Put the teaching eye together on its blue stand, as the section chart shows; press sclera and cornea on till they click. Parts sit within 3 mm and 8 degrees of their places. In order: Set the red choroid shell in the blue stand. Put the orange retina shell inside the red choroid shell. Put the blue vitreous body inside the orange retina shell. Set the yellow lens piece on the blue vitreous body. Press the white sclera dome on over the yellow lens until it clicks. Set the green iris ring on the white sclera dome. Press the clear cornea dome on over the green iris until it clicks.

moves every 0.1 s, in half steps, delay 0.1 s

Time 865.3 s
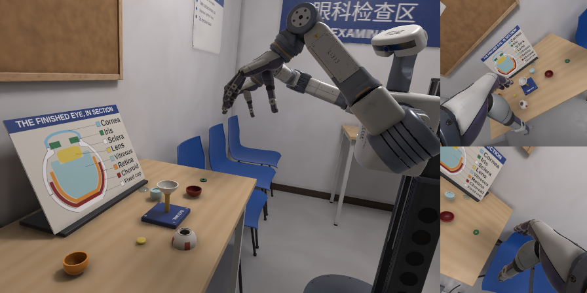C515 R522540535500600500404500529096t515488623i521606624m504606625r487607622l472604602e595506594 L521520430500600500596500471096t515512623i521394624m504394625r487393622l472396602e588525377

hold
B505500498
B516500491
B531500483
B545500475
B553501471
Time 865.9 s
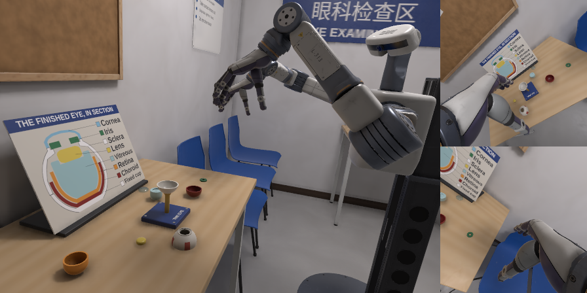C515 R516539542499600500405499532096t515488623i521606624m504606625r487607622l472604602e591506598 L512519437499600500595501468096t515512623i521394624m504394625r487393622l472396602e579525381

B556503470
B553504471
B546504475
B532503482
B518502490
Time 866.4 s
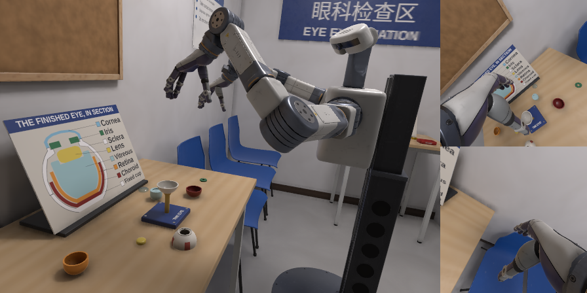C515 R494541564500600500409500541096t515488623i521606624m504606625r487607622l472604602e575506613 L480520460500600500591500459096t515512623i521394624m504394625r487393622l472396602e539525399

hold
hold
hold
hold
hold
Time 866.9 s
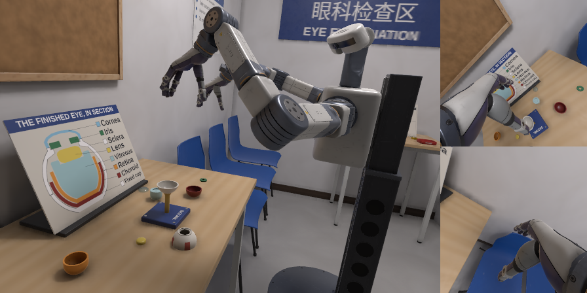C515 R492540567500600500410500543096t515488623i521606624m504606625r487607622l472604602e573506615 L476520464500600500590500457096t515512623i521394624m504394625r487393622l472396602e533525402

hold
hold
hold
hold
Li501500500r500508501l500501501
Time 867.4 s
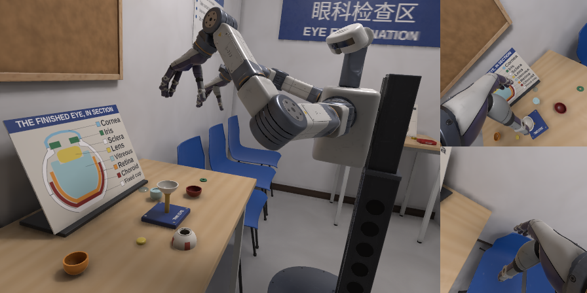C515 R492540568500600500410500543096t515488623i521606624m504606625r487607622l472604602e573506615 L475520464500600500590500457096t515512623i521394624m504394625r487393622l472396602e533525402

Li502500500m501500500r500538496l502520507
Li502500500m502500500r502563471l505552498
Lr502553450l507562471
Lr502525452l505540452
Lr501504474l502513464
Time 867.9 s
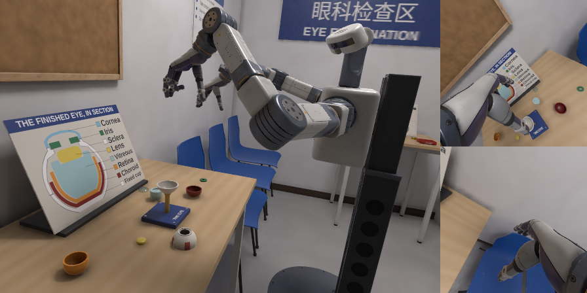C515 R492540568500600500410500543096t515488623i521606624m504606625r487607622l472604602e573506615 L475520464500600500590500457096t515512623i523394624m506394625r489459583l478458588e533525402

Ll500500483
Lr500500498
L500504502t500489501i501515501m500512500r500500498l500499497
L502512504t500488501
L503528506500502500500t500486501i500512500m500512500
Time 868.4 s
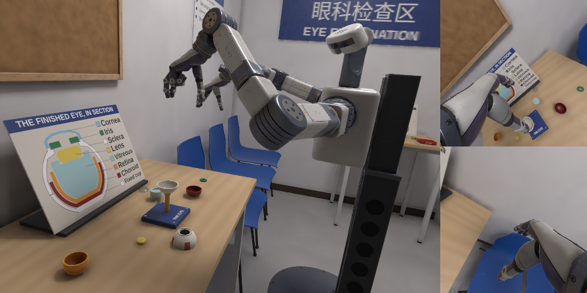C515 R492540568500600500410500543096t515488623i521606624m504606625r487607622l472604602e573506615 L475521464500600500590500457089t515506624i524404626m506401625r490460566l478461560e533525402

L507544509t500489500i500504500m500510500
L509564513500504500500t500495500i500504500m500505500l501500500
L512582519500506500500t500496500m500505500
L512592523500506500500t500489500i500506500m500505500r500500499l501500499
L514598523500506500500t500499500i500501500m500501500r500499500l500500499
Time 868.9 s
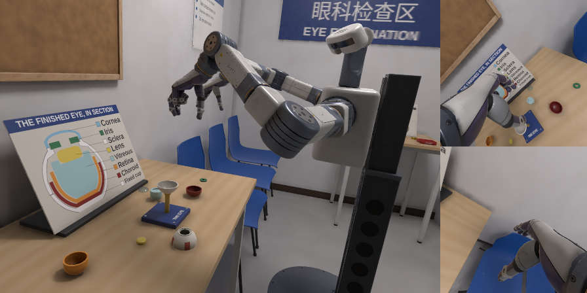C515 R492540568500600500410500543096t515488623i521606624m504606625r487607622l472604602e573506615 L477534467500600500589500454067t515494624i524413625m506412625r490460566l479461560e539528397

L514600523502506500500t500501500m501500500r500500501l500501500
L514602523502506500500r500500501l500500501
L514602523500506500500
L512602523500508500500
L512602523502508500500
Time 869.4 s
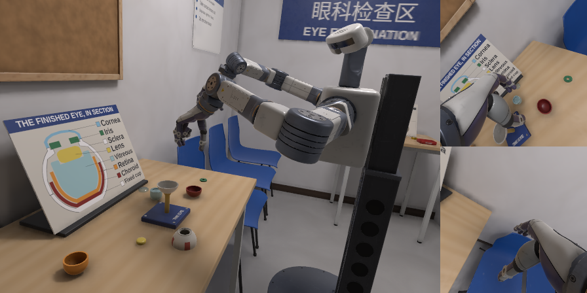C515 R492540568500600500410500543096t515488623i521606624m504606625r487607622l472604602e573506615 L481564474500600500586500449063t515492625i524414625m507414625r490460566l479461560e545529393

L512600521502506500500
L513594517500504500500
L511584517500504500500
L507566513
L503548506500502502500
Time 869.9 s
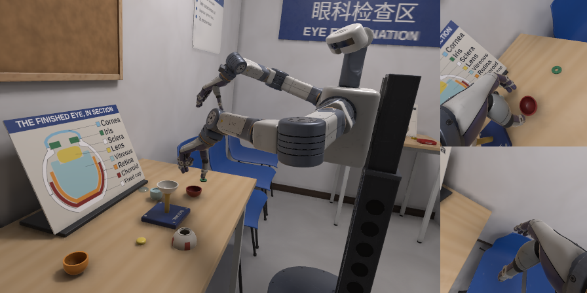C515 R492540568500600500410500543096t515488623i521606624m504606625r487607622l472604602e573506615 L484586479500600500583500445063t515492625i524414625m507414625r490460566l479461560e545532393

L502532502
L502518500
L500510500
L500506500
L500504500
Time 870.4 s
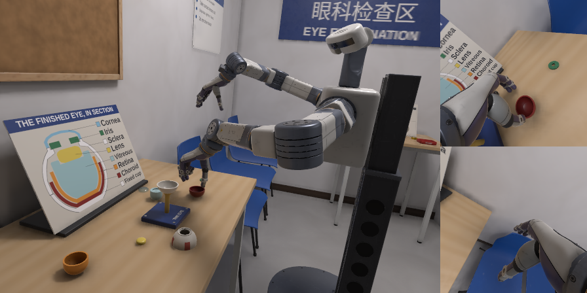C515 R492540568500600500410500543096t515488623i521606624m504606625r487607622l472604602e573506615 L484595480499600500583500444063t515492625i524414625m507414625r490460566l479461560e544534394

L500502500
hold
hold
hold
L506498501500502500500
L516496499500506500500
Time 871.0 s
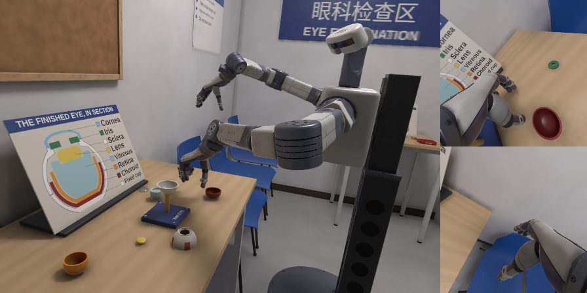C515 R492540568500600500410500543096t515488623i521606624m504606625r487607622l472604602e573506615 L485595480499600500583500444063t515492625i524414625m507414625r490460566l479461560e544534394

L530492499500514500500
L544488498500518498500
L554488497500518498500
L557492495500518500500
L547500496500516500500
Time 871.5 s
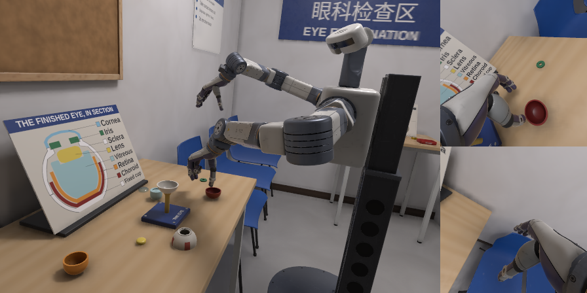C515 R492540568500600500410500543096t515488623i521606624m504606625r487607622l472604602e573506615 L494593480500600500576500435063t515492625i524414625m507414625r490460566l479461560e549530391

L530508499500510498500
L514512501
L504512500
L500510500
hold
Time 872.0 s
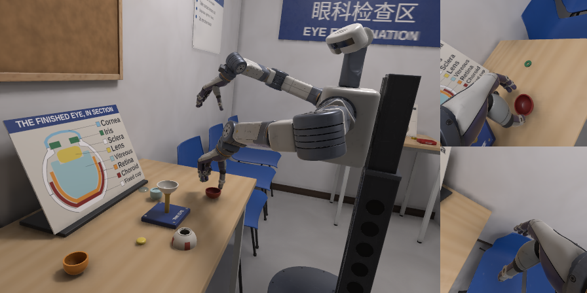C515 R492540568500600500410500543096t515488623i521606624m504606625r487607622l472604602e573506615 L501595479500600500570500429063t515492625i524414625m507414625r490460566l479461560e552527389

L500502500
L500502500
hold
hold
hold
L502492500500506502500
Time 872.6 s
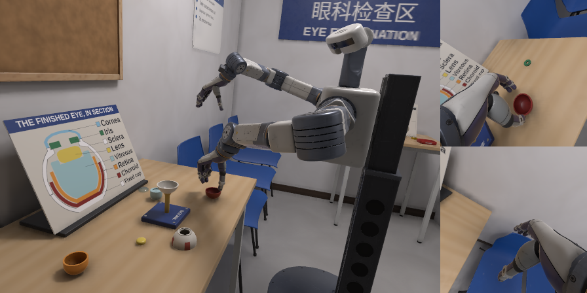C515 R492540568500600500410500543096t515488623i521606624m504606625r487607622l472604602e573506615 L501596479501600500570500429063t515492625i524414625m507414625r490460566l479461560e552527389

L504486500500512502500
L506490499500514502500
L508498499500512500500
L506504501
L502508500
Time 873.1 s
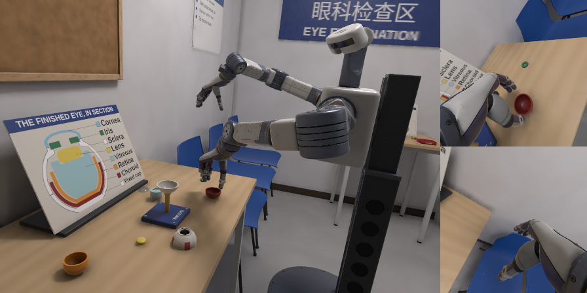C515 R492540568500600500410500543096t515488623i521606624m504606625r487607622l472604602e573506615 L502594479499600500564500423063t515492625i524414625m507414625r490460566l479461560e553526388

L500510500
hold
L500502500
L500502500
hold
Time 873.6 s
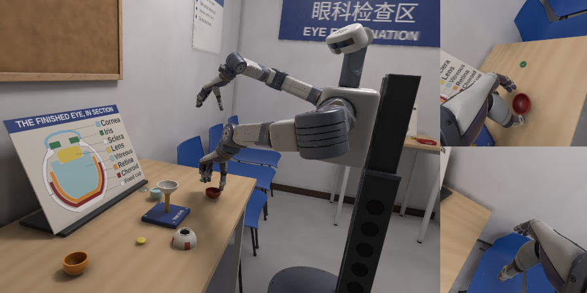C515 R492540568500600500410500543096t515488623i521606624m504606625r487607622l472604602e573506615 L502595479500600500563500422063t515492625i524414625m507414625r490460566l479461560e553526388

hold
hold
L500502500500502500500
L500506500
L500514500
L500522500
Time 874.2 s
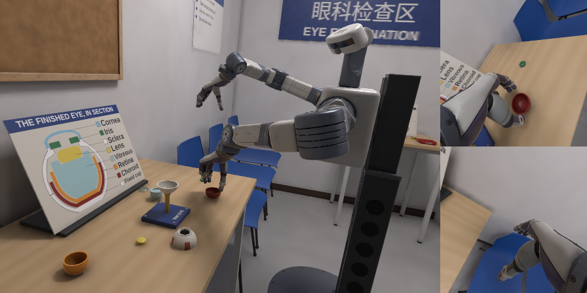C515 R492540568500600500410500543096t515488623i521606624m504606625r487607622l472604602e573506615 L502596479500600500562500422063t515492625i524414625m507414625r490460566l479461560e553527389

L498524500
L498522500t500494500i500506500m500506500
L500518500t500488500i500512500m500512500
L502512500i500512500m500512500
Lt500499500i499500500m499500500r500500499l500500499
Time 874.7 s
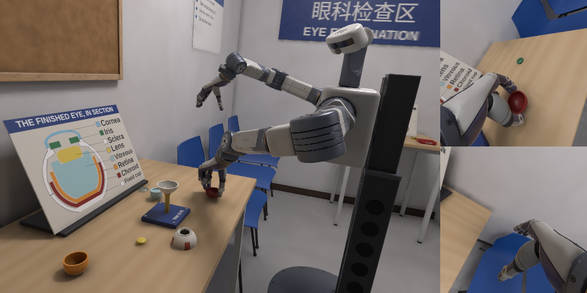C515 R492540568500600500410500543096t515488623i521606624m504606625r487607622l472604602e573506615 L502601479500600500562500422057t515489625i524417625m507417625r490460566l479461560e551528389

Lt501494499i499500500m499500499r500500498l500500498
Lt501489498i499502499m500502498r500500497l501500497
Li500504500r500500497
Lt500489499i500508499m500507499r500500497l501499497
Lr500500497
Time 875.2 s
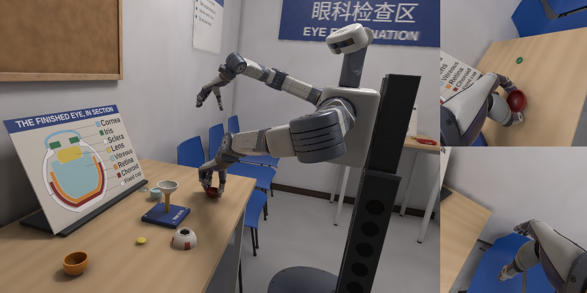C515 R492540568500600500410500543096t515488623i521606624m504606625r487607622l472604602e573506615 L502602479500600500562500422049t515484624i524420625m506420625r490460564l479461557e551528389

Lr500500497l500500498
Lr500500497l500500498
L500498500
L500490500m500505499r500499497l500499498
L498480500
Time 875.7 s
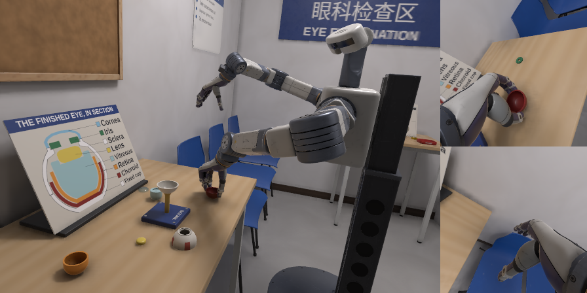C515 R492540568500600500410500543096t515488623i521606624m504606625r487607622l472604602e573506615 L502602479500600500562500422049t515486624i524422625m506422625r490460559l479460554e551528389

L493462493500496500500
L487446485500490500500r500499499l500499498
L473436467500482500500
L458434454500476498500e527484486
L447434441500468500500r499499499e527490490
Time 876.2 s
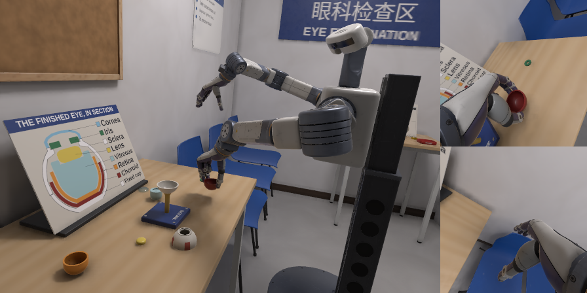C515 R492540568500600500410500543096t515488623i521606624m504606625r487607622l472604602e573506615 L499591476500600500568500427049t515486624i524422625m506422625r490458557l478459551e555524387

L442440435500462500500
L436448428500460500500
L434454428500462500500
L432460426500462500500
L434468426498462500500
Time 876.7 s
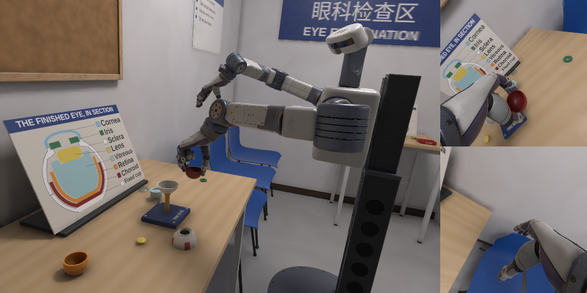C515 R492540568500600500410500543096t515488623i521606624m504606625r487607622l472604602e573506615 L483576458500600500588500453049t515486624i524422625m506422625r490458556l478458551e561522385

L438478430498466500500
L447490443500472500500
L463504461500480500500
L478514474498488502500
L489516487498494502500
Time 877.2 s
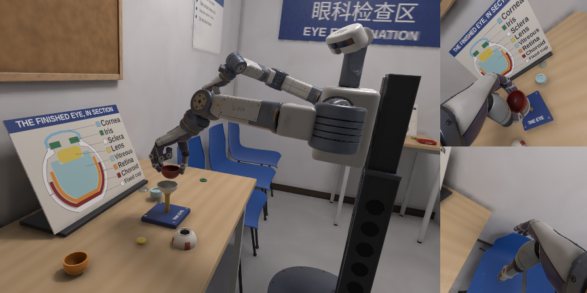C515 R492540568500600500410500543096t515488623i521606624m504606625r487607622l472604602e573506615 L469571442501600501598499479049t515486624i524422625m506422625r490458556l478458551e559523386

L496512498
L500510502
L502508502
hold
L500502498
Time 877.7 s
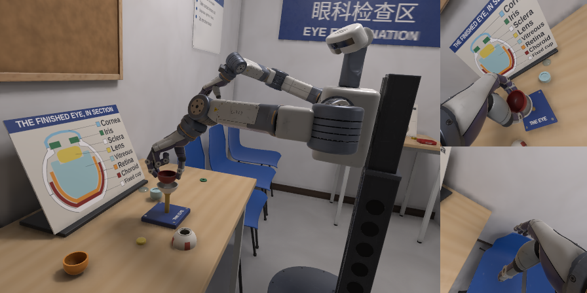C515 R492540568500600500410500543096t515488623i521606624m504606625r487607622l472604602e573506615 L467574440500600500598500481049t515486624i524422625m506422625r490458556l478458551e558523386

L500502498
L500502500
hold
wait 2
L502502500
L502504498
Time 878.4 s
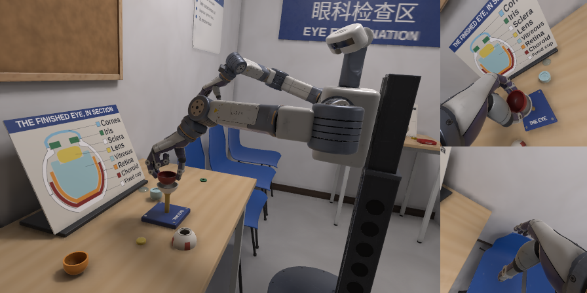C515 R492540568500600500410500543096t515488623i521606624m504606625r487607622l472604602e573506615 L468575440500600500598500481049t515486624i524422625m506422625r490458556l478458551e558523386

L502508498
L502512498
L502516500
L502516500
L502512500
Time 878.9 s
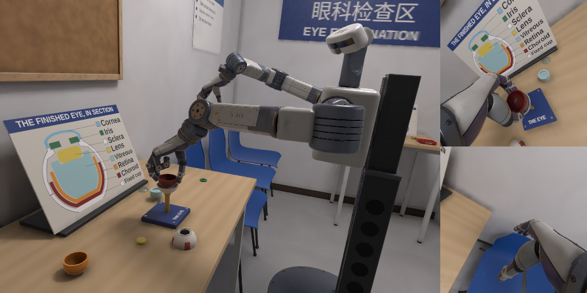C515 R492540568500600500410500543096t515488623i521606624m504606625r487607622l472604602e573506615 L468578440500600500598500481049t515486624i524422625m506422625r490458556l478458551e559522386

L500508500t501491499i499505500m500503500
Lt500497500i500502500m500501500
Lt500501500i500499500m500499500
Lt500503500i500497500m500497500
Lt500505500i500495500m500495500
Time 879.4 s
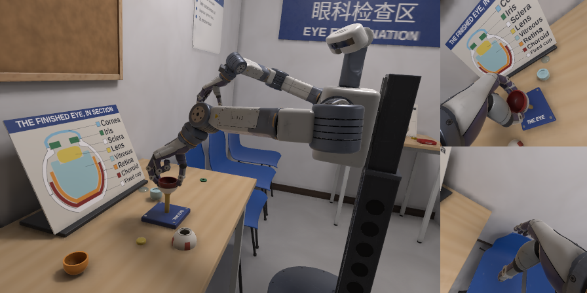C515 R492540568500600500410500543096t515488623i521606624m504606625r487607622l472604602e573506615 L468579440500600500598500481050t515486624i524421625m506422625r490458556l478458551e559522386

Lt500505500i500494500m500494500r500500503l500501504
Lt500503500i500496500r500501504l500501503
Lr500500505l501502505
Lr500500504l500500503
Lr500500503l500499503
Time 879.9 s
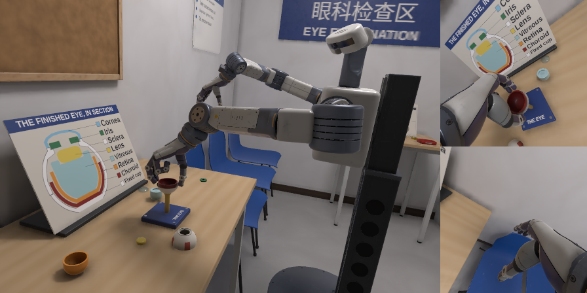C515 R492540568500600500410500543096t515488623i521606624m504606625r487607622l472604602e573506615 L468580440500600500598500481062t515492624i524415625m506415625r490458560l478460554e559523386

Lr500500502l500500502
Lr500500502
hold
L500498500l501500501
L500492500r500501501
L500482498r500502502l501501502
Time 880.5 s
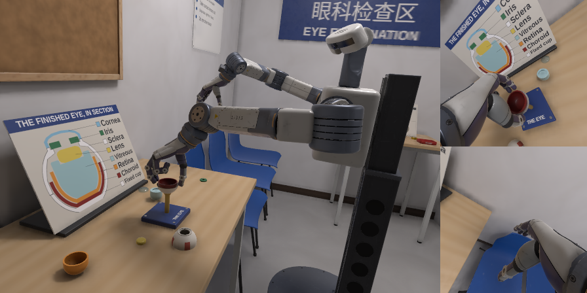C515 R492540568500600500410500543096t515488623i521606624m504606625r487607622l472604602e573506615 L468579440500600500598500481062t515492624i524415625m506415625r490458564l478460558e559523386

L497476494500498500500t501495500i500502500m500502500r500501501l500501501
L491474483500496500500t500497500m500503500
L479478466500492500500t500496500m500502500
L467488445500488500500t500501500m500500501
L458502430500482500500t500501500i500501500m500501500
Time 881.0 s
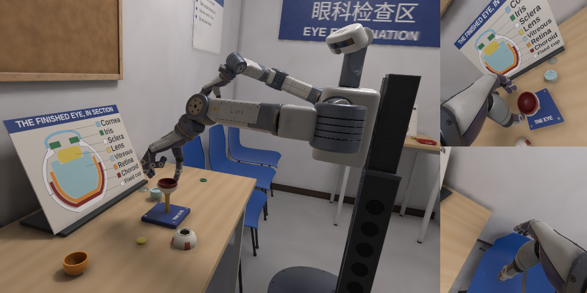C515 R492540568500600500410500543096t515488623i521606624m504606625r487607622l472604602e573506615 L465573435500600500599500486057t515488624i524416625m506417625r490460566l478461559e559522386

L451510417500478500500t500501500m500501500
L447514413500472500500
L446518411500468500500
L445522413500468500500
L448524411500468500500
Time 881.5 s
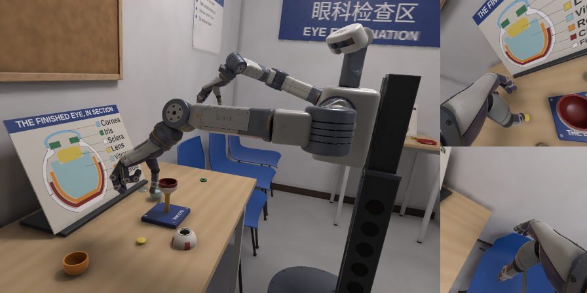C515 R492540568500600500410500543096t515488623i521606624m504606625r487607622l472604602e573506615 L453576415500600501600500506057t515489624i524417625m506417625r490460566l478461559e555524387

L449526413498468502500
L447530413498468502500
L447532417498470500500
L451534419498472500500
L456536430498478502500e455526534
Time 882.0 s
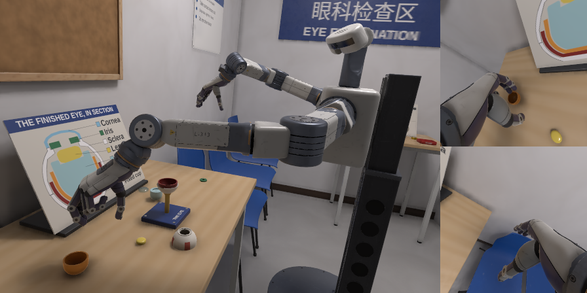C515 R492540568500600500410500543096t515488623i521606624m504606625r487607622l472604602e573506615 L438584389501600501593499537057t515489624i524417626m506417625r490460566l478461559e545532393

L463536441498482502500
L473530460498488502500
L486528479498492502500
L493520491
L498514496
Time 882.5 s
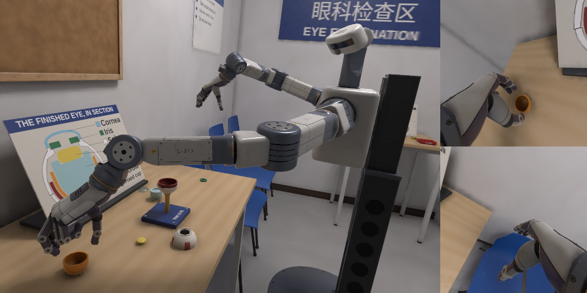C515 R492540568500600500410500543096t515488623i521606624m504606625r487607622l472604602e573506615 L431593378500600500587500548057t515489624i524417626m506417625r490460566l478461559e535538401

L500508500500500500500
L500504502
L498502502
hold
L500500500
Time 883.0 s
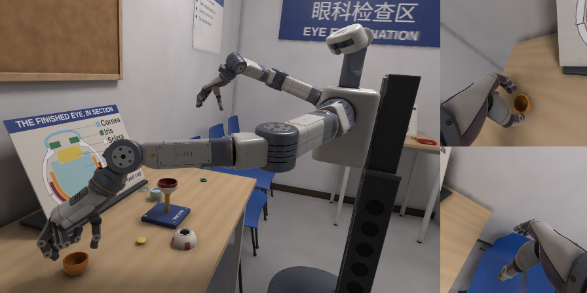C515 R492540568500600500410500543096t515488623i521606624m504606625r487607622l472604602e573506615 L431595378500600500587500549057t515489624i524417625m506417625r490460566l478461559e534539402

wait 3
L500504500
L500508500
L500514500
L500520500
L500524500
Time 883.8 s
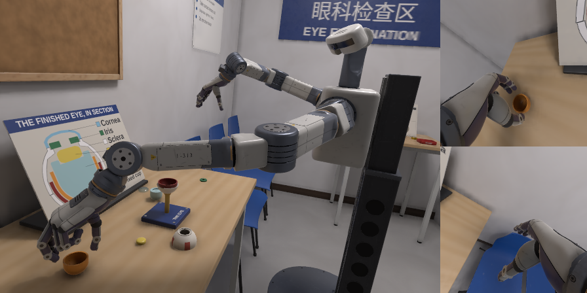C515 R492540568500600500410500543096t515488623i521606624m504606625r487607622l472604602e573506615 L431596378500600500587500549057t515489624i524417626m506417625r490460566l478461559e534539402

L500522500t500494500i500506500m500506500
L502516500t500488500i500512500m500512500
L500510500t500498500i500501500m500501500
L500504500t500494499i499502499m500502499r500500499l501500499
Lt501490498i499503499m500503498r500500497l501500497
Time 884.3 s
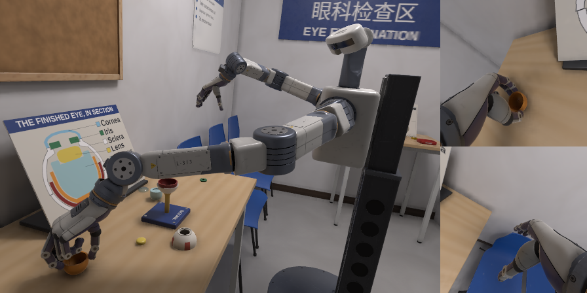C515 R492540568500600500410500543096t515488623i521606624m504606625r487607622l472604602e573506615 L431601378500600500587500549044t515483625i524424626m506425626r490460566l478461559e533541403

Lt501488498i499506499m500506499
Li500506499m500506499r500500497l501500497
Li500507499r500500497l501499497
hold
Lr500500497l500500498
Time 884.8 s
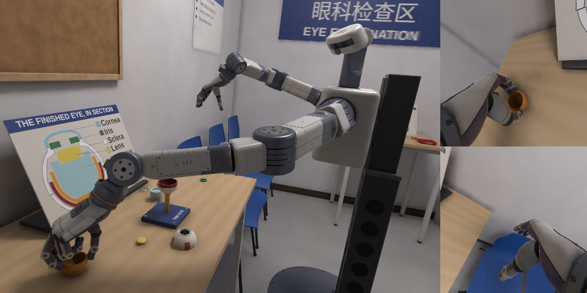C515 R492540568500600500410500543096t515488623i521606624m504606625r487607622l472604602e573506615 L431601378500600500587500549042t515481624i524424625m506425625r490460562l479461556e533541403

Li499506500r500499497l500500498
L500498500
L500492500
L500482502r500499498l500499499
L505466508500502500500
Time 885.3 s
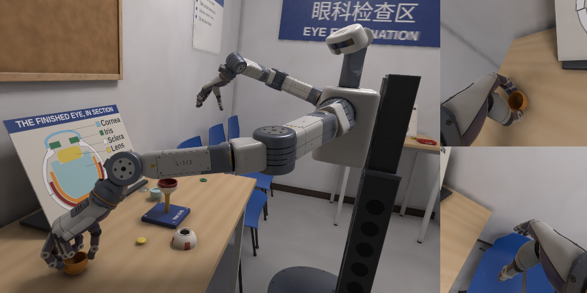C515 R492540568500600500410500543096t515488623i521606624m504606625r487607622l472604602e573506615 L431600378500600500587500549042t515481624i524424626m506425625r490459558l479460553e533541403

L513452517500506500500
L523442536500510500500r500499499l500499499
L533438555500514500500
L542440568500520500500
L546446574500526500500
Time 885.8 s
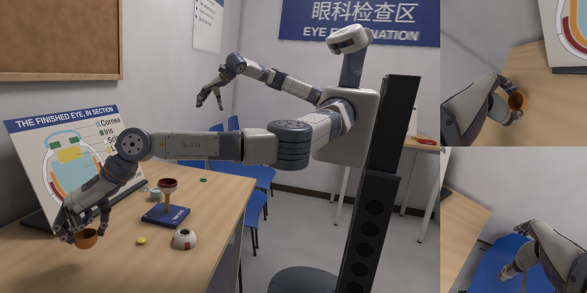C515 R492540568500600500410500543096t515488623i521606624m504606625r487607622l472604602e573506615 L435588385500600500590500543042t515481624i524424626m506425625r490458556l478459551e541535396

L547454578502528498500
L549458583502530498500
L551462585500532498500
L551466587500532500500
L551470587502532500500
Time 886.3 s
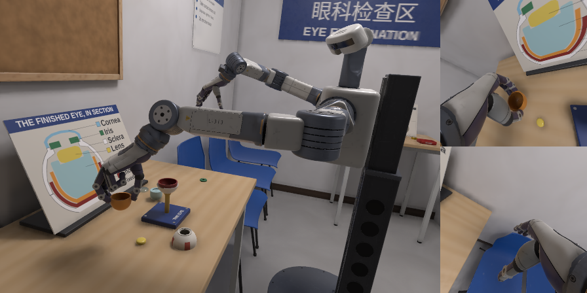C515 R492540568500600500410500543096t515488623i521606624m504606625r487607622l472604602e573506615 L448575406500600499598500518042t515481624i524424626m506425625r490458556l478458551e552527389

L553472587502532498500
L551476585502530498500
L549480585502526498500
L545488578502522498500
L540496566500516498500
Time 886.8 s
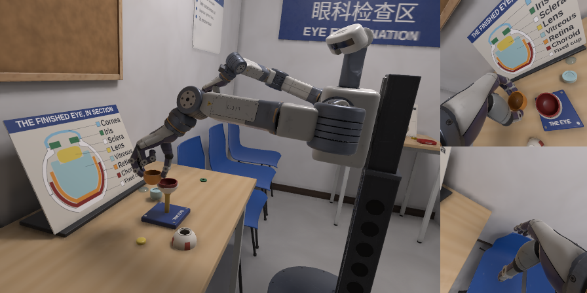C515 R492540568500600500410500543096t515488623i521606624m504606625r487607622l472604602e573506615 L462568429500600500600500492042t515481624i524424626m506425625r490458556l478458551e559523386

L528506547500512500500
L515514529
L507516513
L502512504502502498500
L500508500
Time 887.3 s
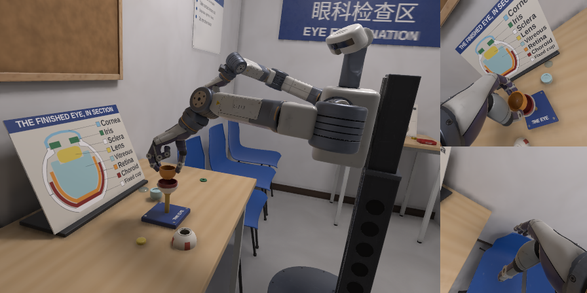C515 R492540568500600500410500543096t515488623i521606624m504606625r487607622l472604602e573506615 L468570440500600500598500483042t515481624i524424626m506425625r490458556l478458551e559522386

L500506500t499490499r499499500
L500506500
hold
hold
hold
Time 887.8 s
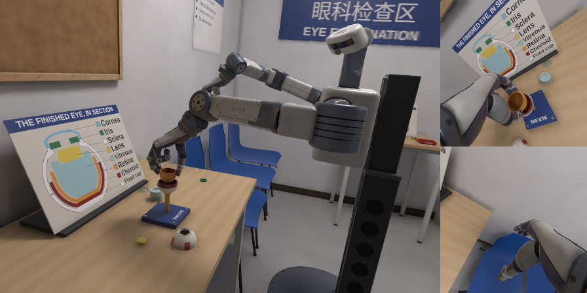C515 R492540568500600500410500543096t515488623i521606624m504606625r487607622l472604602e573506615 L468572440500600501598500482042t514482624i524424626m506425625r489457556l478458551e559522386

L500500500t502489498
hold
hold
L500504500
L500506498
L500512498
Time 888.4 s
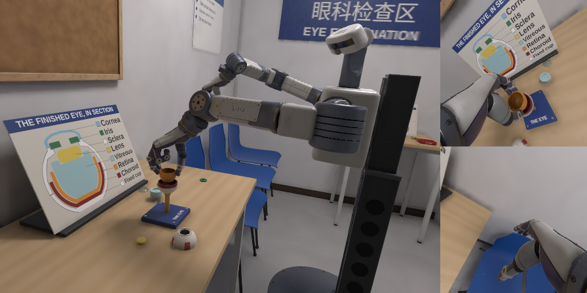C515 R492540568500600500410500543096t515488623i521606624m504606625r487607622l472604602e573506615 L468572440500600501598500482042t515481624i524424626m506425625r489457556l478458551e559522386

L500516500
L500518500
L502518500
L502512500
L500508500t501492499i500504499m500503499
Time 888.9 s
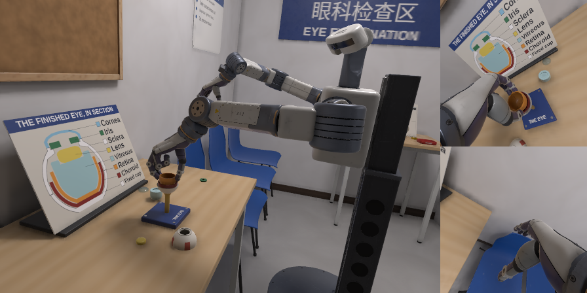C515 R492540568500600500410500543096t515488623i521606624m504606625r487607622l472604602e573506615 L468576440500600500598500482042t515481624i524424626m506425625r489457556l478458551e559522386

Lt500497500i500501500m500501500
Lt500501500i500499500m500499500
Lt500503500i500497500m500497500
Lt500505500i500495500m500495500
Lt500506500i500495500m500494500r500502503l500501504
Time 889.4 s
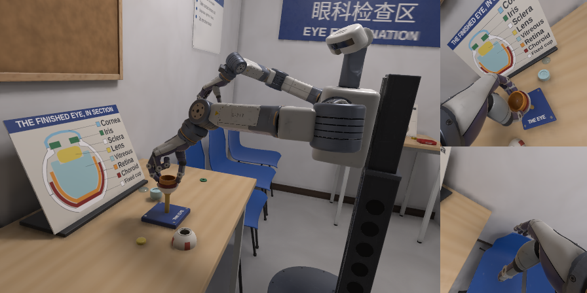C515 R492540568500600500410500543096t515488623i521606624m504606625r487607622l472604602e573506615 L468577440500600501598500482044t515483624i524423626m506424625r489457556l478458551e559522386

Lt500504500i500497500m500497500r500501503l500501503
Lr500502506l501502506
L500498500r500501503l501501503
L500492500l500500503
L500484500r500500502l500500502
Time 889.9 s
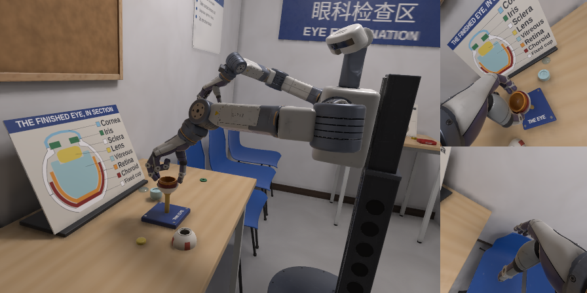C515 R492540568500600500410500543096t515488623i521606624m504606625r487607622l472604602e573506615 L468577440500600501598500482055t514488624i524418626m506418625r490459562l478461556e559522386

L500474500l501501502
L500466502r500500502l501501502
L500470500r500500502
L500480500
L500490500r500500502
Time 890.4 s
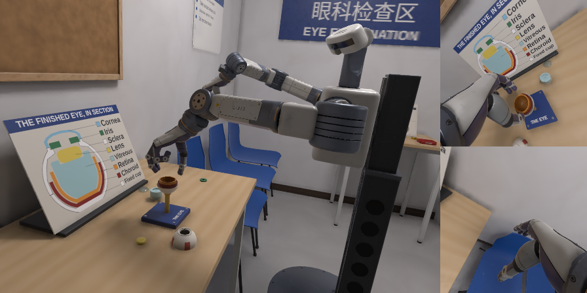C515 R492540568500600500410500543096t515488623i521606624m504606625r487607622l472604602e573506615 L468570440500600501598500482055t514488624i524418626m506418625r490459564l479461559e559522386

hold
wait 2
Li499499500
Lt501506501i498493501m499510497
Lt500514501i495485501m499529480
Lt500520499i494480498m499535462
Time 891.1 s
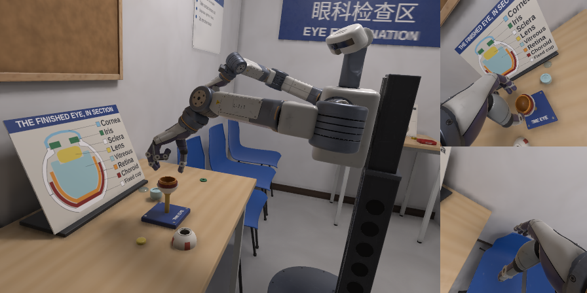C515 R492540568500600500410500543096t515488623i521606624m504606625r487607622l472604602e573506615 L468569440500600501598500482057t515490625i523416626m506421624r490459566l479461560e559522386

Lt500517498i493485497m500524457
Li496492498
Li498497499m501503491
Lm501501496
hold
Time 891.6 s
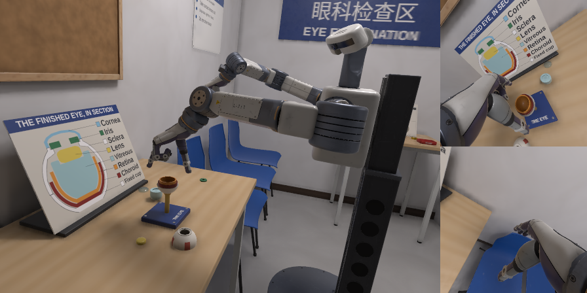C515 R492540568500600500410500543096t515488623i521606624m504606625r487607622l472604602e573506615 L468569440500600501598500482071t515512623i515395624m506456577r490459566l479461560e559522386

hold
L497496506t500485501i500511502
L493496515t500484501
L483506533t500487498i500513500
L474520550t500492493i500511493
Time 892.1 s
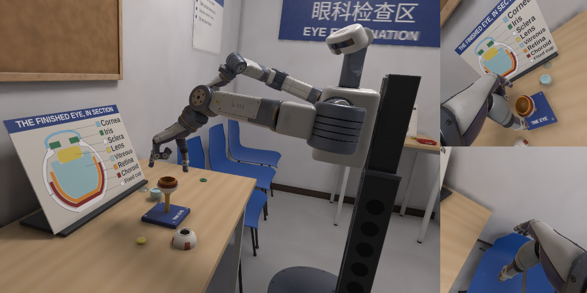C515 R492540568500600500410500543096t515488623i521606624m504606625r487607622l472604602e573506615 L468568441500600500598500482055t515500625i515404626m506457575r490459566l479461560e558523386

L466538565498500502500t501489486i500511488
L461552573t501490490i500508492
L463566573t500496499i500504498m500500498r500500498l500499499e434542542
L464572569t500499496i501503493m500499500r500501500l500499500e442538543
L471572558500502500500t498500495i500502492
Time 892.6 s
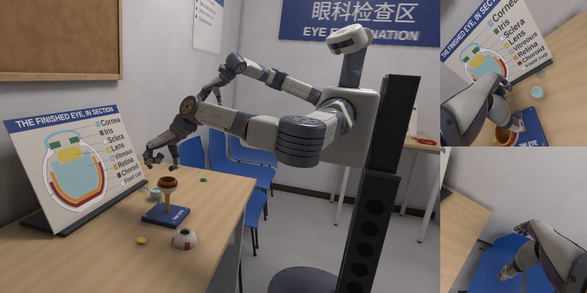C515 R492540568500600500410500543096t515488623i521606624m504606625r487607622l472604602e573506615 L459580458500600500598500482032t516485613i515419616m507457574r490459566l478461559e543533395

L480570540t499500494m500500501r500500501l501500501
L488558523t500500497
L495542510500500502500t501500499
L500526504
L500514500
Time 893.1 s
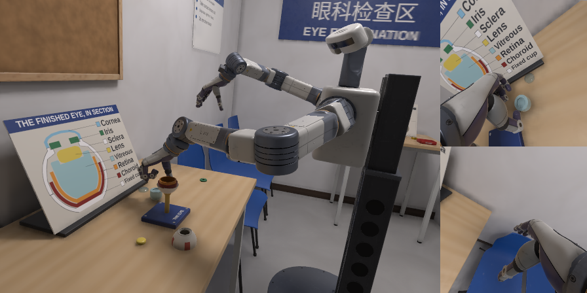C515 R492540568500600500410500543096t515488623i521606624m504606625r487607622l472604602e573506615 L454596467500600500598500481031t515485608i516421608m507456575r490460566l479461560e535541402

L500508500
L500506498
hold
hold
L500500500
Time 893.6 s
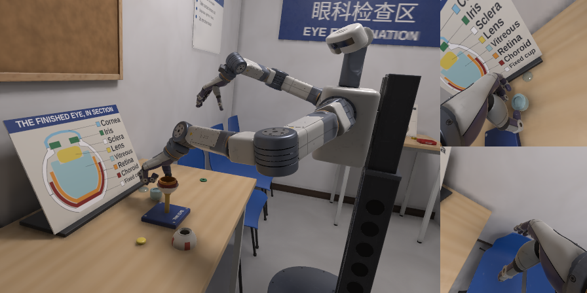C515 R492540568500600500410500543096t515488623i521606624m504606625r487607622l472604602e573506615 L454598467500600499598500481031t516485608i516421608m507457575r490460566l479461560e535541402

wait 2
L500502500
L500506500
L502514502
L502518502
L500520500
L500520500t501496499i501506500
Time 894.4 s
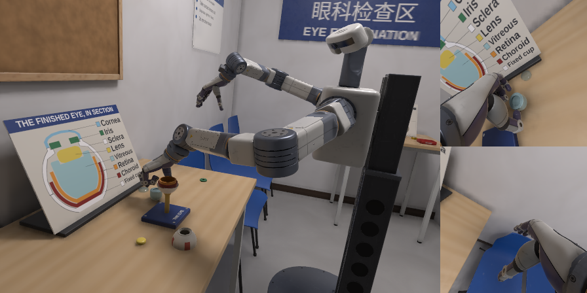C515 R492540568500600500410500543096t515488623i521606624m504606625r487607622l472604602e573506615 L454601468500600499598500481031t516485608i516421608m507457575r490460566l479461560e535542402

L502516500t502488499i502512500
L500510500
L500504500t500498500i500502500
Lt499500499i500503498m500500499r500500499l500500499
Lt500497498i501506497m500500497r500500497l500500497
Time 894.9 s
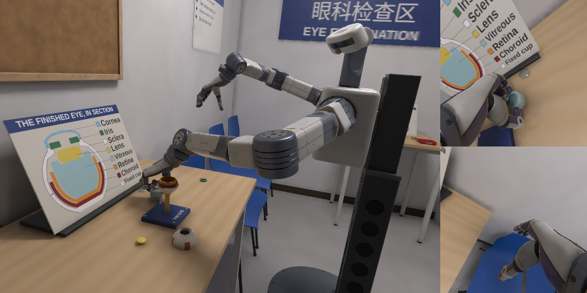C515 R492540568500600500410500543096t515488623i521606624m504606625r487607622l472604602e573506615 L454604467500600500598500481022t517479607i517428609m507457575r490460566l479461560e535543402

Lt500494498i501508497
Lm500500497r500500497l501500497
Lt500492498i501509497m500500497r500500497l501499498
Lm500500497l501499498
Lm500500497r500500497l500500498
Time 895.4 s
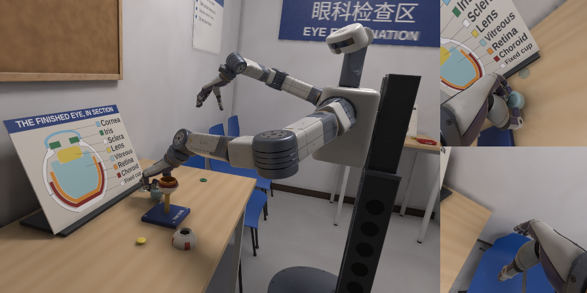C515 R492540568500600500410500543096t515488623i521606624m504606625r487607622l472604602e573506615 L454604467500600499598500481022t516479607i517429607m507456570r490460562l479460556e535543402

hold
L500494500m500500497r500499497l500500498
L500484500
L500468500m500500497r500499498l500499498
L500452498
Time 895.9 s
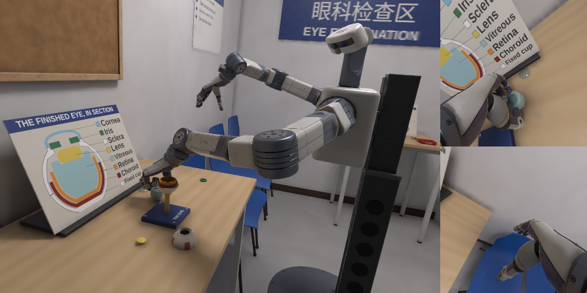C515 R492540568500600500410500543096t515488623i521606624m504606625r487607622l472604602e573506615 L454603467500600499598500481022t516479607i517429607m507456566r490459558l479460553e535543402

L503434492m500499498r500499498l500499498
L507420485
L512414475
L517414465m500499499r499498499
L524420454500498498500
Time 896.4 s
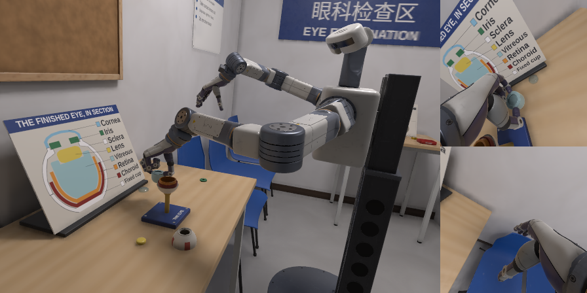C515 R492540568500600500410500543096t515488623i521606624m504606625r487607622l472604602e573506615 L456585464499600499598500481022t516479607i517429607m507455563r490458556l478458551e537537399

L529428442
L532446433
L535460427
L534480431
L527498444
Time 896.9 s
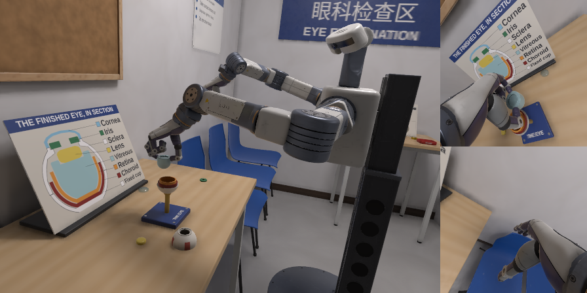C515 R492540568500600500410500543096t515488623i521606624m504606625r487607622l472604602e573506616 L464568448500600499598500482022t516479607i517429607m507455563r490457556l478458551e550527390

L517514461
L510522479e523492490
L505520492500498500500e510502495
L500514498
L500510500
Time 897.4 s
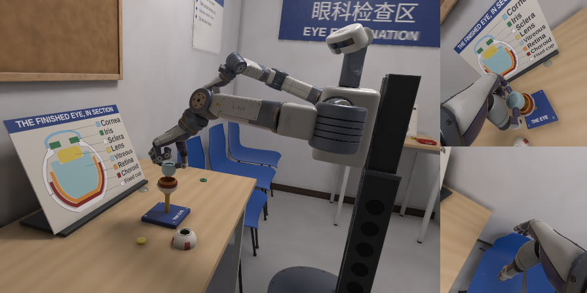C515 R492540568500600500410500543096t515488623i521606624m504606625r487607622l472604602e573506616 L468571440500600500598500482022t516479607i517429607m507455563r490457556l478458551e559523386

L500508500
hold
L500502500
hold
L500502500
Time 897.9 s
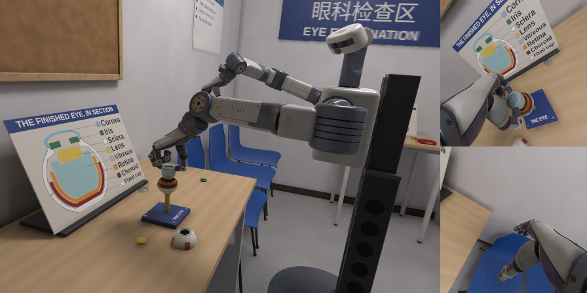C515 R492540568500600500410500543096t515488623i521606624m504606625r487607622l472604602e573506615 L468573440500600500598500483022t516479607i517429607m507455563r490457556l478458551e559523386

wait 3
L498502500
L498506500
L498516500
L500522500
L500524500
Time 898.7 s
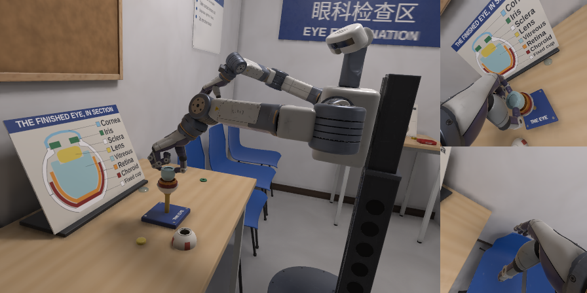C515 R492540568500600500410500543096t515488623i521606624m504606625r487607622l472604602e573506615 L468574439500600500598500483022t516479607i517429607m507455563r490457556l478458551e559523386

L500524500
L500518500
L500510500t500494498i501506499
L500504500t500498500i500502500
L500502500t500501500i500499500
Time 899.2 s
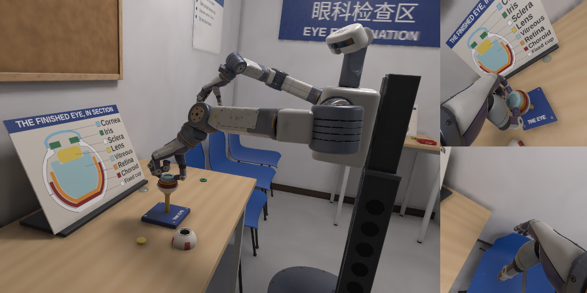C515 R492540568500600500410500543096t515488623i521606624m504606625r487607622l472604602e573506615 L468579439500600500598500483022t516479607i517429607m507455563r490457556l478458551e559523386

Lt500504500i500497499
Lt498505500i500495499
Lt499504500
Lt500501500i499497500m500501505r500502504l500501504
Lm500502507l500501503
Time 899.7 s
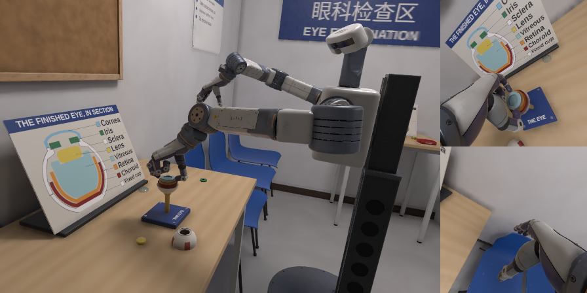C515 R492540568500600500410500543096t515488623i521606624m504606625r487607622l472604602e573506615 L468580439500600500598500483030t515484607i517424607m507455563r490457556l478458551e558523386

Lm500502507r500502507l501502505
Lm500500506r500500504l500500503
Lm500500504r500500504l500499503
Lm500500503l500500502
Lr500500502
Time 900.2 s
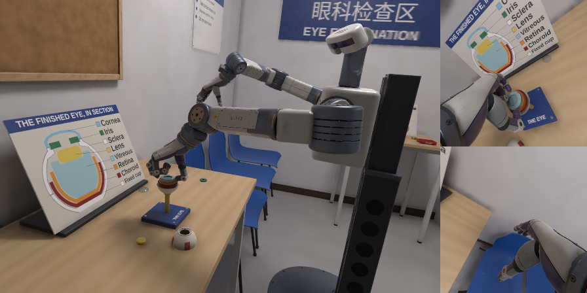C515 R492540568500600500410500543096t515488623i521606624m504606625r487607622l472604602e573506615 L468580439500600500598500483029t516484607i516423607m507456572r490459563l478460556e558523386

L500498500r500500502
L500490500l501500501
L500482498t501494499i501505500r500501501l501501502
L497478490
L494482477
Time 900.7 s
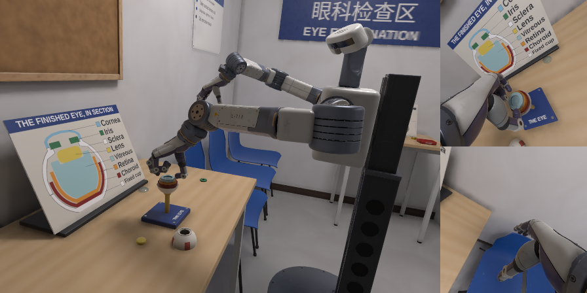C515 R492540568500600500410500543096t515488623i521606624m504606625r487607622l472604602e573506615 L468577439500600500598500483025t516481606i516425607m507457574r490460566l479461559e559523386

L488498457500502500500t500501500i500501500
L481520440t500498500i500503499m500500499r500500498l500499498
L478542426t500502500i500501500m500500501r501500500l500499500
L475554417t500498500i501504500m500500499r500500499l500500499
L475564416502502500500t500499500i500501500m500500501r500500501l500500501
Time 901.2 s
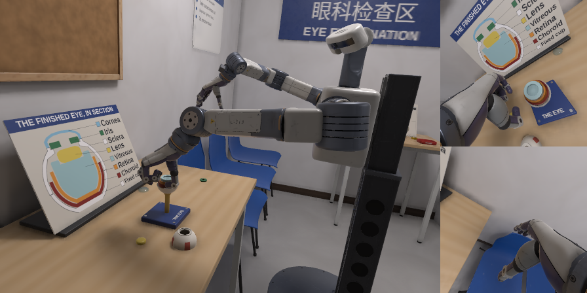C515 R492540568500600500410500543096t515488623i521606624m504606625r487607622l472604602e573506615 L464582425500600500598500482021t517478606i517429607m507457574r490460565l478460559e561521385

L477568422t500496499i500503499m500500499r500500499l501500499
L480568432t500500501i499498500m500500501r500500501l501500501
L485564446t500501501i500498501
L491550467
L496538482
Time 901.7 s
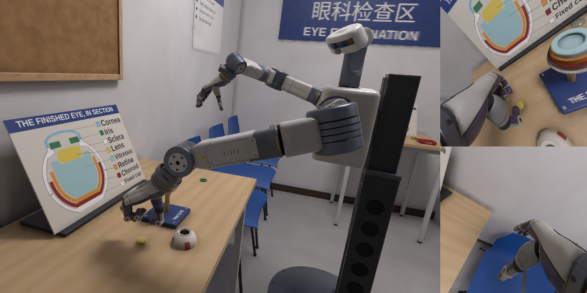C515 R492540568500600500410500543096t515488623i521606624m504606625r487607622l472604602e573506615 L458599407501600501598500481019t517477607i517429607m507457574r490460566l479461560e558523386

L499524494
L500514498
L500508500
L500506500
hold
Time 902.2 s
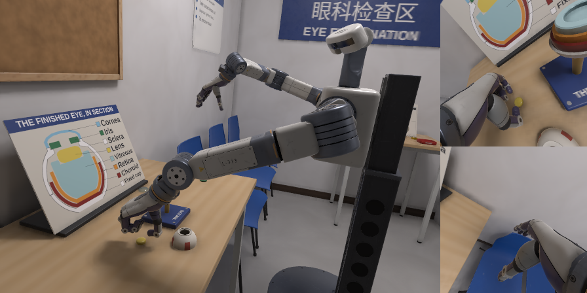C515 R492540568500600500410500543096t515488623i521606624m504606625r487607622l472604602e573506615 L458604405500600500598500481019t517477607i517429608m507457574r490460566l479461560e556525387

hold
hold
L500504500
L500506500
L500514500
L500518500
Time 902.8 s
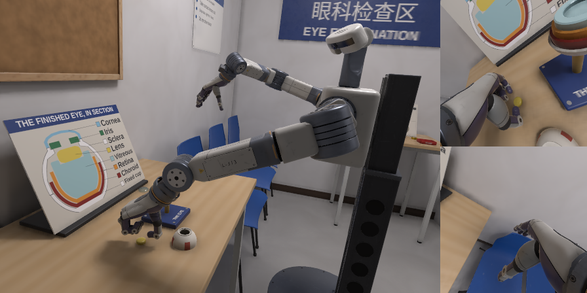C515 R492540568500600500410500543096t515488623i521606624m504606625r487607622l472604602e573506615 L458605405500600500598500481019t517477607i517429608m507457574r490460566l479461560e556525387

L500520500500502502500
L500520500t501494500i501506500
L500516498t501495500i500501500
L500510500t500496499i500503499m500500498r500500498l500500499
L500504500i500505500m499500500r500499500l500501500
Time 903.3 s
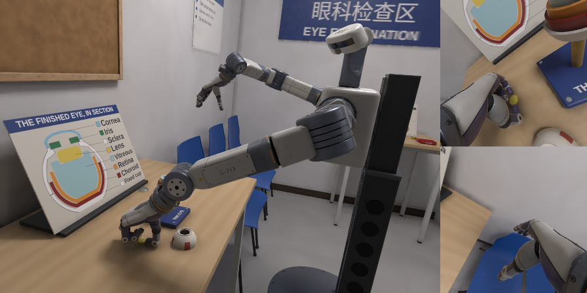C515 R492540568500600500410500543096t515488623i521606624m504606625r487607622l472604602e573506615 L458610405499600500598501480014t518473607i517432608m507457574r490460566l479461560e555526388

Lt500499500i500505500r500500501
Lt500498500i500504500m500500501r500500501
Lt500501500i500501500
Lt500498499i500503499m500499499r500500498l500499499
Lt501496498i501505498m500500497r500500497l501500497
Lt501495498i501505497m500500497r500500497l501500497
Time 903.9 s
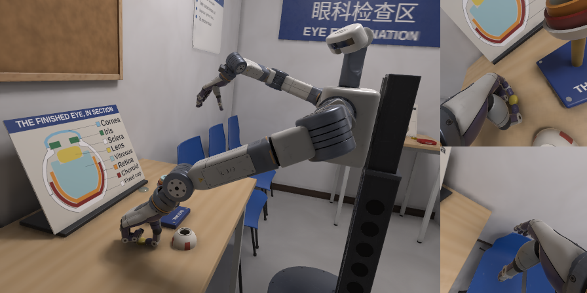C515 R492540568500600500410500543096t515488623i521606624m504606625r487607622l472604602e573506615 L458610405499600500598501480011t517472606i518436608m506456573r490460565l479461559e555526388

Lt501494498i501507497m500500497r500500497l501500497
L500498500m500500497r500500497l501500497
L500492500t500494498i501506498m500500497r500500497
L500484500m500500497r500500497l500500498
L502466502m500500497r500500497l500500498
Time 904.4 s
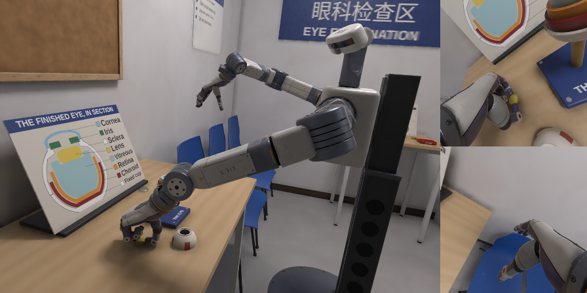C515 R492540568500600500410500543096t515488623i521606624m504606625r487607622l472604602e573506615 L458609405499600500598501480009t518471606i518436608m506457568r490460560l480461555e555526388

L501450506
L505434516i501507497m500500497r500499498l500499498
L509422529
L514418541500498498500e521488492
L515420554m500499499r499499499l500499499e519494494
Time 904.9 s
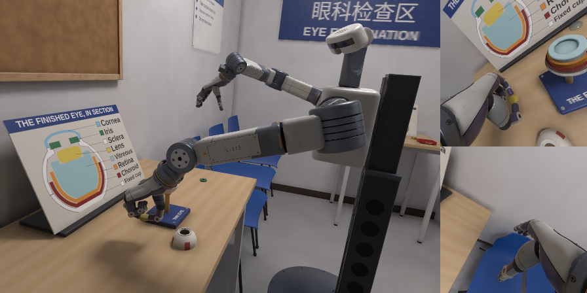C515 R492540568500600500410500543096t515488623i521606624m504606625r487607622l472604602e573506615 L459595409499600500598501480009t518471606i518436608m506456564r491460557l479460552e559522386

L518428564
L522436570
L522444574500500500500m500499499r500498499l500499500
L521454576
L520470572
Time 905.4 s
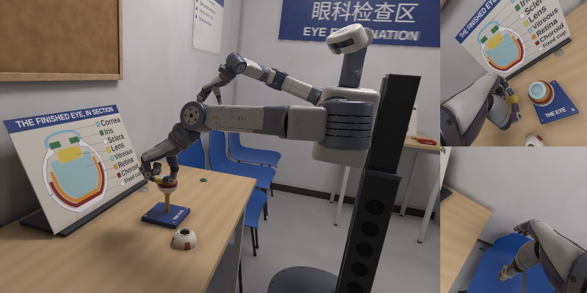C515 R492540568500600500410500543096t515488623i521606624m504606625r487607622l472604602e573506615 L465575428499600500598501481010t518471606i518436608m506455563r490458556l478459551e562521385

L517486560500498500500
L512502541
L508514523
L503518508
L502514502
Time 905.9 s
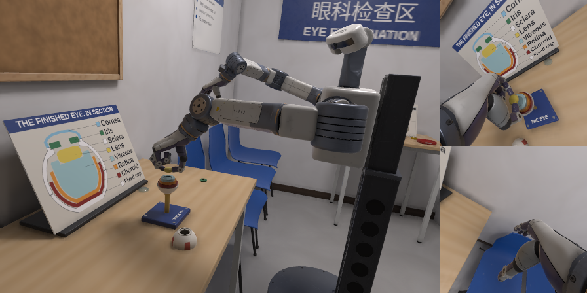C515 R492540568500600500410500543096t515488623i521606624m504606625r487607622l472604602e573506615 L468574439499600500598501482010t518471606i518436608m506455562r490457556l478459551e560522386

L500510500
L500506500
L500504500
L500504500
hold
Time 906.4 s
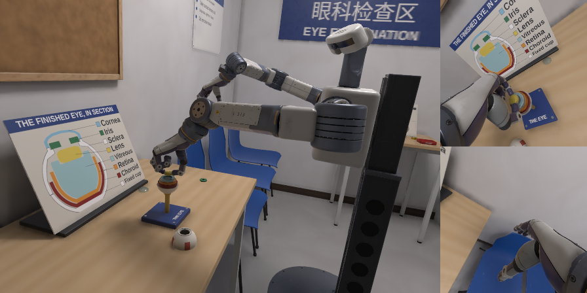C515 R492540568500600500410500543096t515488623i521606624m504606625r487607622l472604602e573506615 L468576439499600500598501482010t518471606i518436608m506455562r490457556l478458551e560522386

hold
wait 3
L498504500
L498506500
L498508500
L500506500t499496499i501505498
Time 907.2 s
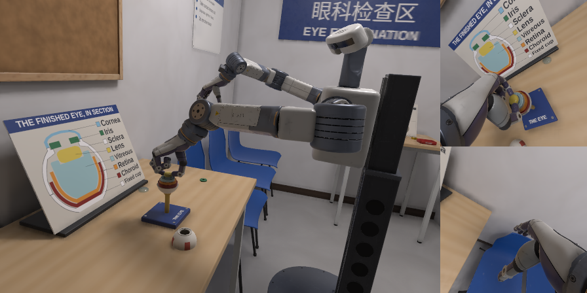C515 R492540568500600500410500543096t515488623i521606624m504606625r487607622l472604602e573506615 L468577439499600500598501482010t518471606i518436608m506455562r490457556l478458551e559522386

L500504500t500499499i500502499
Lt500501500i500499500
Lt500504500i500497500
Lt500506501i500496500
Lt500504500
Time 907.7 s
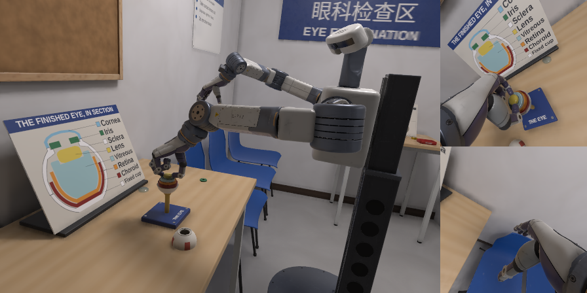C515 R492540568500600500410500543096t515488623i521606624m504606625r487607622l472604602e573506615 L468578439499600500598501482013t518472606i517434608m506455562r490457556l478458551e559522386

Li500497500m500501504r500501504l500500502
Lm500502507l500501503
Lm500501508r500502507l501503504
Lt499500500m500500506l501502505
Lm500500505r500499503l500500503
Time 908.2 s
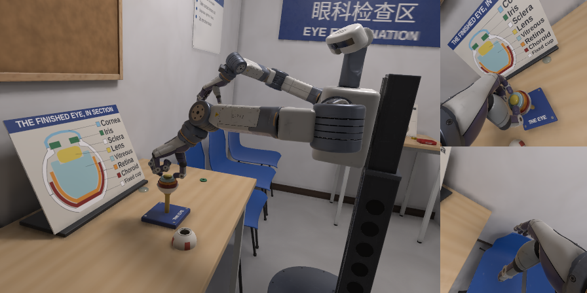C515 R492540568500600500410500543096t515488623i521606624m504606625r487607622l472604602e573506615 L468578439499600500598501482018t518476606i517430608m506456570r490459562l479461555e559522386

Lr500500502l500500503
Lr500500502
Lt500505500i499494500
L500492500t498513507i498486508r500501501l500500501
L500482498t498513509
L505472488t498509507
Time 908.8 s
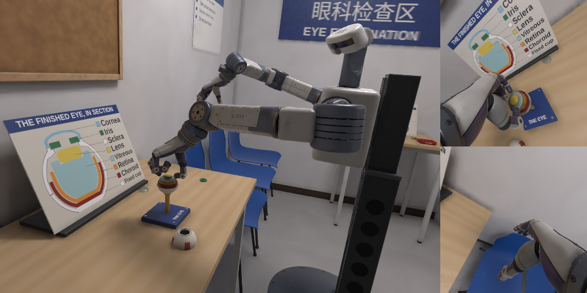C515 R492540568500600500410500543096t515488623i521606624m504606625r487607622l472604602e573506615 L468578439499600500598501482026t516481608i516424610m506457574r490459565l478461559e559522386

L514470475t498504503
L526482454500498500500t500501501
L536500435500496500500e560472485
L543520421500494498500t501500500e568472486
L546534416500494498500e571468488
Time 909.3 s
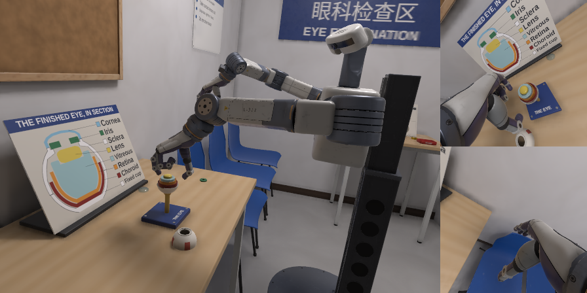C515 R492540568500600500410500543096t515488623i521606624m504606625r487607622l472604602e573506615 L473573430499600500599501483039t515490616i515416616m506457574r490460566l478461559e568517383

L545550420500494500500e561472493
L540558429500494500500
L529560448
L517556465500496498500
L508542483
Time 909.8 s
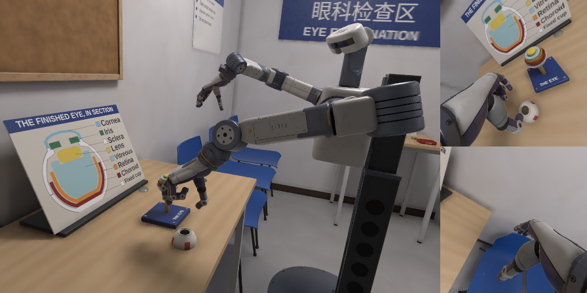C515 R492540568500600500410500543096t515488623i521606624m504606625r487607622l472604602e573506616 L483584412500600500599500488039t515491615i515416616m506457574r490460566l478461559e582511382

L505526494500498500500
L502512500
hold
hold
hold
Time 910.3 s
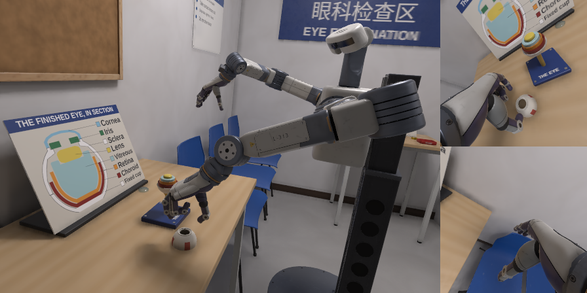C515 R492540568500600500410500543096t515488623i521606624m504606625r487607622l472604602e573506616 L485592409500600500599500490039t515491615i515416616m506457574r490460566l478461559e581511382

Li500499501m500500501
L500500500t501505504i501493506m499499512
Lt503512508i504486509m499490532
Lt500517507i505484506m499462546
Lt498515503i506488502m501441536
Lt500508500i505494500m501454517
Lt500504499i503497500m501473502
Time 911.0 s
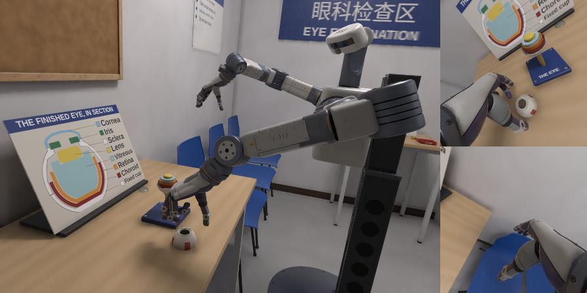C515 R492540568500600500410500543096t515488623i521606624m504606625r487607622l472604602e573506615 L485592409500600500599500490083t516508624i521397624m505422623r490460566l478461559e581511382

Lt500502500m501490500
Lm500494500
hold
Lt500498501i500501501m500501500
L500504500t500485501i500512501m500512500
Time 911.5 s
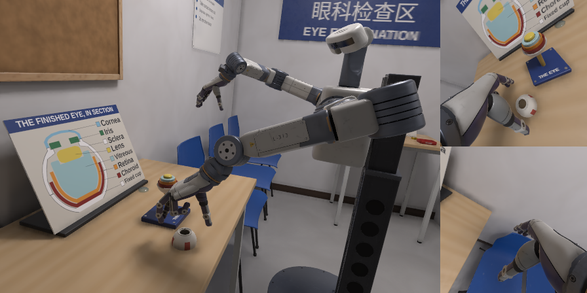C515 R492540568500600500410500543096t515488623i521606624m504606625r487607622l472604602e573506615 L485592409500600500599500490096t515512623i524394624m506394625r490460566l478461559e581511382

L500508500t500489501i500513501
L500514500500498500500t500488501i500511500m500512500
L500522498t500497500i500500501m500501500l501500500
L500532500t500483500i500507501m500507500r500499498l501500498
L500540500t500500499i500502500m500502500r500500501l501500500
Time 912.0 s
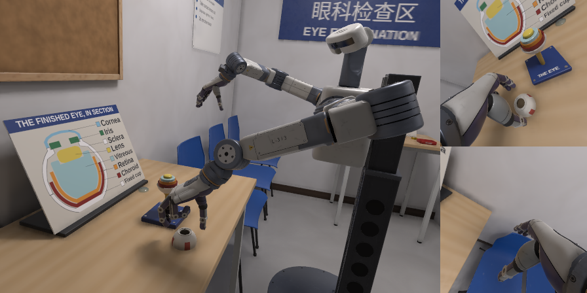C515 R492540568500600500410500543096t515488623i521606624m504606625r487607622l472604602e573506615 L485595409500600500600500491075t515498625i523408626m506407625r490460566l478461559e580512382

L500540500i500500499r500500501l500500501
L500536498t500500499i500500499m500505499r500500501l500500501
L500526498t501483499i500508500m500512499r500500497l500500498
L500518500t500491500i500510500m500511500r499500500l500500501
Lt500491500i500511500r500500501l500500501
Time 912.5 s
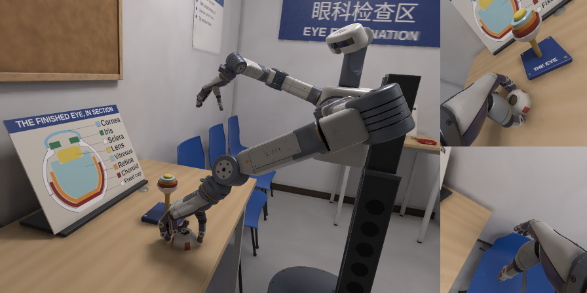C515 R492540568500600500410500543096t515488623i521606624m504606625r487607622l472604602e573506615 L485604409500600500600500491066t515493625i523411625m506413625r490460566l479461559e576514382

Lt500491499i500502500m500504500r500500501l500500501
Lt502473495i499509499m500511498r500500498l500500498
Lt504458488i498517498m500518495r500500497l501500497
L500506500t504457487i498519497m500520494r500500497
L500508500t504456486i498522497m500523494r500500497l501499497
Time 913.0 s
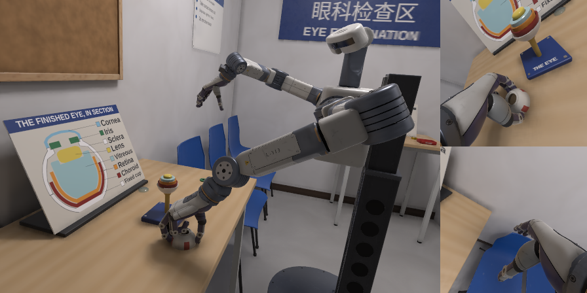C515 R492540568500600500410500543096t515488623i521606624m504606625r487607622l472604602e573506615 L485605409500600500600500491055t515487624i523416626m506417625r490460564l479461558e576514382

Lt504457486r500500497
Lr500500497l500500498
Lr500500497l500500498
L500502500
L500494500r500499497l500499498
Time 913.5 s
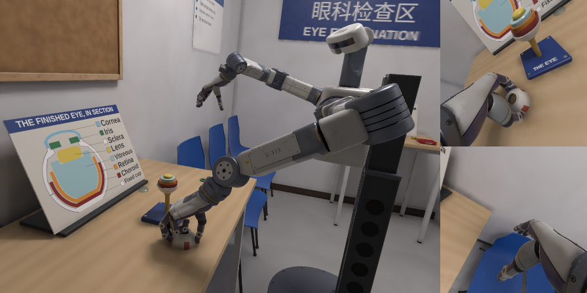C515 R492540568500600500410500543096t515488623i521606624m504606625r487607622l472604602e573506615 L485605409500600500600500491054t515486624i523417626m506418625r490460560l479460554e576514382

L498476500
L498452502e522490498
L497428508r499499499l500499499e526490498
L495410512500502500500e528486498
L488402521500504500500e518490500
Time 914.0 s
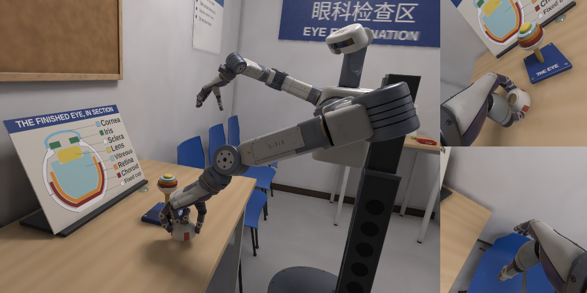C515 R492540568500600500410500543096t515488623i521606624m504606625r487607622l472604602e573506615 L485598409500600500600500491054t515486624i523416626m506418625r490459557l478459552e579513382

L483404531500506500500r500498499
L476412544
L467420557500504500500
L460438571500506500500
L455456580500506500500
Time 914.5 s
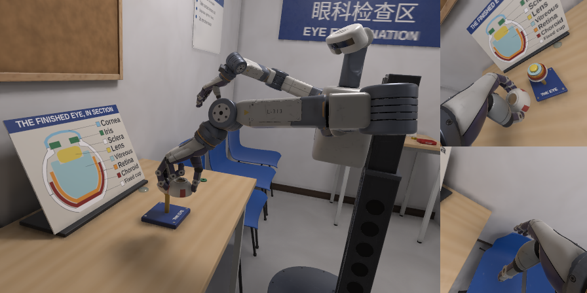C515 R492540568500600500410500543096t515488623i521606624m504606625r487607622l472604602e573506615 L480573417500600500599500488054t515486624i523416626m506418625r490457556l478459551e578512382

L457480581
L462504571500502500500
L471520554500504500500
L481526532
L493524513
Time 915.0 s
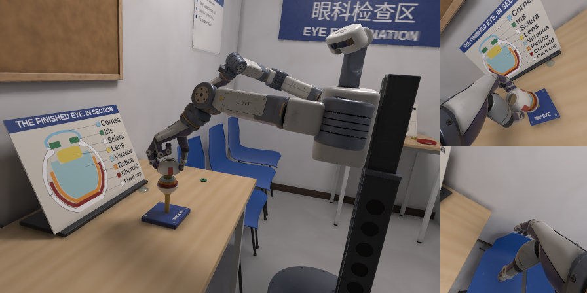C515 R492540568500600500410500543096t515488623i521606624m504606625r487607622l472604602e573506615 L469567438500600500599500483054t515486624i523416626m506418625r490457556l478459551e561521386

L500518504
L500510500
L500506500
L500506500
hold
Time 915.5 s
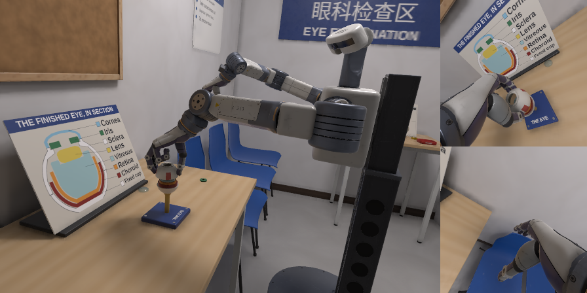C515 R492540568500600500410500543096t515488623i521606624m504606625r487607622l472604602e573506615 L468571440500600500598500483054t515486624i523416626m506418625r490457556l478459551e559522386

L500502498
hold
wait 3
L502502500
L504506500
L504512500
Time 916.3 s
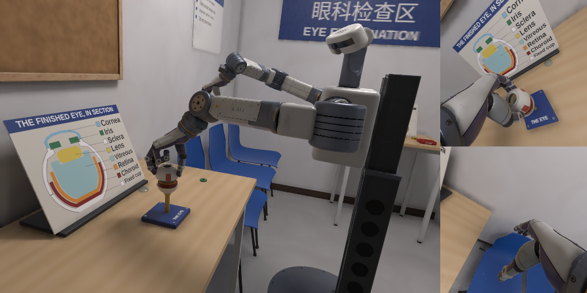C515 R492540568500600500410500543096t515488623i521606624m504606625r487607622l472604602e573506615 L468572440500600500598500483054t515486624i523416626m506418625r490457556l478459551e559522386

L504518500
L502522500
L500522500
L500516500
L500510500
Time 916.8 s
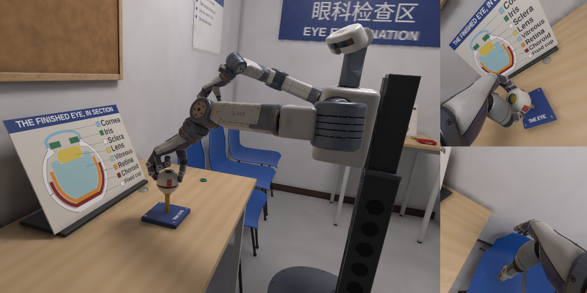C515 R492540568500600500410500543096t515488623i521606624m504606625r487607622l472604602e573506615 L469576440500600500598500483054t515486624i523416626m506418625r490457556l478459551e559521386

hold
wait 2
L500510500t505452482i498525495m499526492
L500516500t506451481i498526495m499527491
L500522500
L500530500
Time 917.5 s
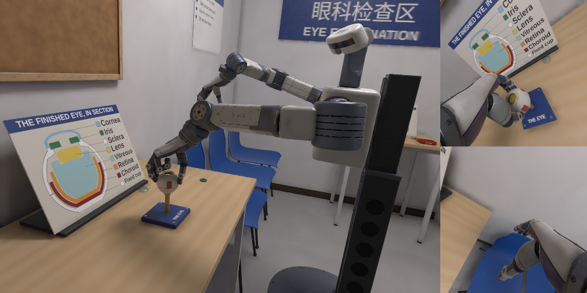C515 R492540568500600500410500543096t515488623i521606624m504606625r487607622l472604602e573506615 L469578440499600500598501483053t515486624i523417625m506418625r490457556l478459551e559521386

L500534500
L500538500t505450481i498526495m500525493
L500538500
hold
hold
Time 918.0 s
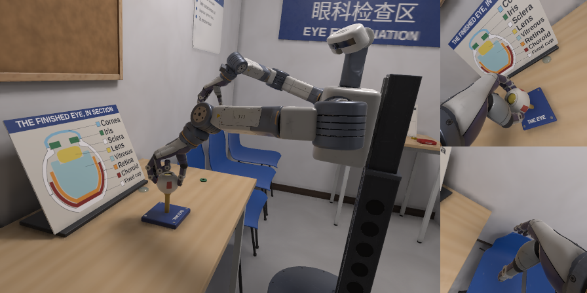C515 R492540568500600500410500543096t515488623i521606624m504606625r487607622l472604602e573506615 L468579440498600500598502483054t515487624i523417625m505418624r490457556l478459551e559521386

hold
L500526500
L500516500
L500508500
L500502500
L502496500
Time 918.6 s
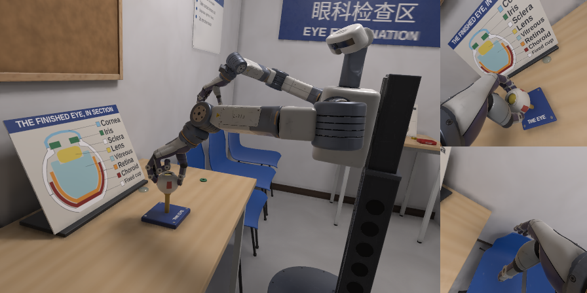C515 R492540568500600500410500543096t515488623i521606624m504606625r487607622l472604602e573506615 L468579440499600500598501483054t515487624i524417625m505419624r490457556l478459551e559521386

L502494500
hold
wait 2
Lt502473495i499513499m500513498
L500500500t500501500i500501500m500501500
Lt500502500i500498500m500498500
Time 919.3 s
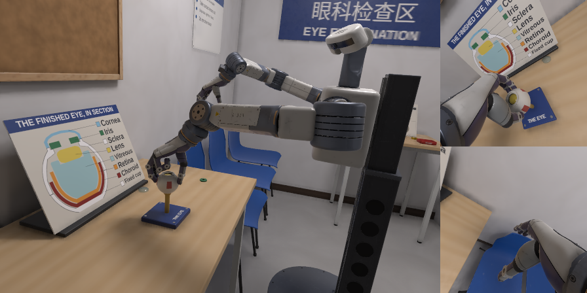C515 R491540568500600500410500543096t515488623i521606624m504606625r487607622l472604602e573506615 L469578439500600500598500483054t514486624i524417625m506418625r490457556l478459551e559521386

Lt500504500i500496500m500496500
Lt500512499i500490500m500490500r500501502l500501502
Li500490500m500489500r500500504l500501504
Lt501506500i500497500m501495500r500501505l500501503
Lt501499501i500504500m501502500r500501503l501502503
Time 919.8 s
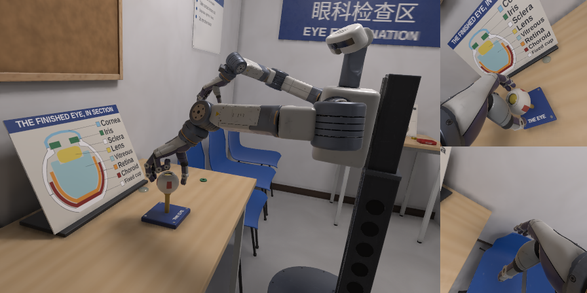C515 R492540568500600500410500543096t515488623i521606624m504606625r487607622l472604602e573506615 L469578439500600500598500483078t514499624i524406625m506407625r490457559l478460554e559521386

L500494500r500503504l501502503
L500486500t500497500m500503500l501501503
L500474500r500501503
L500464500r500500502l500500502
L500458500r500500502
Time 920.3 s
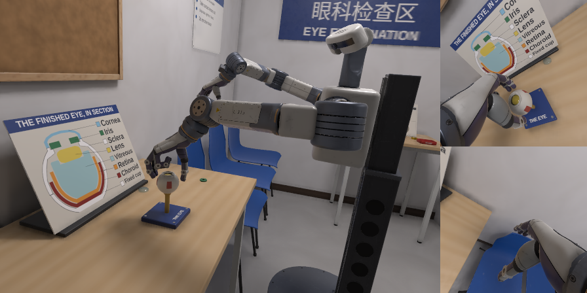C515 R492540568500600500410500543096t515488623i521606624m504606625r487607622l472604602e573506615 L469574439500600500598500483070t515496624i524411626m506410625r490460564l479461558e559521386

L500460500r500500502l500500501
L500470500
L500482502
L500492500
hold
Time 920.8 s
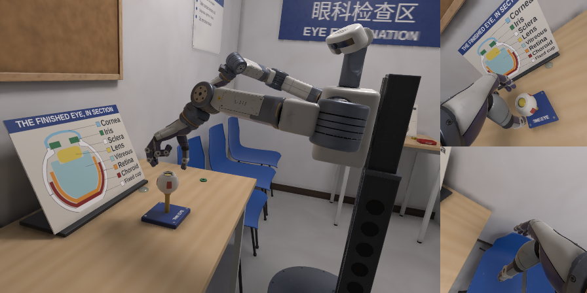C515 R492540568500600500410500543096t515488623i521606624m504606625r487607622l472604602e573506615 L469566440500600500598500483070t515496624i524411626m506411625r490460566l478461559e560521386

hold
L500500500
hold
Lt500502500i499497500m500506499
Lt500507500i496492500m499522491
Lt500512500i493487499m499541469
Lt500514499i493488498m500537456
Li495492498m501520462
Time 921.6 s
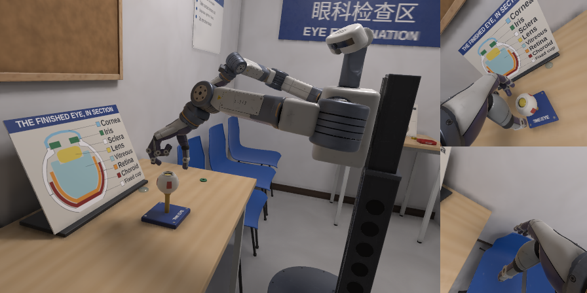C515 R492540568500600500410500543096t515488623i521606624m504606625r487607622l472604602e573506615 L469566440500600500598500483069t515500624i521405626m506427619r490460566l478461559e560521386

Lm501505480
Lm500501493
hold
L500500502t500495501i500510502
L501502508t500489501i500518499
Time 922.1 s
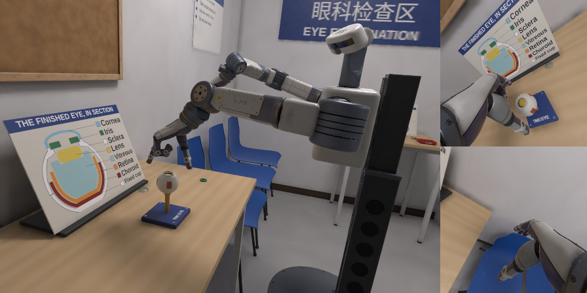C515 R492540568500600500410500543096t515488623i521606624m504606625r487607622l472604602e573506615 L469566440500600500598500483071t515512623i515394624m506456575r490460566l478461559e560521386

L504506518t500486501i500516497
L511514533t500488497i500513488
L516522552t500489491i501512484
L522528570t500487483i501511488
L525534584t501491486i501503494
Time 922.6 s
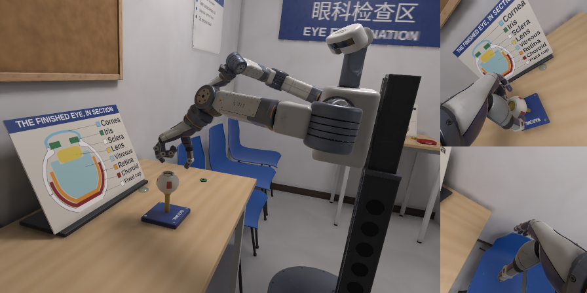C515 R492540568500600500410500543096t515488623i521606624m504606625r487607622l472604602e573506615 L471569448500600500598500483037t515491619i516422610m506457575r490460566l478461559e557523387

L528538591t501491491i501502499
L528538595t500497497i500502500
L530538595500502500500t500497499
L530540595t500498499i500503499m500500499e440542543
L530542593t500491498i501508497m500500497r500499498l501499498
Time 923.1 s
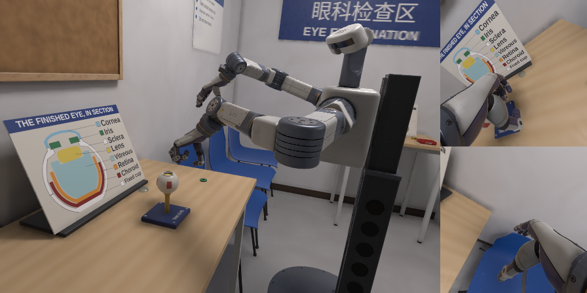C515 R492540568500600500410500543096t515488623i521606624m504606625r487607622l472604602e573506615 L479580473500600500598500482025t516481607i516426608m506457575r490460566l478461559e544533394

L528540595t500498499i500503499m500500499r500500499l500499500
L528546593500502498500t500501500i499498501m500500501r500500501l500500501
L528546595i499495502r500500501
L528546591
L528548589
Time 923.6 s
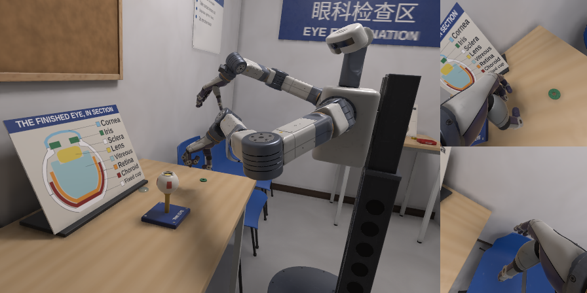C515 R492540568500600500410500543096t515488623i521606624m504606625r487607622l472604602e573506615 L486591498500600500598500481023t516479606i516427608m506457574r490460566l478461560e529547409

L525546579
L518542564e477536558
L512538543
L508530525
L503520510
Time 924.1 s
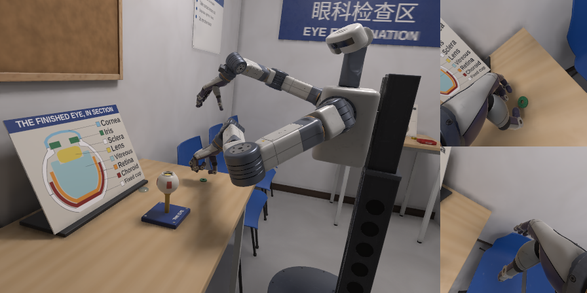C515 R492540568500600500410500543096t515488623i521606624m504606625r487607622l472604602e573505615 L491602515501600500598499481023t516480606i516426608m506456574r490460566l478461560e521558426

L502514502
L500510498
L500506498
L500502500
hold
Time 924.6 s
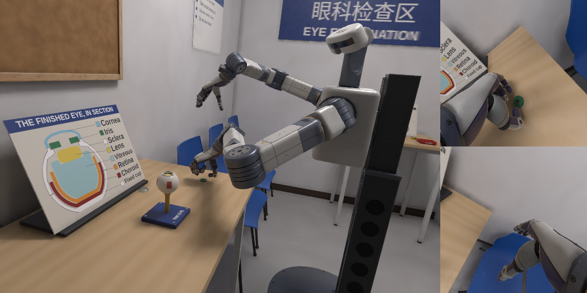C515 R492540568500600500410500543096t515488623i521606624m504606625r487607622l472604602e573506615 L492605516500600500598500481023t516480606i516426608m506456574r490460566l478461560e521560427

hold
L500504500
L500506500
L500512500
L500518500
L502520500
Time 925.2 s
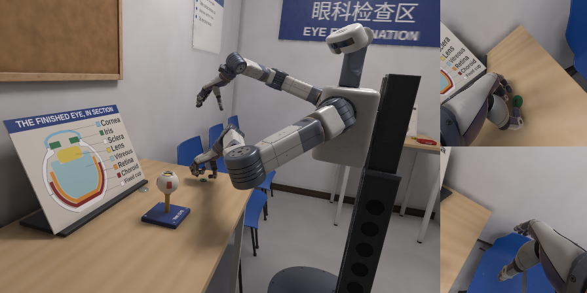C515 R492540568500600500410500543096t515488623i521606624m504606625r487607622l472604602e573506615 L492607516500600500598500481023t516480606i516426608m506456574r490460566l478461560e521561427

L500520500500502502500t501494500i501506500
L500514500t501492501i501505500
L500508500t500497500i500503499m500500499r500500499l501500499
Lt500497499i500504499m500500497r500500497l501500497
L500506498t500497498i501505498
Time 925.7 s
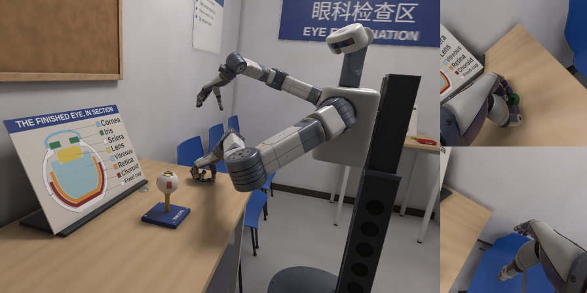C515 R492540568500600500410500543096t515488623i521606624m504606625r487607622l472604602e573506615 L492611516499600500598501480015t517474606i517431607m506456574r490460566l479461559e522562427

Lm500500497r500500497l501500497
Lt501495499i501505499m500500497r500500497l501500497
Lm500500497r500500497
Lm500500497r500500497l500500498
L500504500t500494499i500505499m501500497r500500497l500500498
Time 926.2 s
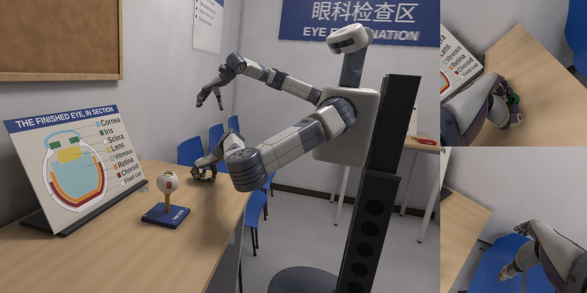C515 R492540568500600500410500543096t515488623i521606624m504606625r487607622l472604602e573506615 L492611516499600500598501480013t517473606i518433607m506456569r490460561l479461555e522562427

Lm501500497l500499498
hold
L500496498m500500497r500499498l500499499
L500486498
L497468492t501494498i501506498m500499498l500499499
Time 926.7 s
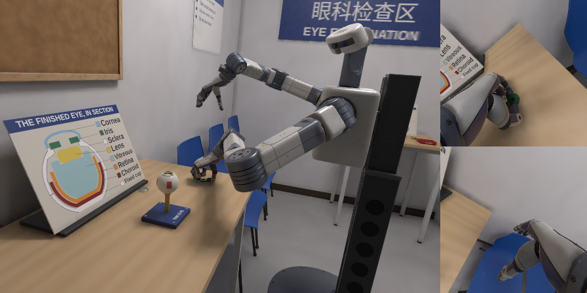C515 R492540568500600500410500543096t515488623i521606624m504606625r487607622l472604602e573506615 L492610516500600500598500480013t517473606i517433607m507456564r490460557l479460552e522562427

L494452481r499499499
L487442461
L481438440e513448445
L476440428r500498499l500499499e522440434
L475444419
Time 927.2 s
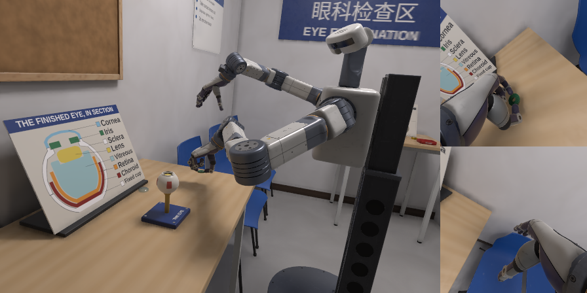C515 R492540568500600500410500543096t515488623i521606624m504606625r487607622l472604602e573506616 L489597506499600500598501480013t517473606i517433607m507455563r490459556l478459551e523555420

L475448416500498498500
L474450413
L472454413
L470458411
L470460409
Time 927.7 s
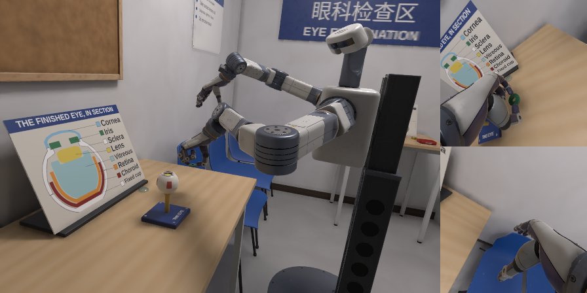C515 R492540568500600500410500543096t515488623i521606624m504606625r487607622l472604602e573506616 L482583483500600500598500481013t517473606i517433607m507455563r490457556l478458550e535540402

L472462409
L472464409
L470466407500498500500
L470470407
L472476409
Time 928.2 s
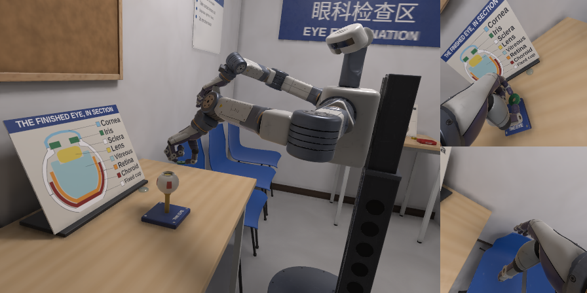C515 R492540568500600500410500543096t515488623i521606624m504606625r487607622l472604602e573506616 L474574459500600500598500482013t517473606i517433607m507455563r490457556l478458550e550528390

L475482419
L478490430
L484502450500500502500
L489510469
L495514484
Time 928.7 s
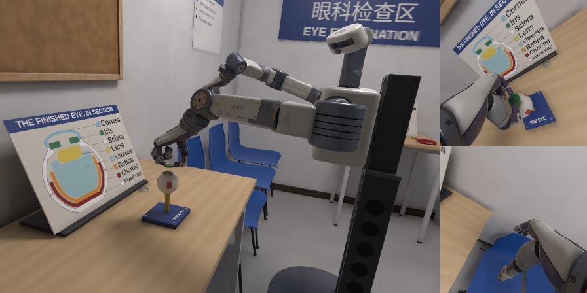C515 R492540568500600500410500543096t515488623i521606624m504606625r487607622l472604602e573506615 L468571441500600500598500482013t517473606i517433607m507455563r490457556l478458550e559521386

L498514496
L500510500
L500506502
L500504500
L500504500
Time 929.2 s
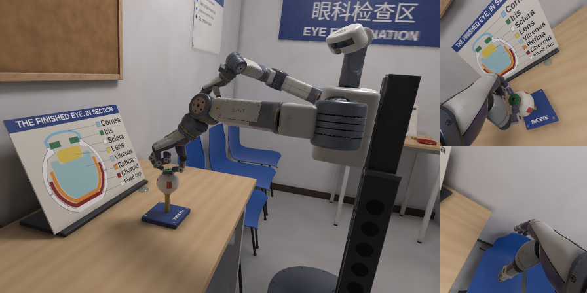C515 R492540568500600500410500543096t515488623i521606624m504606625r487607622l472604602e573506615 L468574439499600500598500482013t517473606i517433607m507455563r490457556l478458550e559521386

L500502500
hold
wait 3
L502504500
L502506500
L502506500
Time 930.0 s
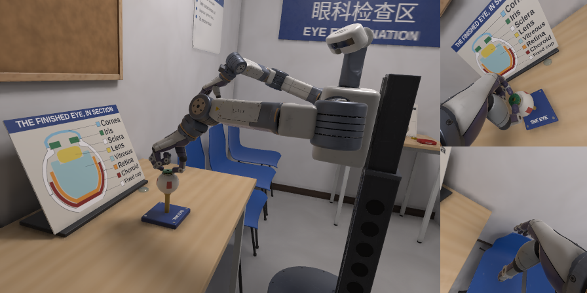C515 R492540568500600500410500543096t515488623i521606624m504606625r487607622l472604602e573506615 L468574439499600500598501482013t517473606i517433607m507455563r490457556l478458550e559521386

L500506500t500495498i501505498
Lt500498500i500502500
L500502500t500501500i500499500
Lt500504500i500497500
Lt499506501i499495500
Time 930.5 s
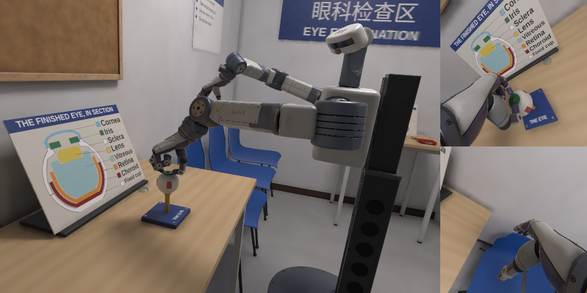C515 R492540568500600500410500543096t515488623i521606624m504606625r487607622l472604602e573506615 L468575439499600500598501482014t517473607i517433608m507455563r490457556l478458550e559521386

Lt499505500m500501503r500501502l500501501
hold
Li500499500m500501506r500503503l501502505
Lm500500506r500501505l501501504
Lm499500506r500501504
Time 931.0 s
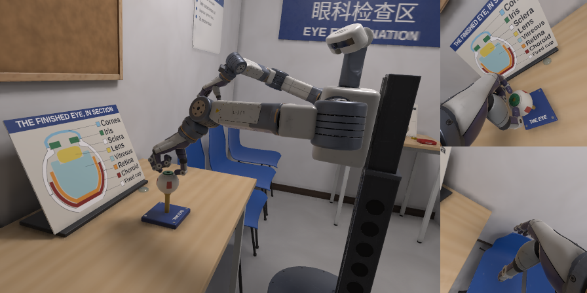C515 R492540568500600500410500543096t515488623i521606624m504606625r487607622l472604602e573506615 L468575439500600500598500482021t516479606i517428608m507457567r490459558l478459552e559521386

Lm499500504r500500503l500501504
Lm500500503r500500502l500501504
Lm500500502r500500502
Lt500504500i500495500r500500502
L500492500i499495500r500500502
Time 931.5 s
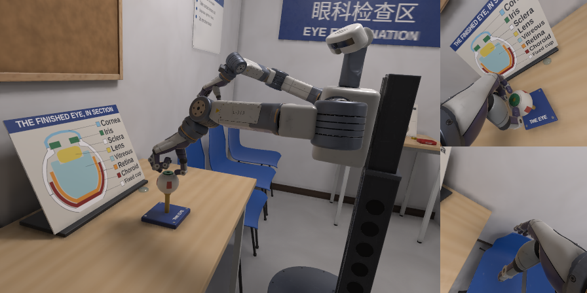C515 R492540568500600500410500543096t515488623i521606624m504606625r487607622l472604602e573506615 L468575439500600500598500482021t516479606i517428608m506457574r490460563l478461559e559521386

L500484502500498500500t500504500r500500502
L493482511502492500500
L484486525504484500500
L475496536506474503500
L472510544508468505500
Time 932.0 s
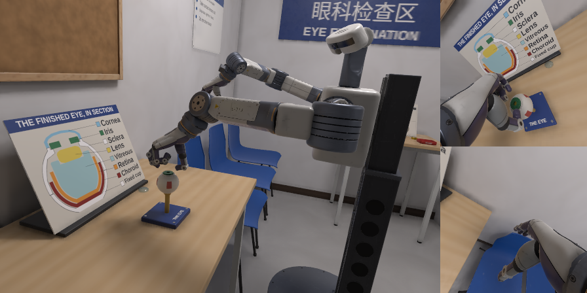C515 R492540568500600500410500543096t515488623i521606624m504606625r487607622l472604602e573506615 L467572442499600501599501488028t516483607i516423608m506457574r490460566l478461559e557523387

L472518546508464505500
L472520544508462505500
L472522544508462505500
L472526544508462505500
L472526542506462503500e446536543
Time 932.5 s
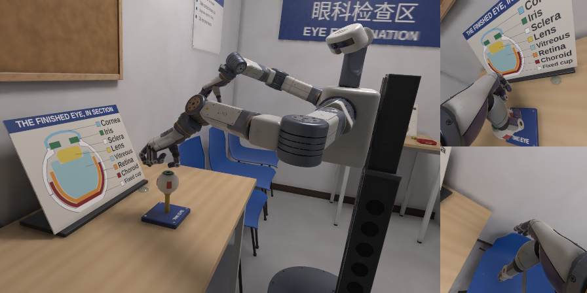C515 R492540568500600500410500543096t515488623i521606624m504606625r487607622l472604602e573506615 L459576454494600508598504521028t516483607i516423608m506457574r490460566l478461559e544533394

L474528542506460503500
L474526542508460505500
L474530542508462505500
L474532542508462505500
L476532540508462505500
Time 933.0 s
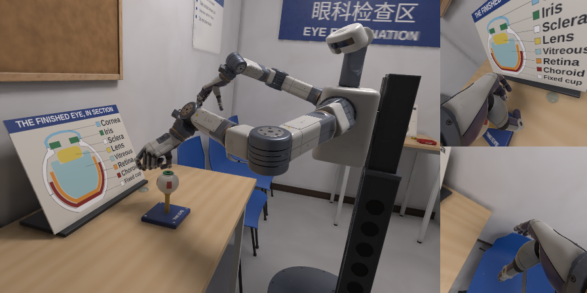C515 R492540568500600500410500543096t515488623i521606624m504606625r487607622l472604602e573505615 L451583465487599511584505554028t516483607i516423608m506457574r490460566l478461559e530543407

L476532540508462505500
L476532540508462505500
L476534540508462505500
L477536538506462505500e470524566
L477538536506464505500
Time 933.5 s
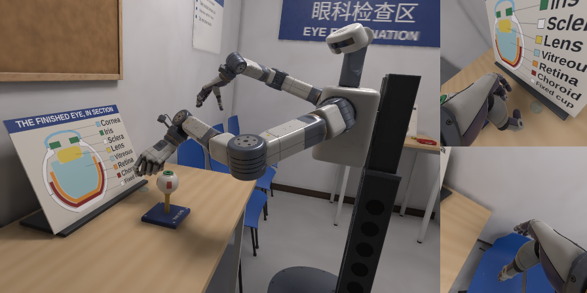C515 R492540568500600500410500543096t515488623i521606624m504606625r487607622l472604602e573505615 L445592476479597513560503580028t516483607i516423608m506457574r490460566l478461559e520553423

L479538532506466505500
L486538525506474503500
L492532517504484502500
L497522508502492500500
L500514502
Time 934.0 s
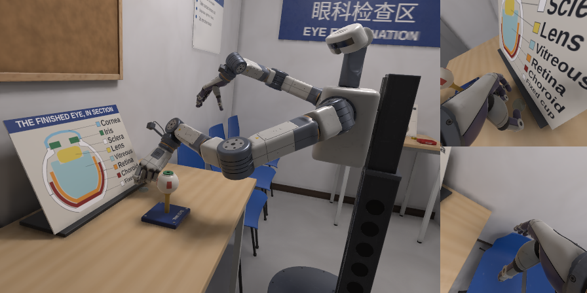C515 R492540568500600500410500543096t515488623i521606624m504606625r487607622l472604602e573506615 L440602483473596511537500593028t516483607i516423608m506457574r490460566l478461559e516558438

hold
L500504500
hold
L500502500
hold
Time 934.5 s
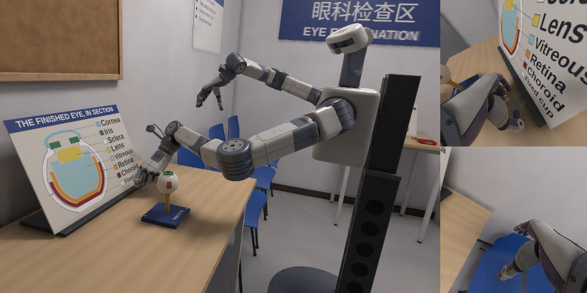C515 R492540568500600500410500543096t515488623i521606624m504606625r487607622l472604602e573506615 L440604483473596511536499593028t516483607i516423608m506457574r490460566l478461559e516559439

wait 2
L498504500
L498508500
L498516500
L498522502500500502500
L498526502
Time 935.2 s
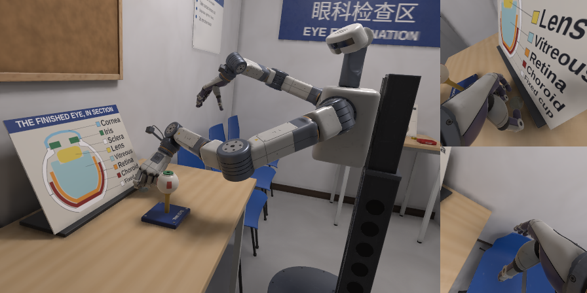C515 R492540568500600500410500543096t515488623i521606624m504606625r487607622l472604602e573506615 L439606483473596511536499593028t516483607i516423608m506457574r490460566l478461559e516560439

L500526500t500495500i501506500
L500518500t501488500i501512500
L500510500i501512500
L500508500498500500500t501492500i501505500
Lt499502499i500502499
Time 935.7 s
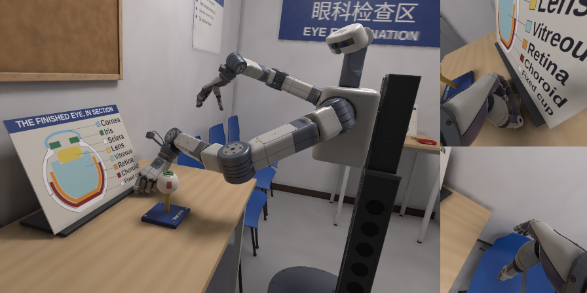C515 R492540568500600500410500543096t515488623i521606624m504606625r487607622l472604602e573506615 L439610484472595511536500593019t517477607i517430608m506457574r490460566l478461559e516562440

Lt499500498i501504497m500500498r500500498l501500498
Lt499499498i501505497m500500497r500500497
Lt500497499i501506498m500500497l501499497
Lt500495500m500500497r500500497
Li501507498m500500497r500500497l500500498
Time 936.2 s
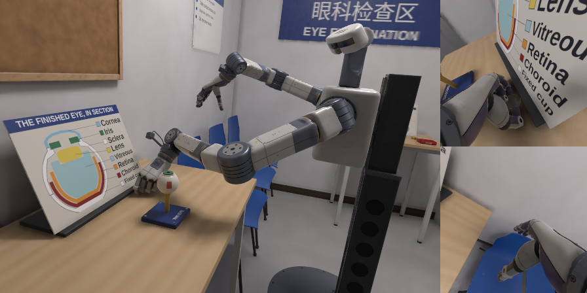C515 R492540568500600500410500543096t515488623i521606624m504606625r487607622l472604602e573506615 L439611484472595511536500593019t517478606i517431607m506457571r490460563l479461557e516562440

Lm500500497r500500497l500500498
L500506498
L500498498m500500497r500499497l500499498
L500488498
L503468494500506500500t499496498m500500497r500499498l500499498
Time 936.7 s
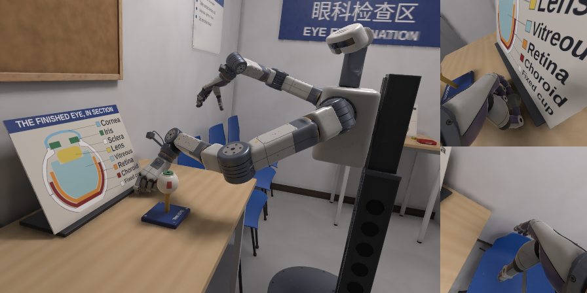C515 R492540568500600500410500543096t515488623i521606624m504606625r487607622l472604602e573506615 L439610484472595511536500593019t517477607i517431608m506457567r490460559l479460554e516562440

L507452489500512500500t499498499i500504499m500499498r499499498e503474464
L514444479500522500500t499499498r499499500
L519446472500532500500t499499499m500499501l500500501
L521450468500538500500m500500502r500500502
L521452464500540500500
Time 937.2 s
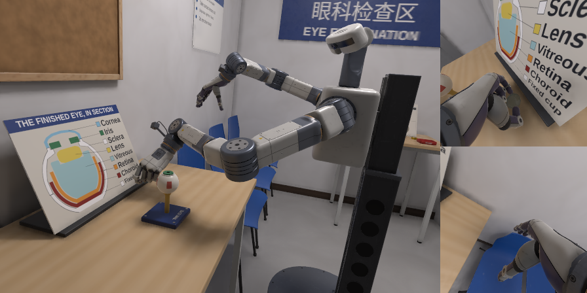C515 R492540568500600500410500543096t515488623i521606624m504606625r487607622l472604602e573506616 L442599480474595514550500587020t517478606i517431608m506456564r490458557l478459552e518556429

L523456462500540500500t500499499
L523456462500538500500t500498499
L526456460500540498500
L526460458500540498500t500499499
L526462456500540500500
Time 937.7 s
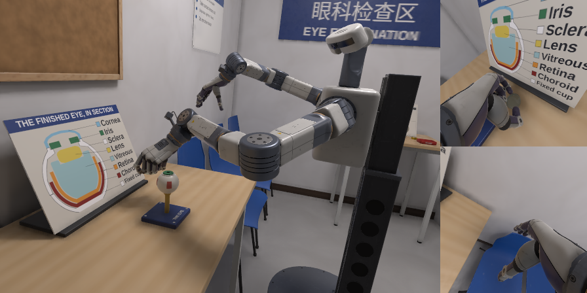C515 R492540568500600500410500543096t515488623i521606624m504606625r487607622l472604602e573506616 L448587470481596522578501563019t517478607i517431608m506456566r490458559l478459553e529546409

L528462456502538500500
L528462456502538500500t500498499
L528466456500540500500
L526466456500540498500t500497499i501505499m500500499r500499499
L528468454500538498500t500496498i501506498m500500498r500499498l501500499
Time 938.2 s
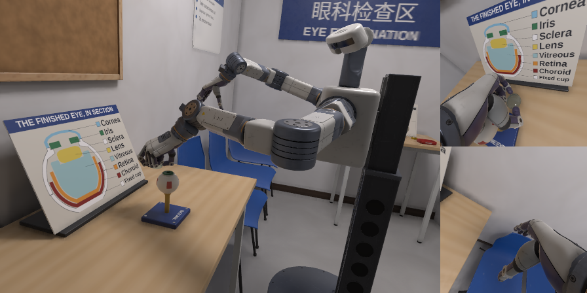C515 R492540568500600500410500543096t515488623i521606624m504606625r487607622l472604602e573506616 L456577459490596528595501531019t517478607i517431608m506456566r490458559l478459553e544533394

L530470452500538500500l500499498
L530474452500540500500m500499498r500499498
L528476452500538500500i501507497
L528482454502534500500t499495498e546474484
L523494464502526500500t499498499i501506498
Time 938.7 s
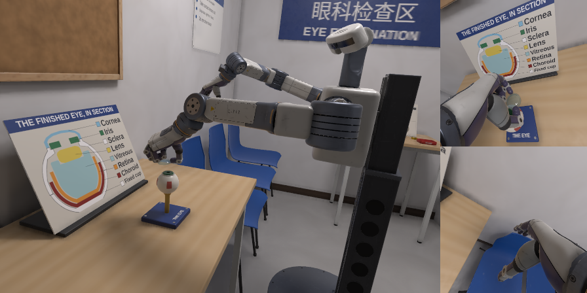C515 R492540568500600500410500543096t515488623i521606624m504606625r487607622l472604602e573506616 L464569446501596529600500496020t517477607i517431608m506455563r490457556l478458551e559521386

L516508475500518500500t499499499i501504498m500501501r500500501
L509514489m500501502r500501502l501501501
L502512496500502498500l501501502
L500510500m500500502r500501502
L500508500
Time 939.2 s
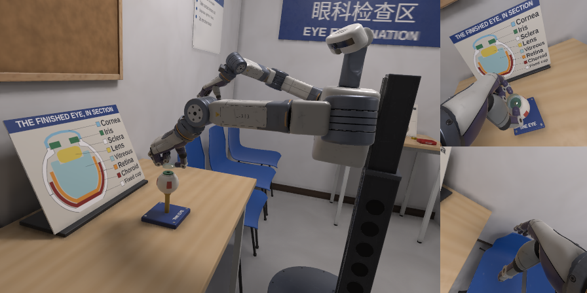C515 R492540568500600500410500543096t515488623i521606624m504606625r487607622l472604602e573506615 L468570441505596529598501482019t517478607i517431608m506456565r490458558l478459552e564518385

L500506500
hold
hold
L500502500
hold
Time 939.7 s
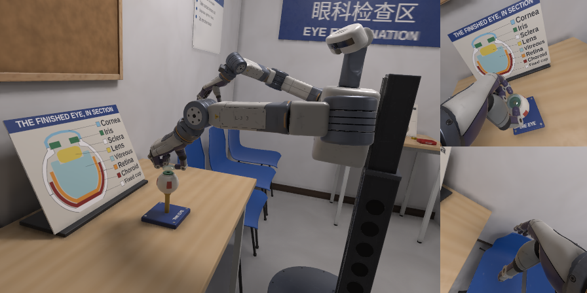C515 R492540568500600500410500543096t515488623i521606624m504606625r487607622l472604602e573506615 L468571441505596529598500482020t517478607i517431608m506456566r490458559l478459553e563518385

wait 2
L498502500
L498506500
L498512500
L498514500
L500512500
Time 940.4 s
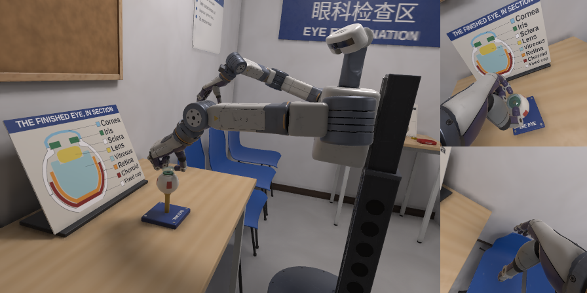C515 R492540568500600500410500543096t515488623i521606624m504606625r487607622l472604602e573506615 L468573441505596529598500482020t517478607i517431608m506456566r490458559l478459553e563519385

L500510500
Lt500498499l500500501
Lt500499499i500503499m500500501
hold
Lt500498499
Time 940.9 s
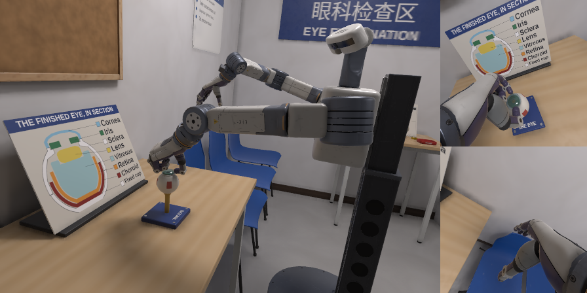C515 R492540568500600500410500543096t515488623i521606624m504606625r487607622l472604602e573506615 L468575441505596529598500482020t517478607i517431607m506456566r490458559l478459554e563519385

Lt500496499i501505499
L500506500t500491497i501509497m500500499
L500512500t501486495i502515494r500500499l501500499
L500518500t501482493i503518492m500500497r500499498l500500498
L500524498t502481493i504519492l500499498
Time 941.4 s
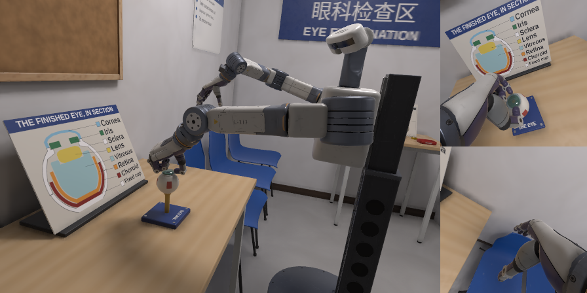C515 R492540568500600500410500543096t515488623i521606624m504606625r487607622l472604602e573506615 L468575441504596529598501483020t517478607i517431607m506456566r490458559l478459554e563519385

L500528500r500499498l500499498
L500532500t501481493i503519492m500499499
Lm500499499
hold
L500530502
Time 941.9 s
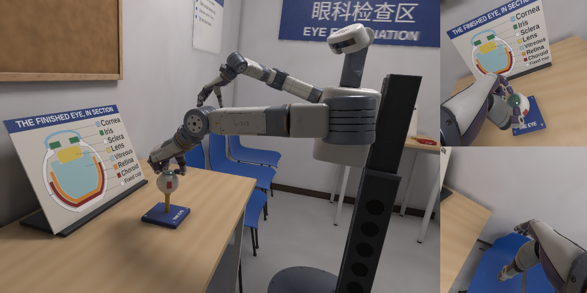C515 R492540568500600500410500543096t515488623i521606624m504606625r487607622l472604602e573506615 L468575440503595530598502483020t518478606i518431607m506455563r490457556l478458551e563519385

hold
L500524502
L500516502
L500508502
L500502502
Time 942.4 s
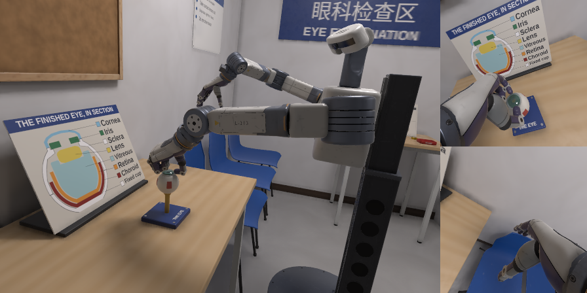C515 R492540568500600500410500543096t515488623i521606624m504606625r487607622l472604602e573506615 L468575440504596529598501483020t519478606i517431607m506455563r490457556l478458551e563519385

L500498502
L502494502
L502492502
Lt500483493i503517492m500500499r499500499
Lt501481491i504519490
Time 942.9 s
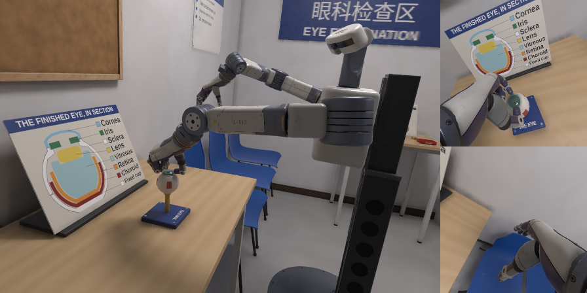C515 R491540568500600500410500543096t515488623i521606624m504606625r487607622l472604602e573506615 L468575440505596529598500483020t518478608i517432608m506455563r490457556l478458551e563519385

hold
hold
L502496502
L502498502t501485495i501515493
Lt500495498i500506498
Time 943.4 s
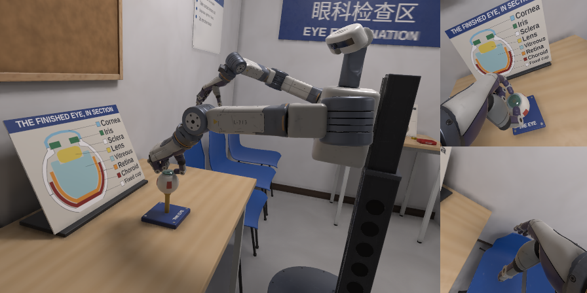C515 R491540568500600500410500543096t515488623i521606624m504606625r487607622l472604602e573506615 L468575440505596529598500483020t517478608i519431608m506455562r489457556l478458551e563518385

Lt500501500i500499500
Lt501504500i501497500
Lt499506501i500495500
Lt500504500i499493500m500501505r500502504l501502502
Lt499502499i498495499m500501506r500501504l500501503
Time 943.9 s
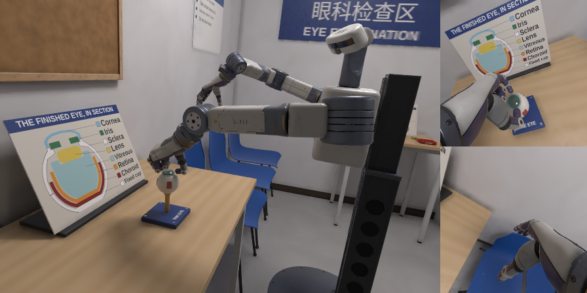C515 R492540568500600500410500543096t515488623i521606624m504606625r487607622l472604602e573506615 L468574441505596529598500482026t517482608i518427608m506455562r489457556l478458551e563518385

Li498498499m500500506r500502507l501502506
L498498500t500500499m500500506l500501504
L500492500m500501505r500500504
L500482500t500499500m500501504r500500502l500500502
L500466500r500500502
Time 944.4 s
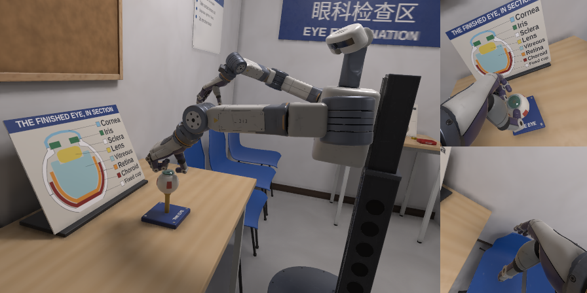C515 R492540568500600500410500543096t515488623i521606624m504606625r487607622l472604602e573506615 L468573441505596529598500482028t517483607i516424608m506456572r490459564l478461557e563518385

L502450500m500500501l501500502
L510434499m500500501r500500501
L522422496
L541430494
L555446489
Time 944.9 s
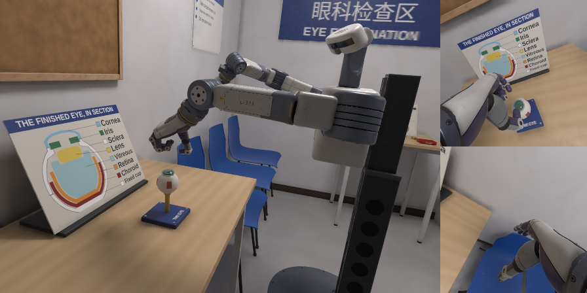C515 R492540568500600500410500543096t515488623i521606624m504606625r487607622l472604602e573506615 L470559440505596529598500483027t516482607i516424607m506457574r490460566l479461559e566517384

L559466489
L555482491
L541494494
L525498494
hold
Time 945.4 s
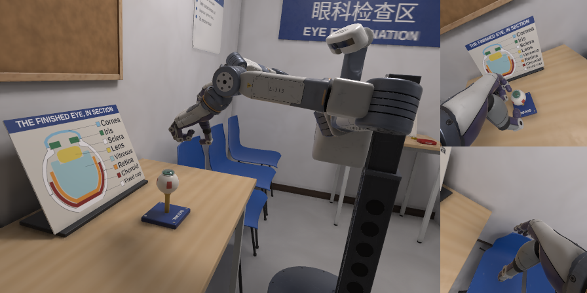C515 R492540568500600500410500543096t515488623i521606624m504606625r487607622l472604602e573506615 L484551438505596529598500483027t516482607i516424607m506457574r490460566l479461559e579510382

L502500500
hold
hold
hold
hold
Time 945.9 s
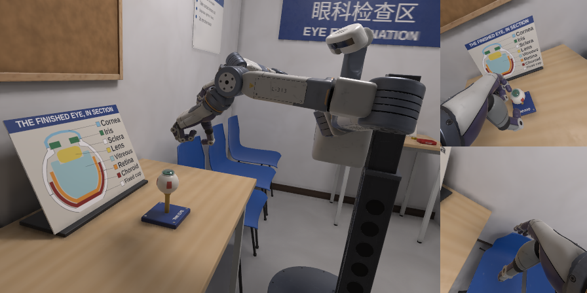C515 R492540568500600500410500543096t515488623i521606624m504606625r487607622l472604602e573506615 L485551438505596529598500482027t516482607i516424607m506457574r490460566l479461559e581510382

hold
hold
hold
hold
hold
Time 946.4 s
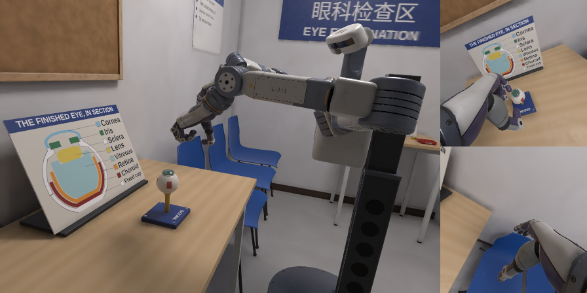C515 R492540568500600500410500543096t515488623i521606624m504606625r487607622l472604602e573506615 L485551438505596529598500482027t516482607i516424607m506457574r490460566l479461559e581510382

done
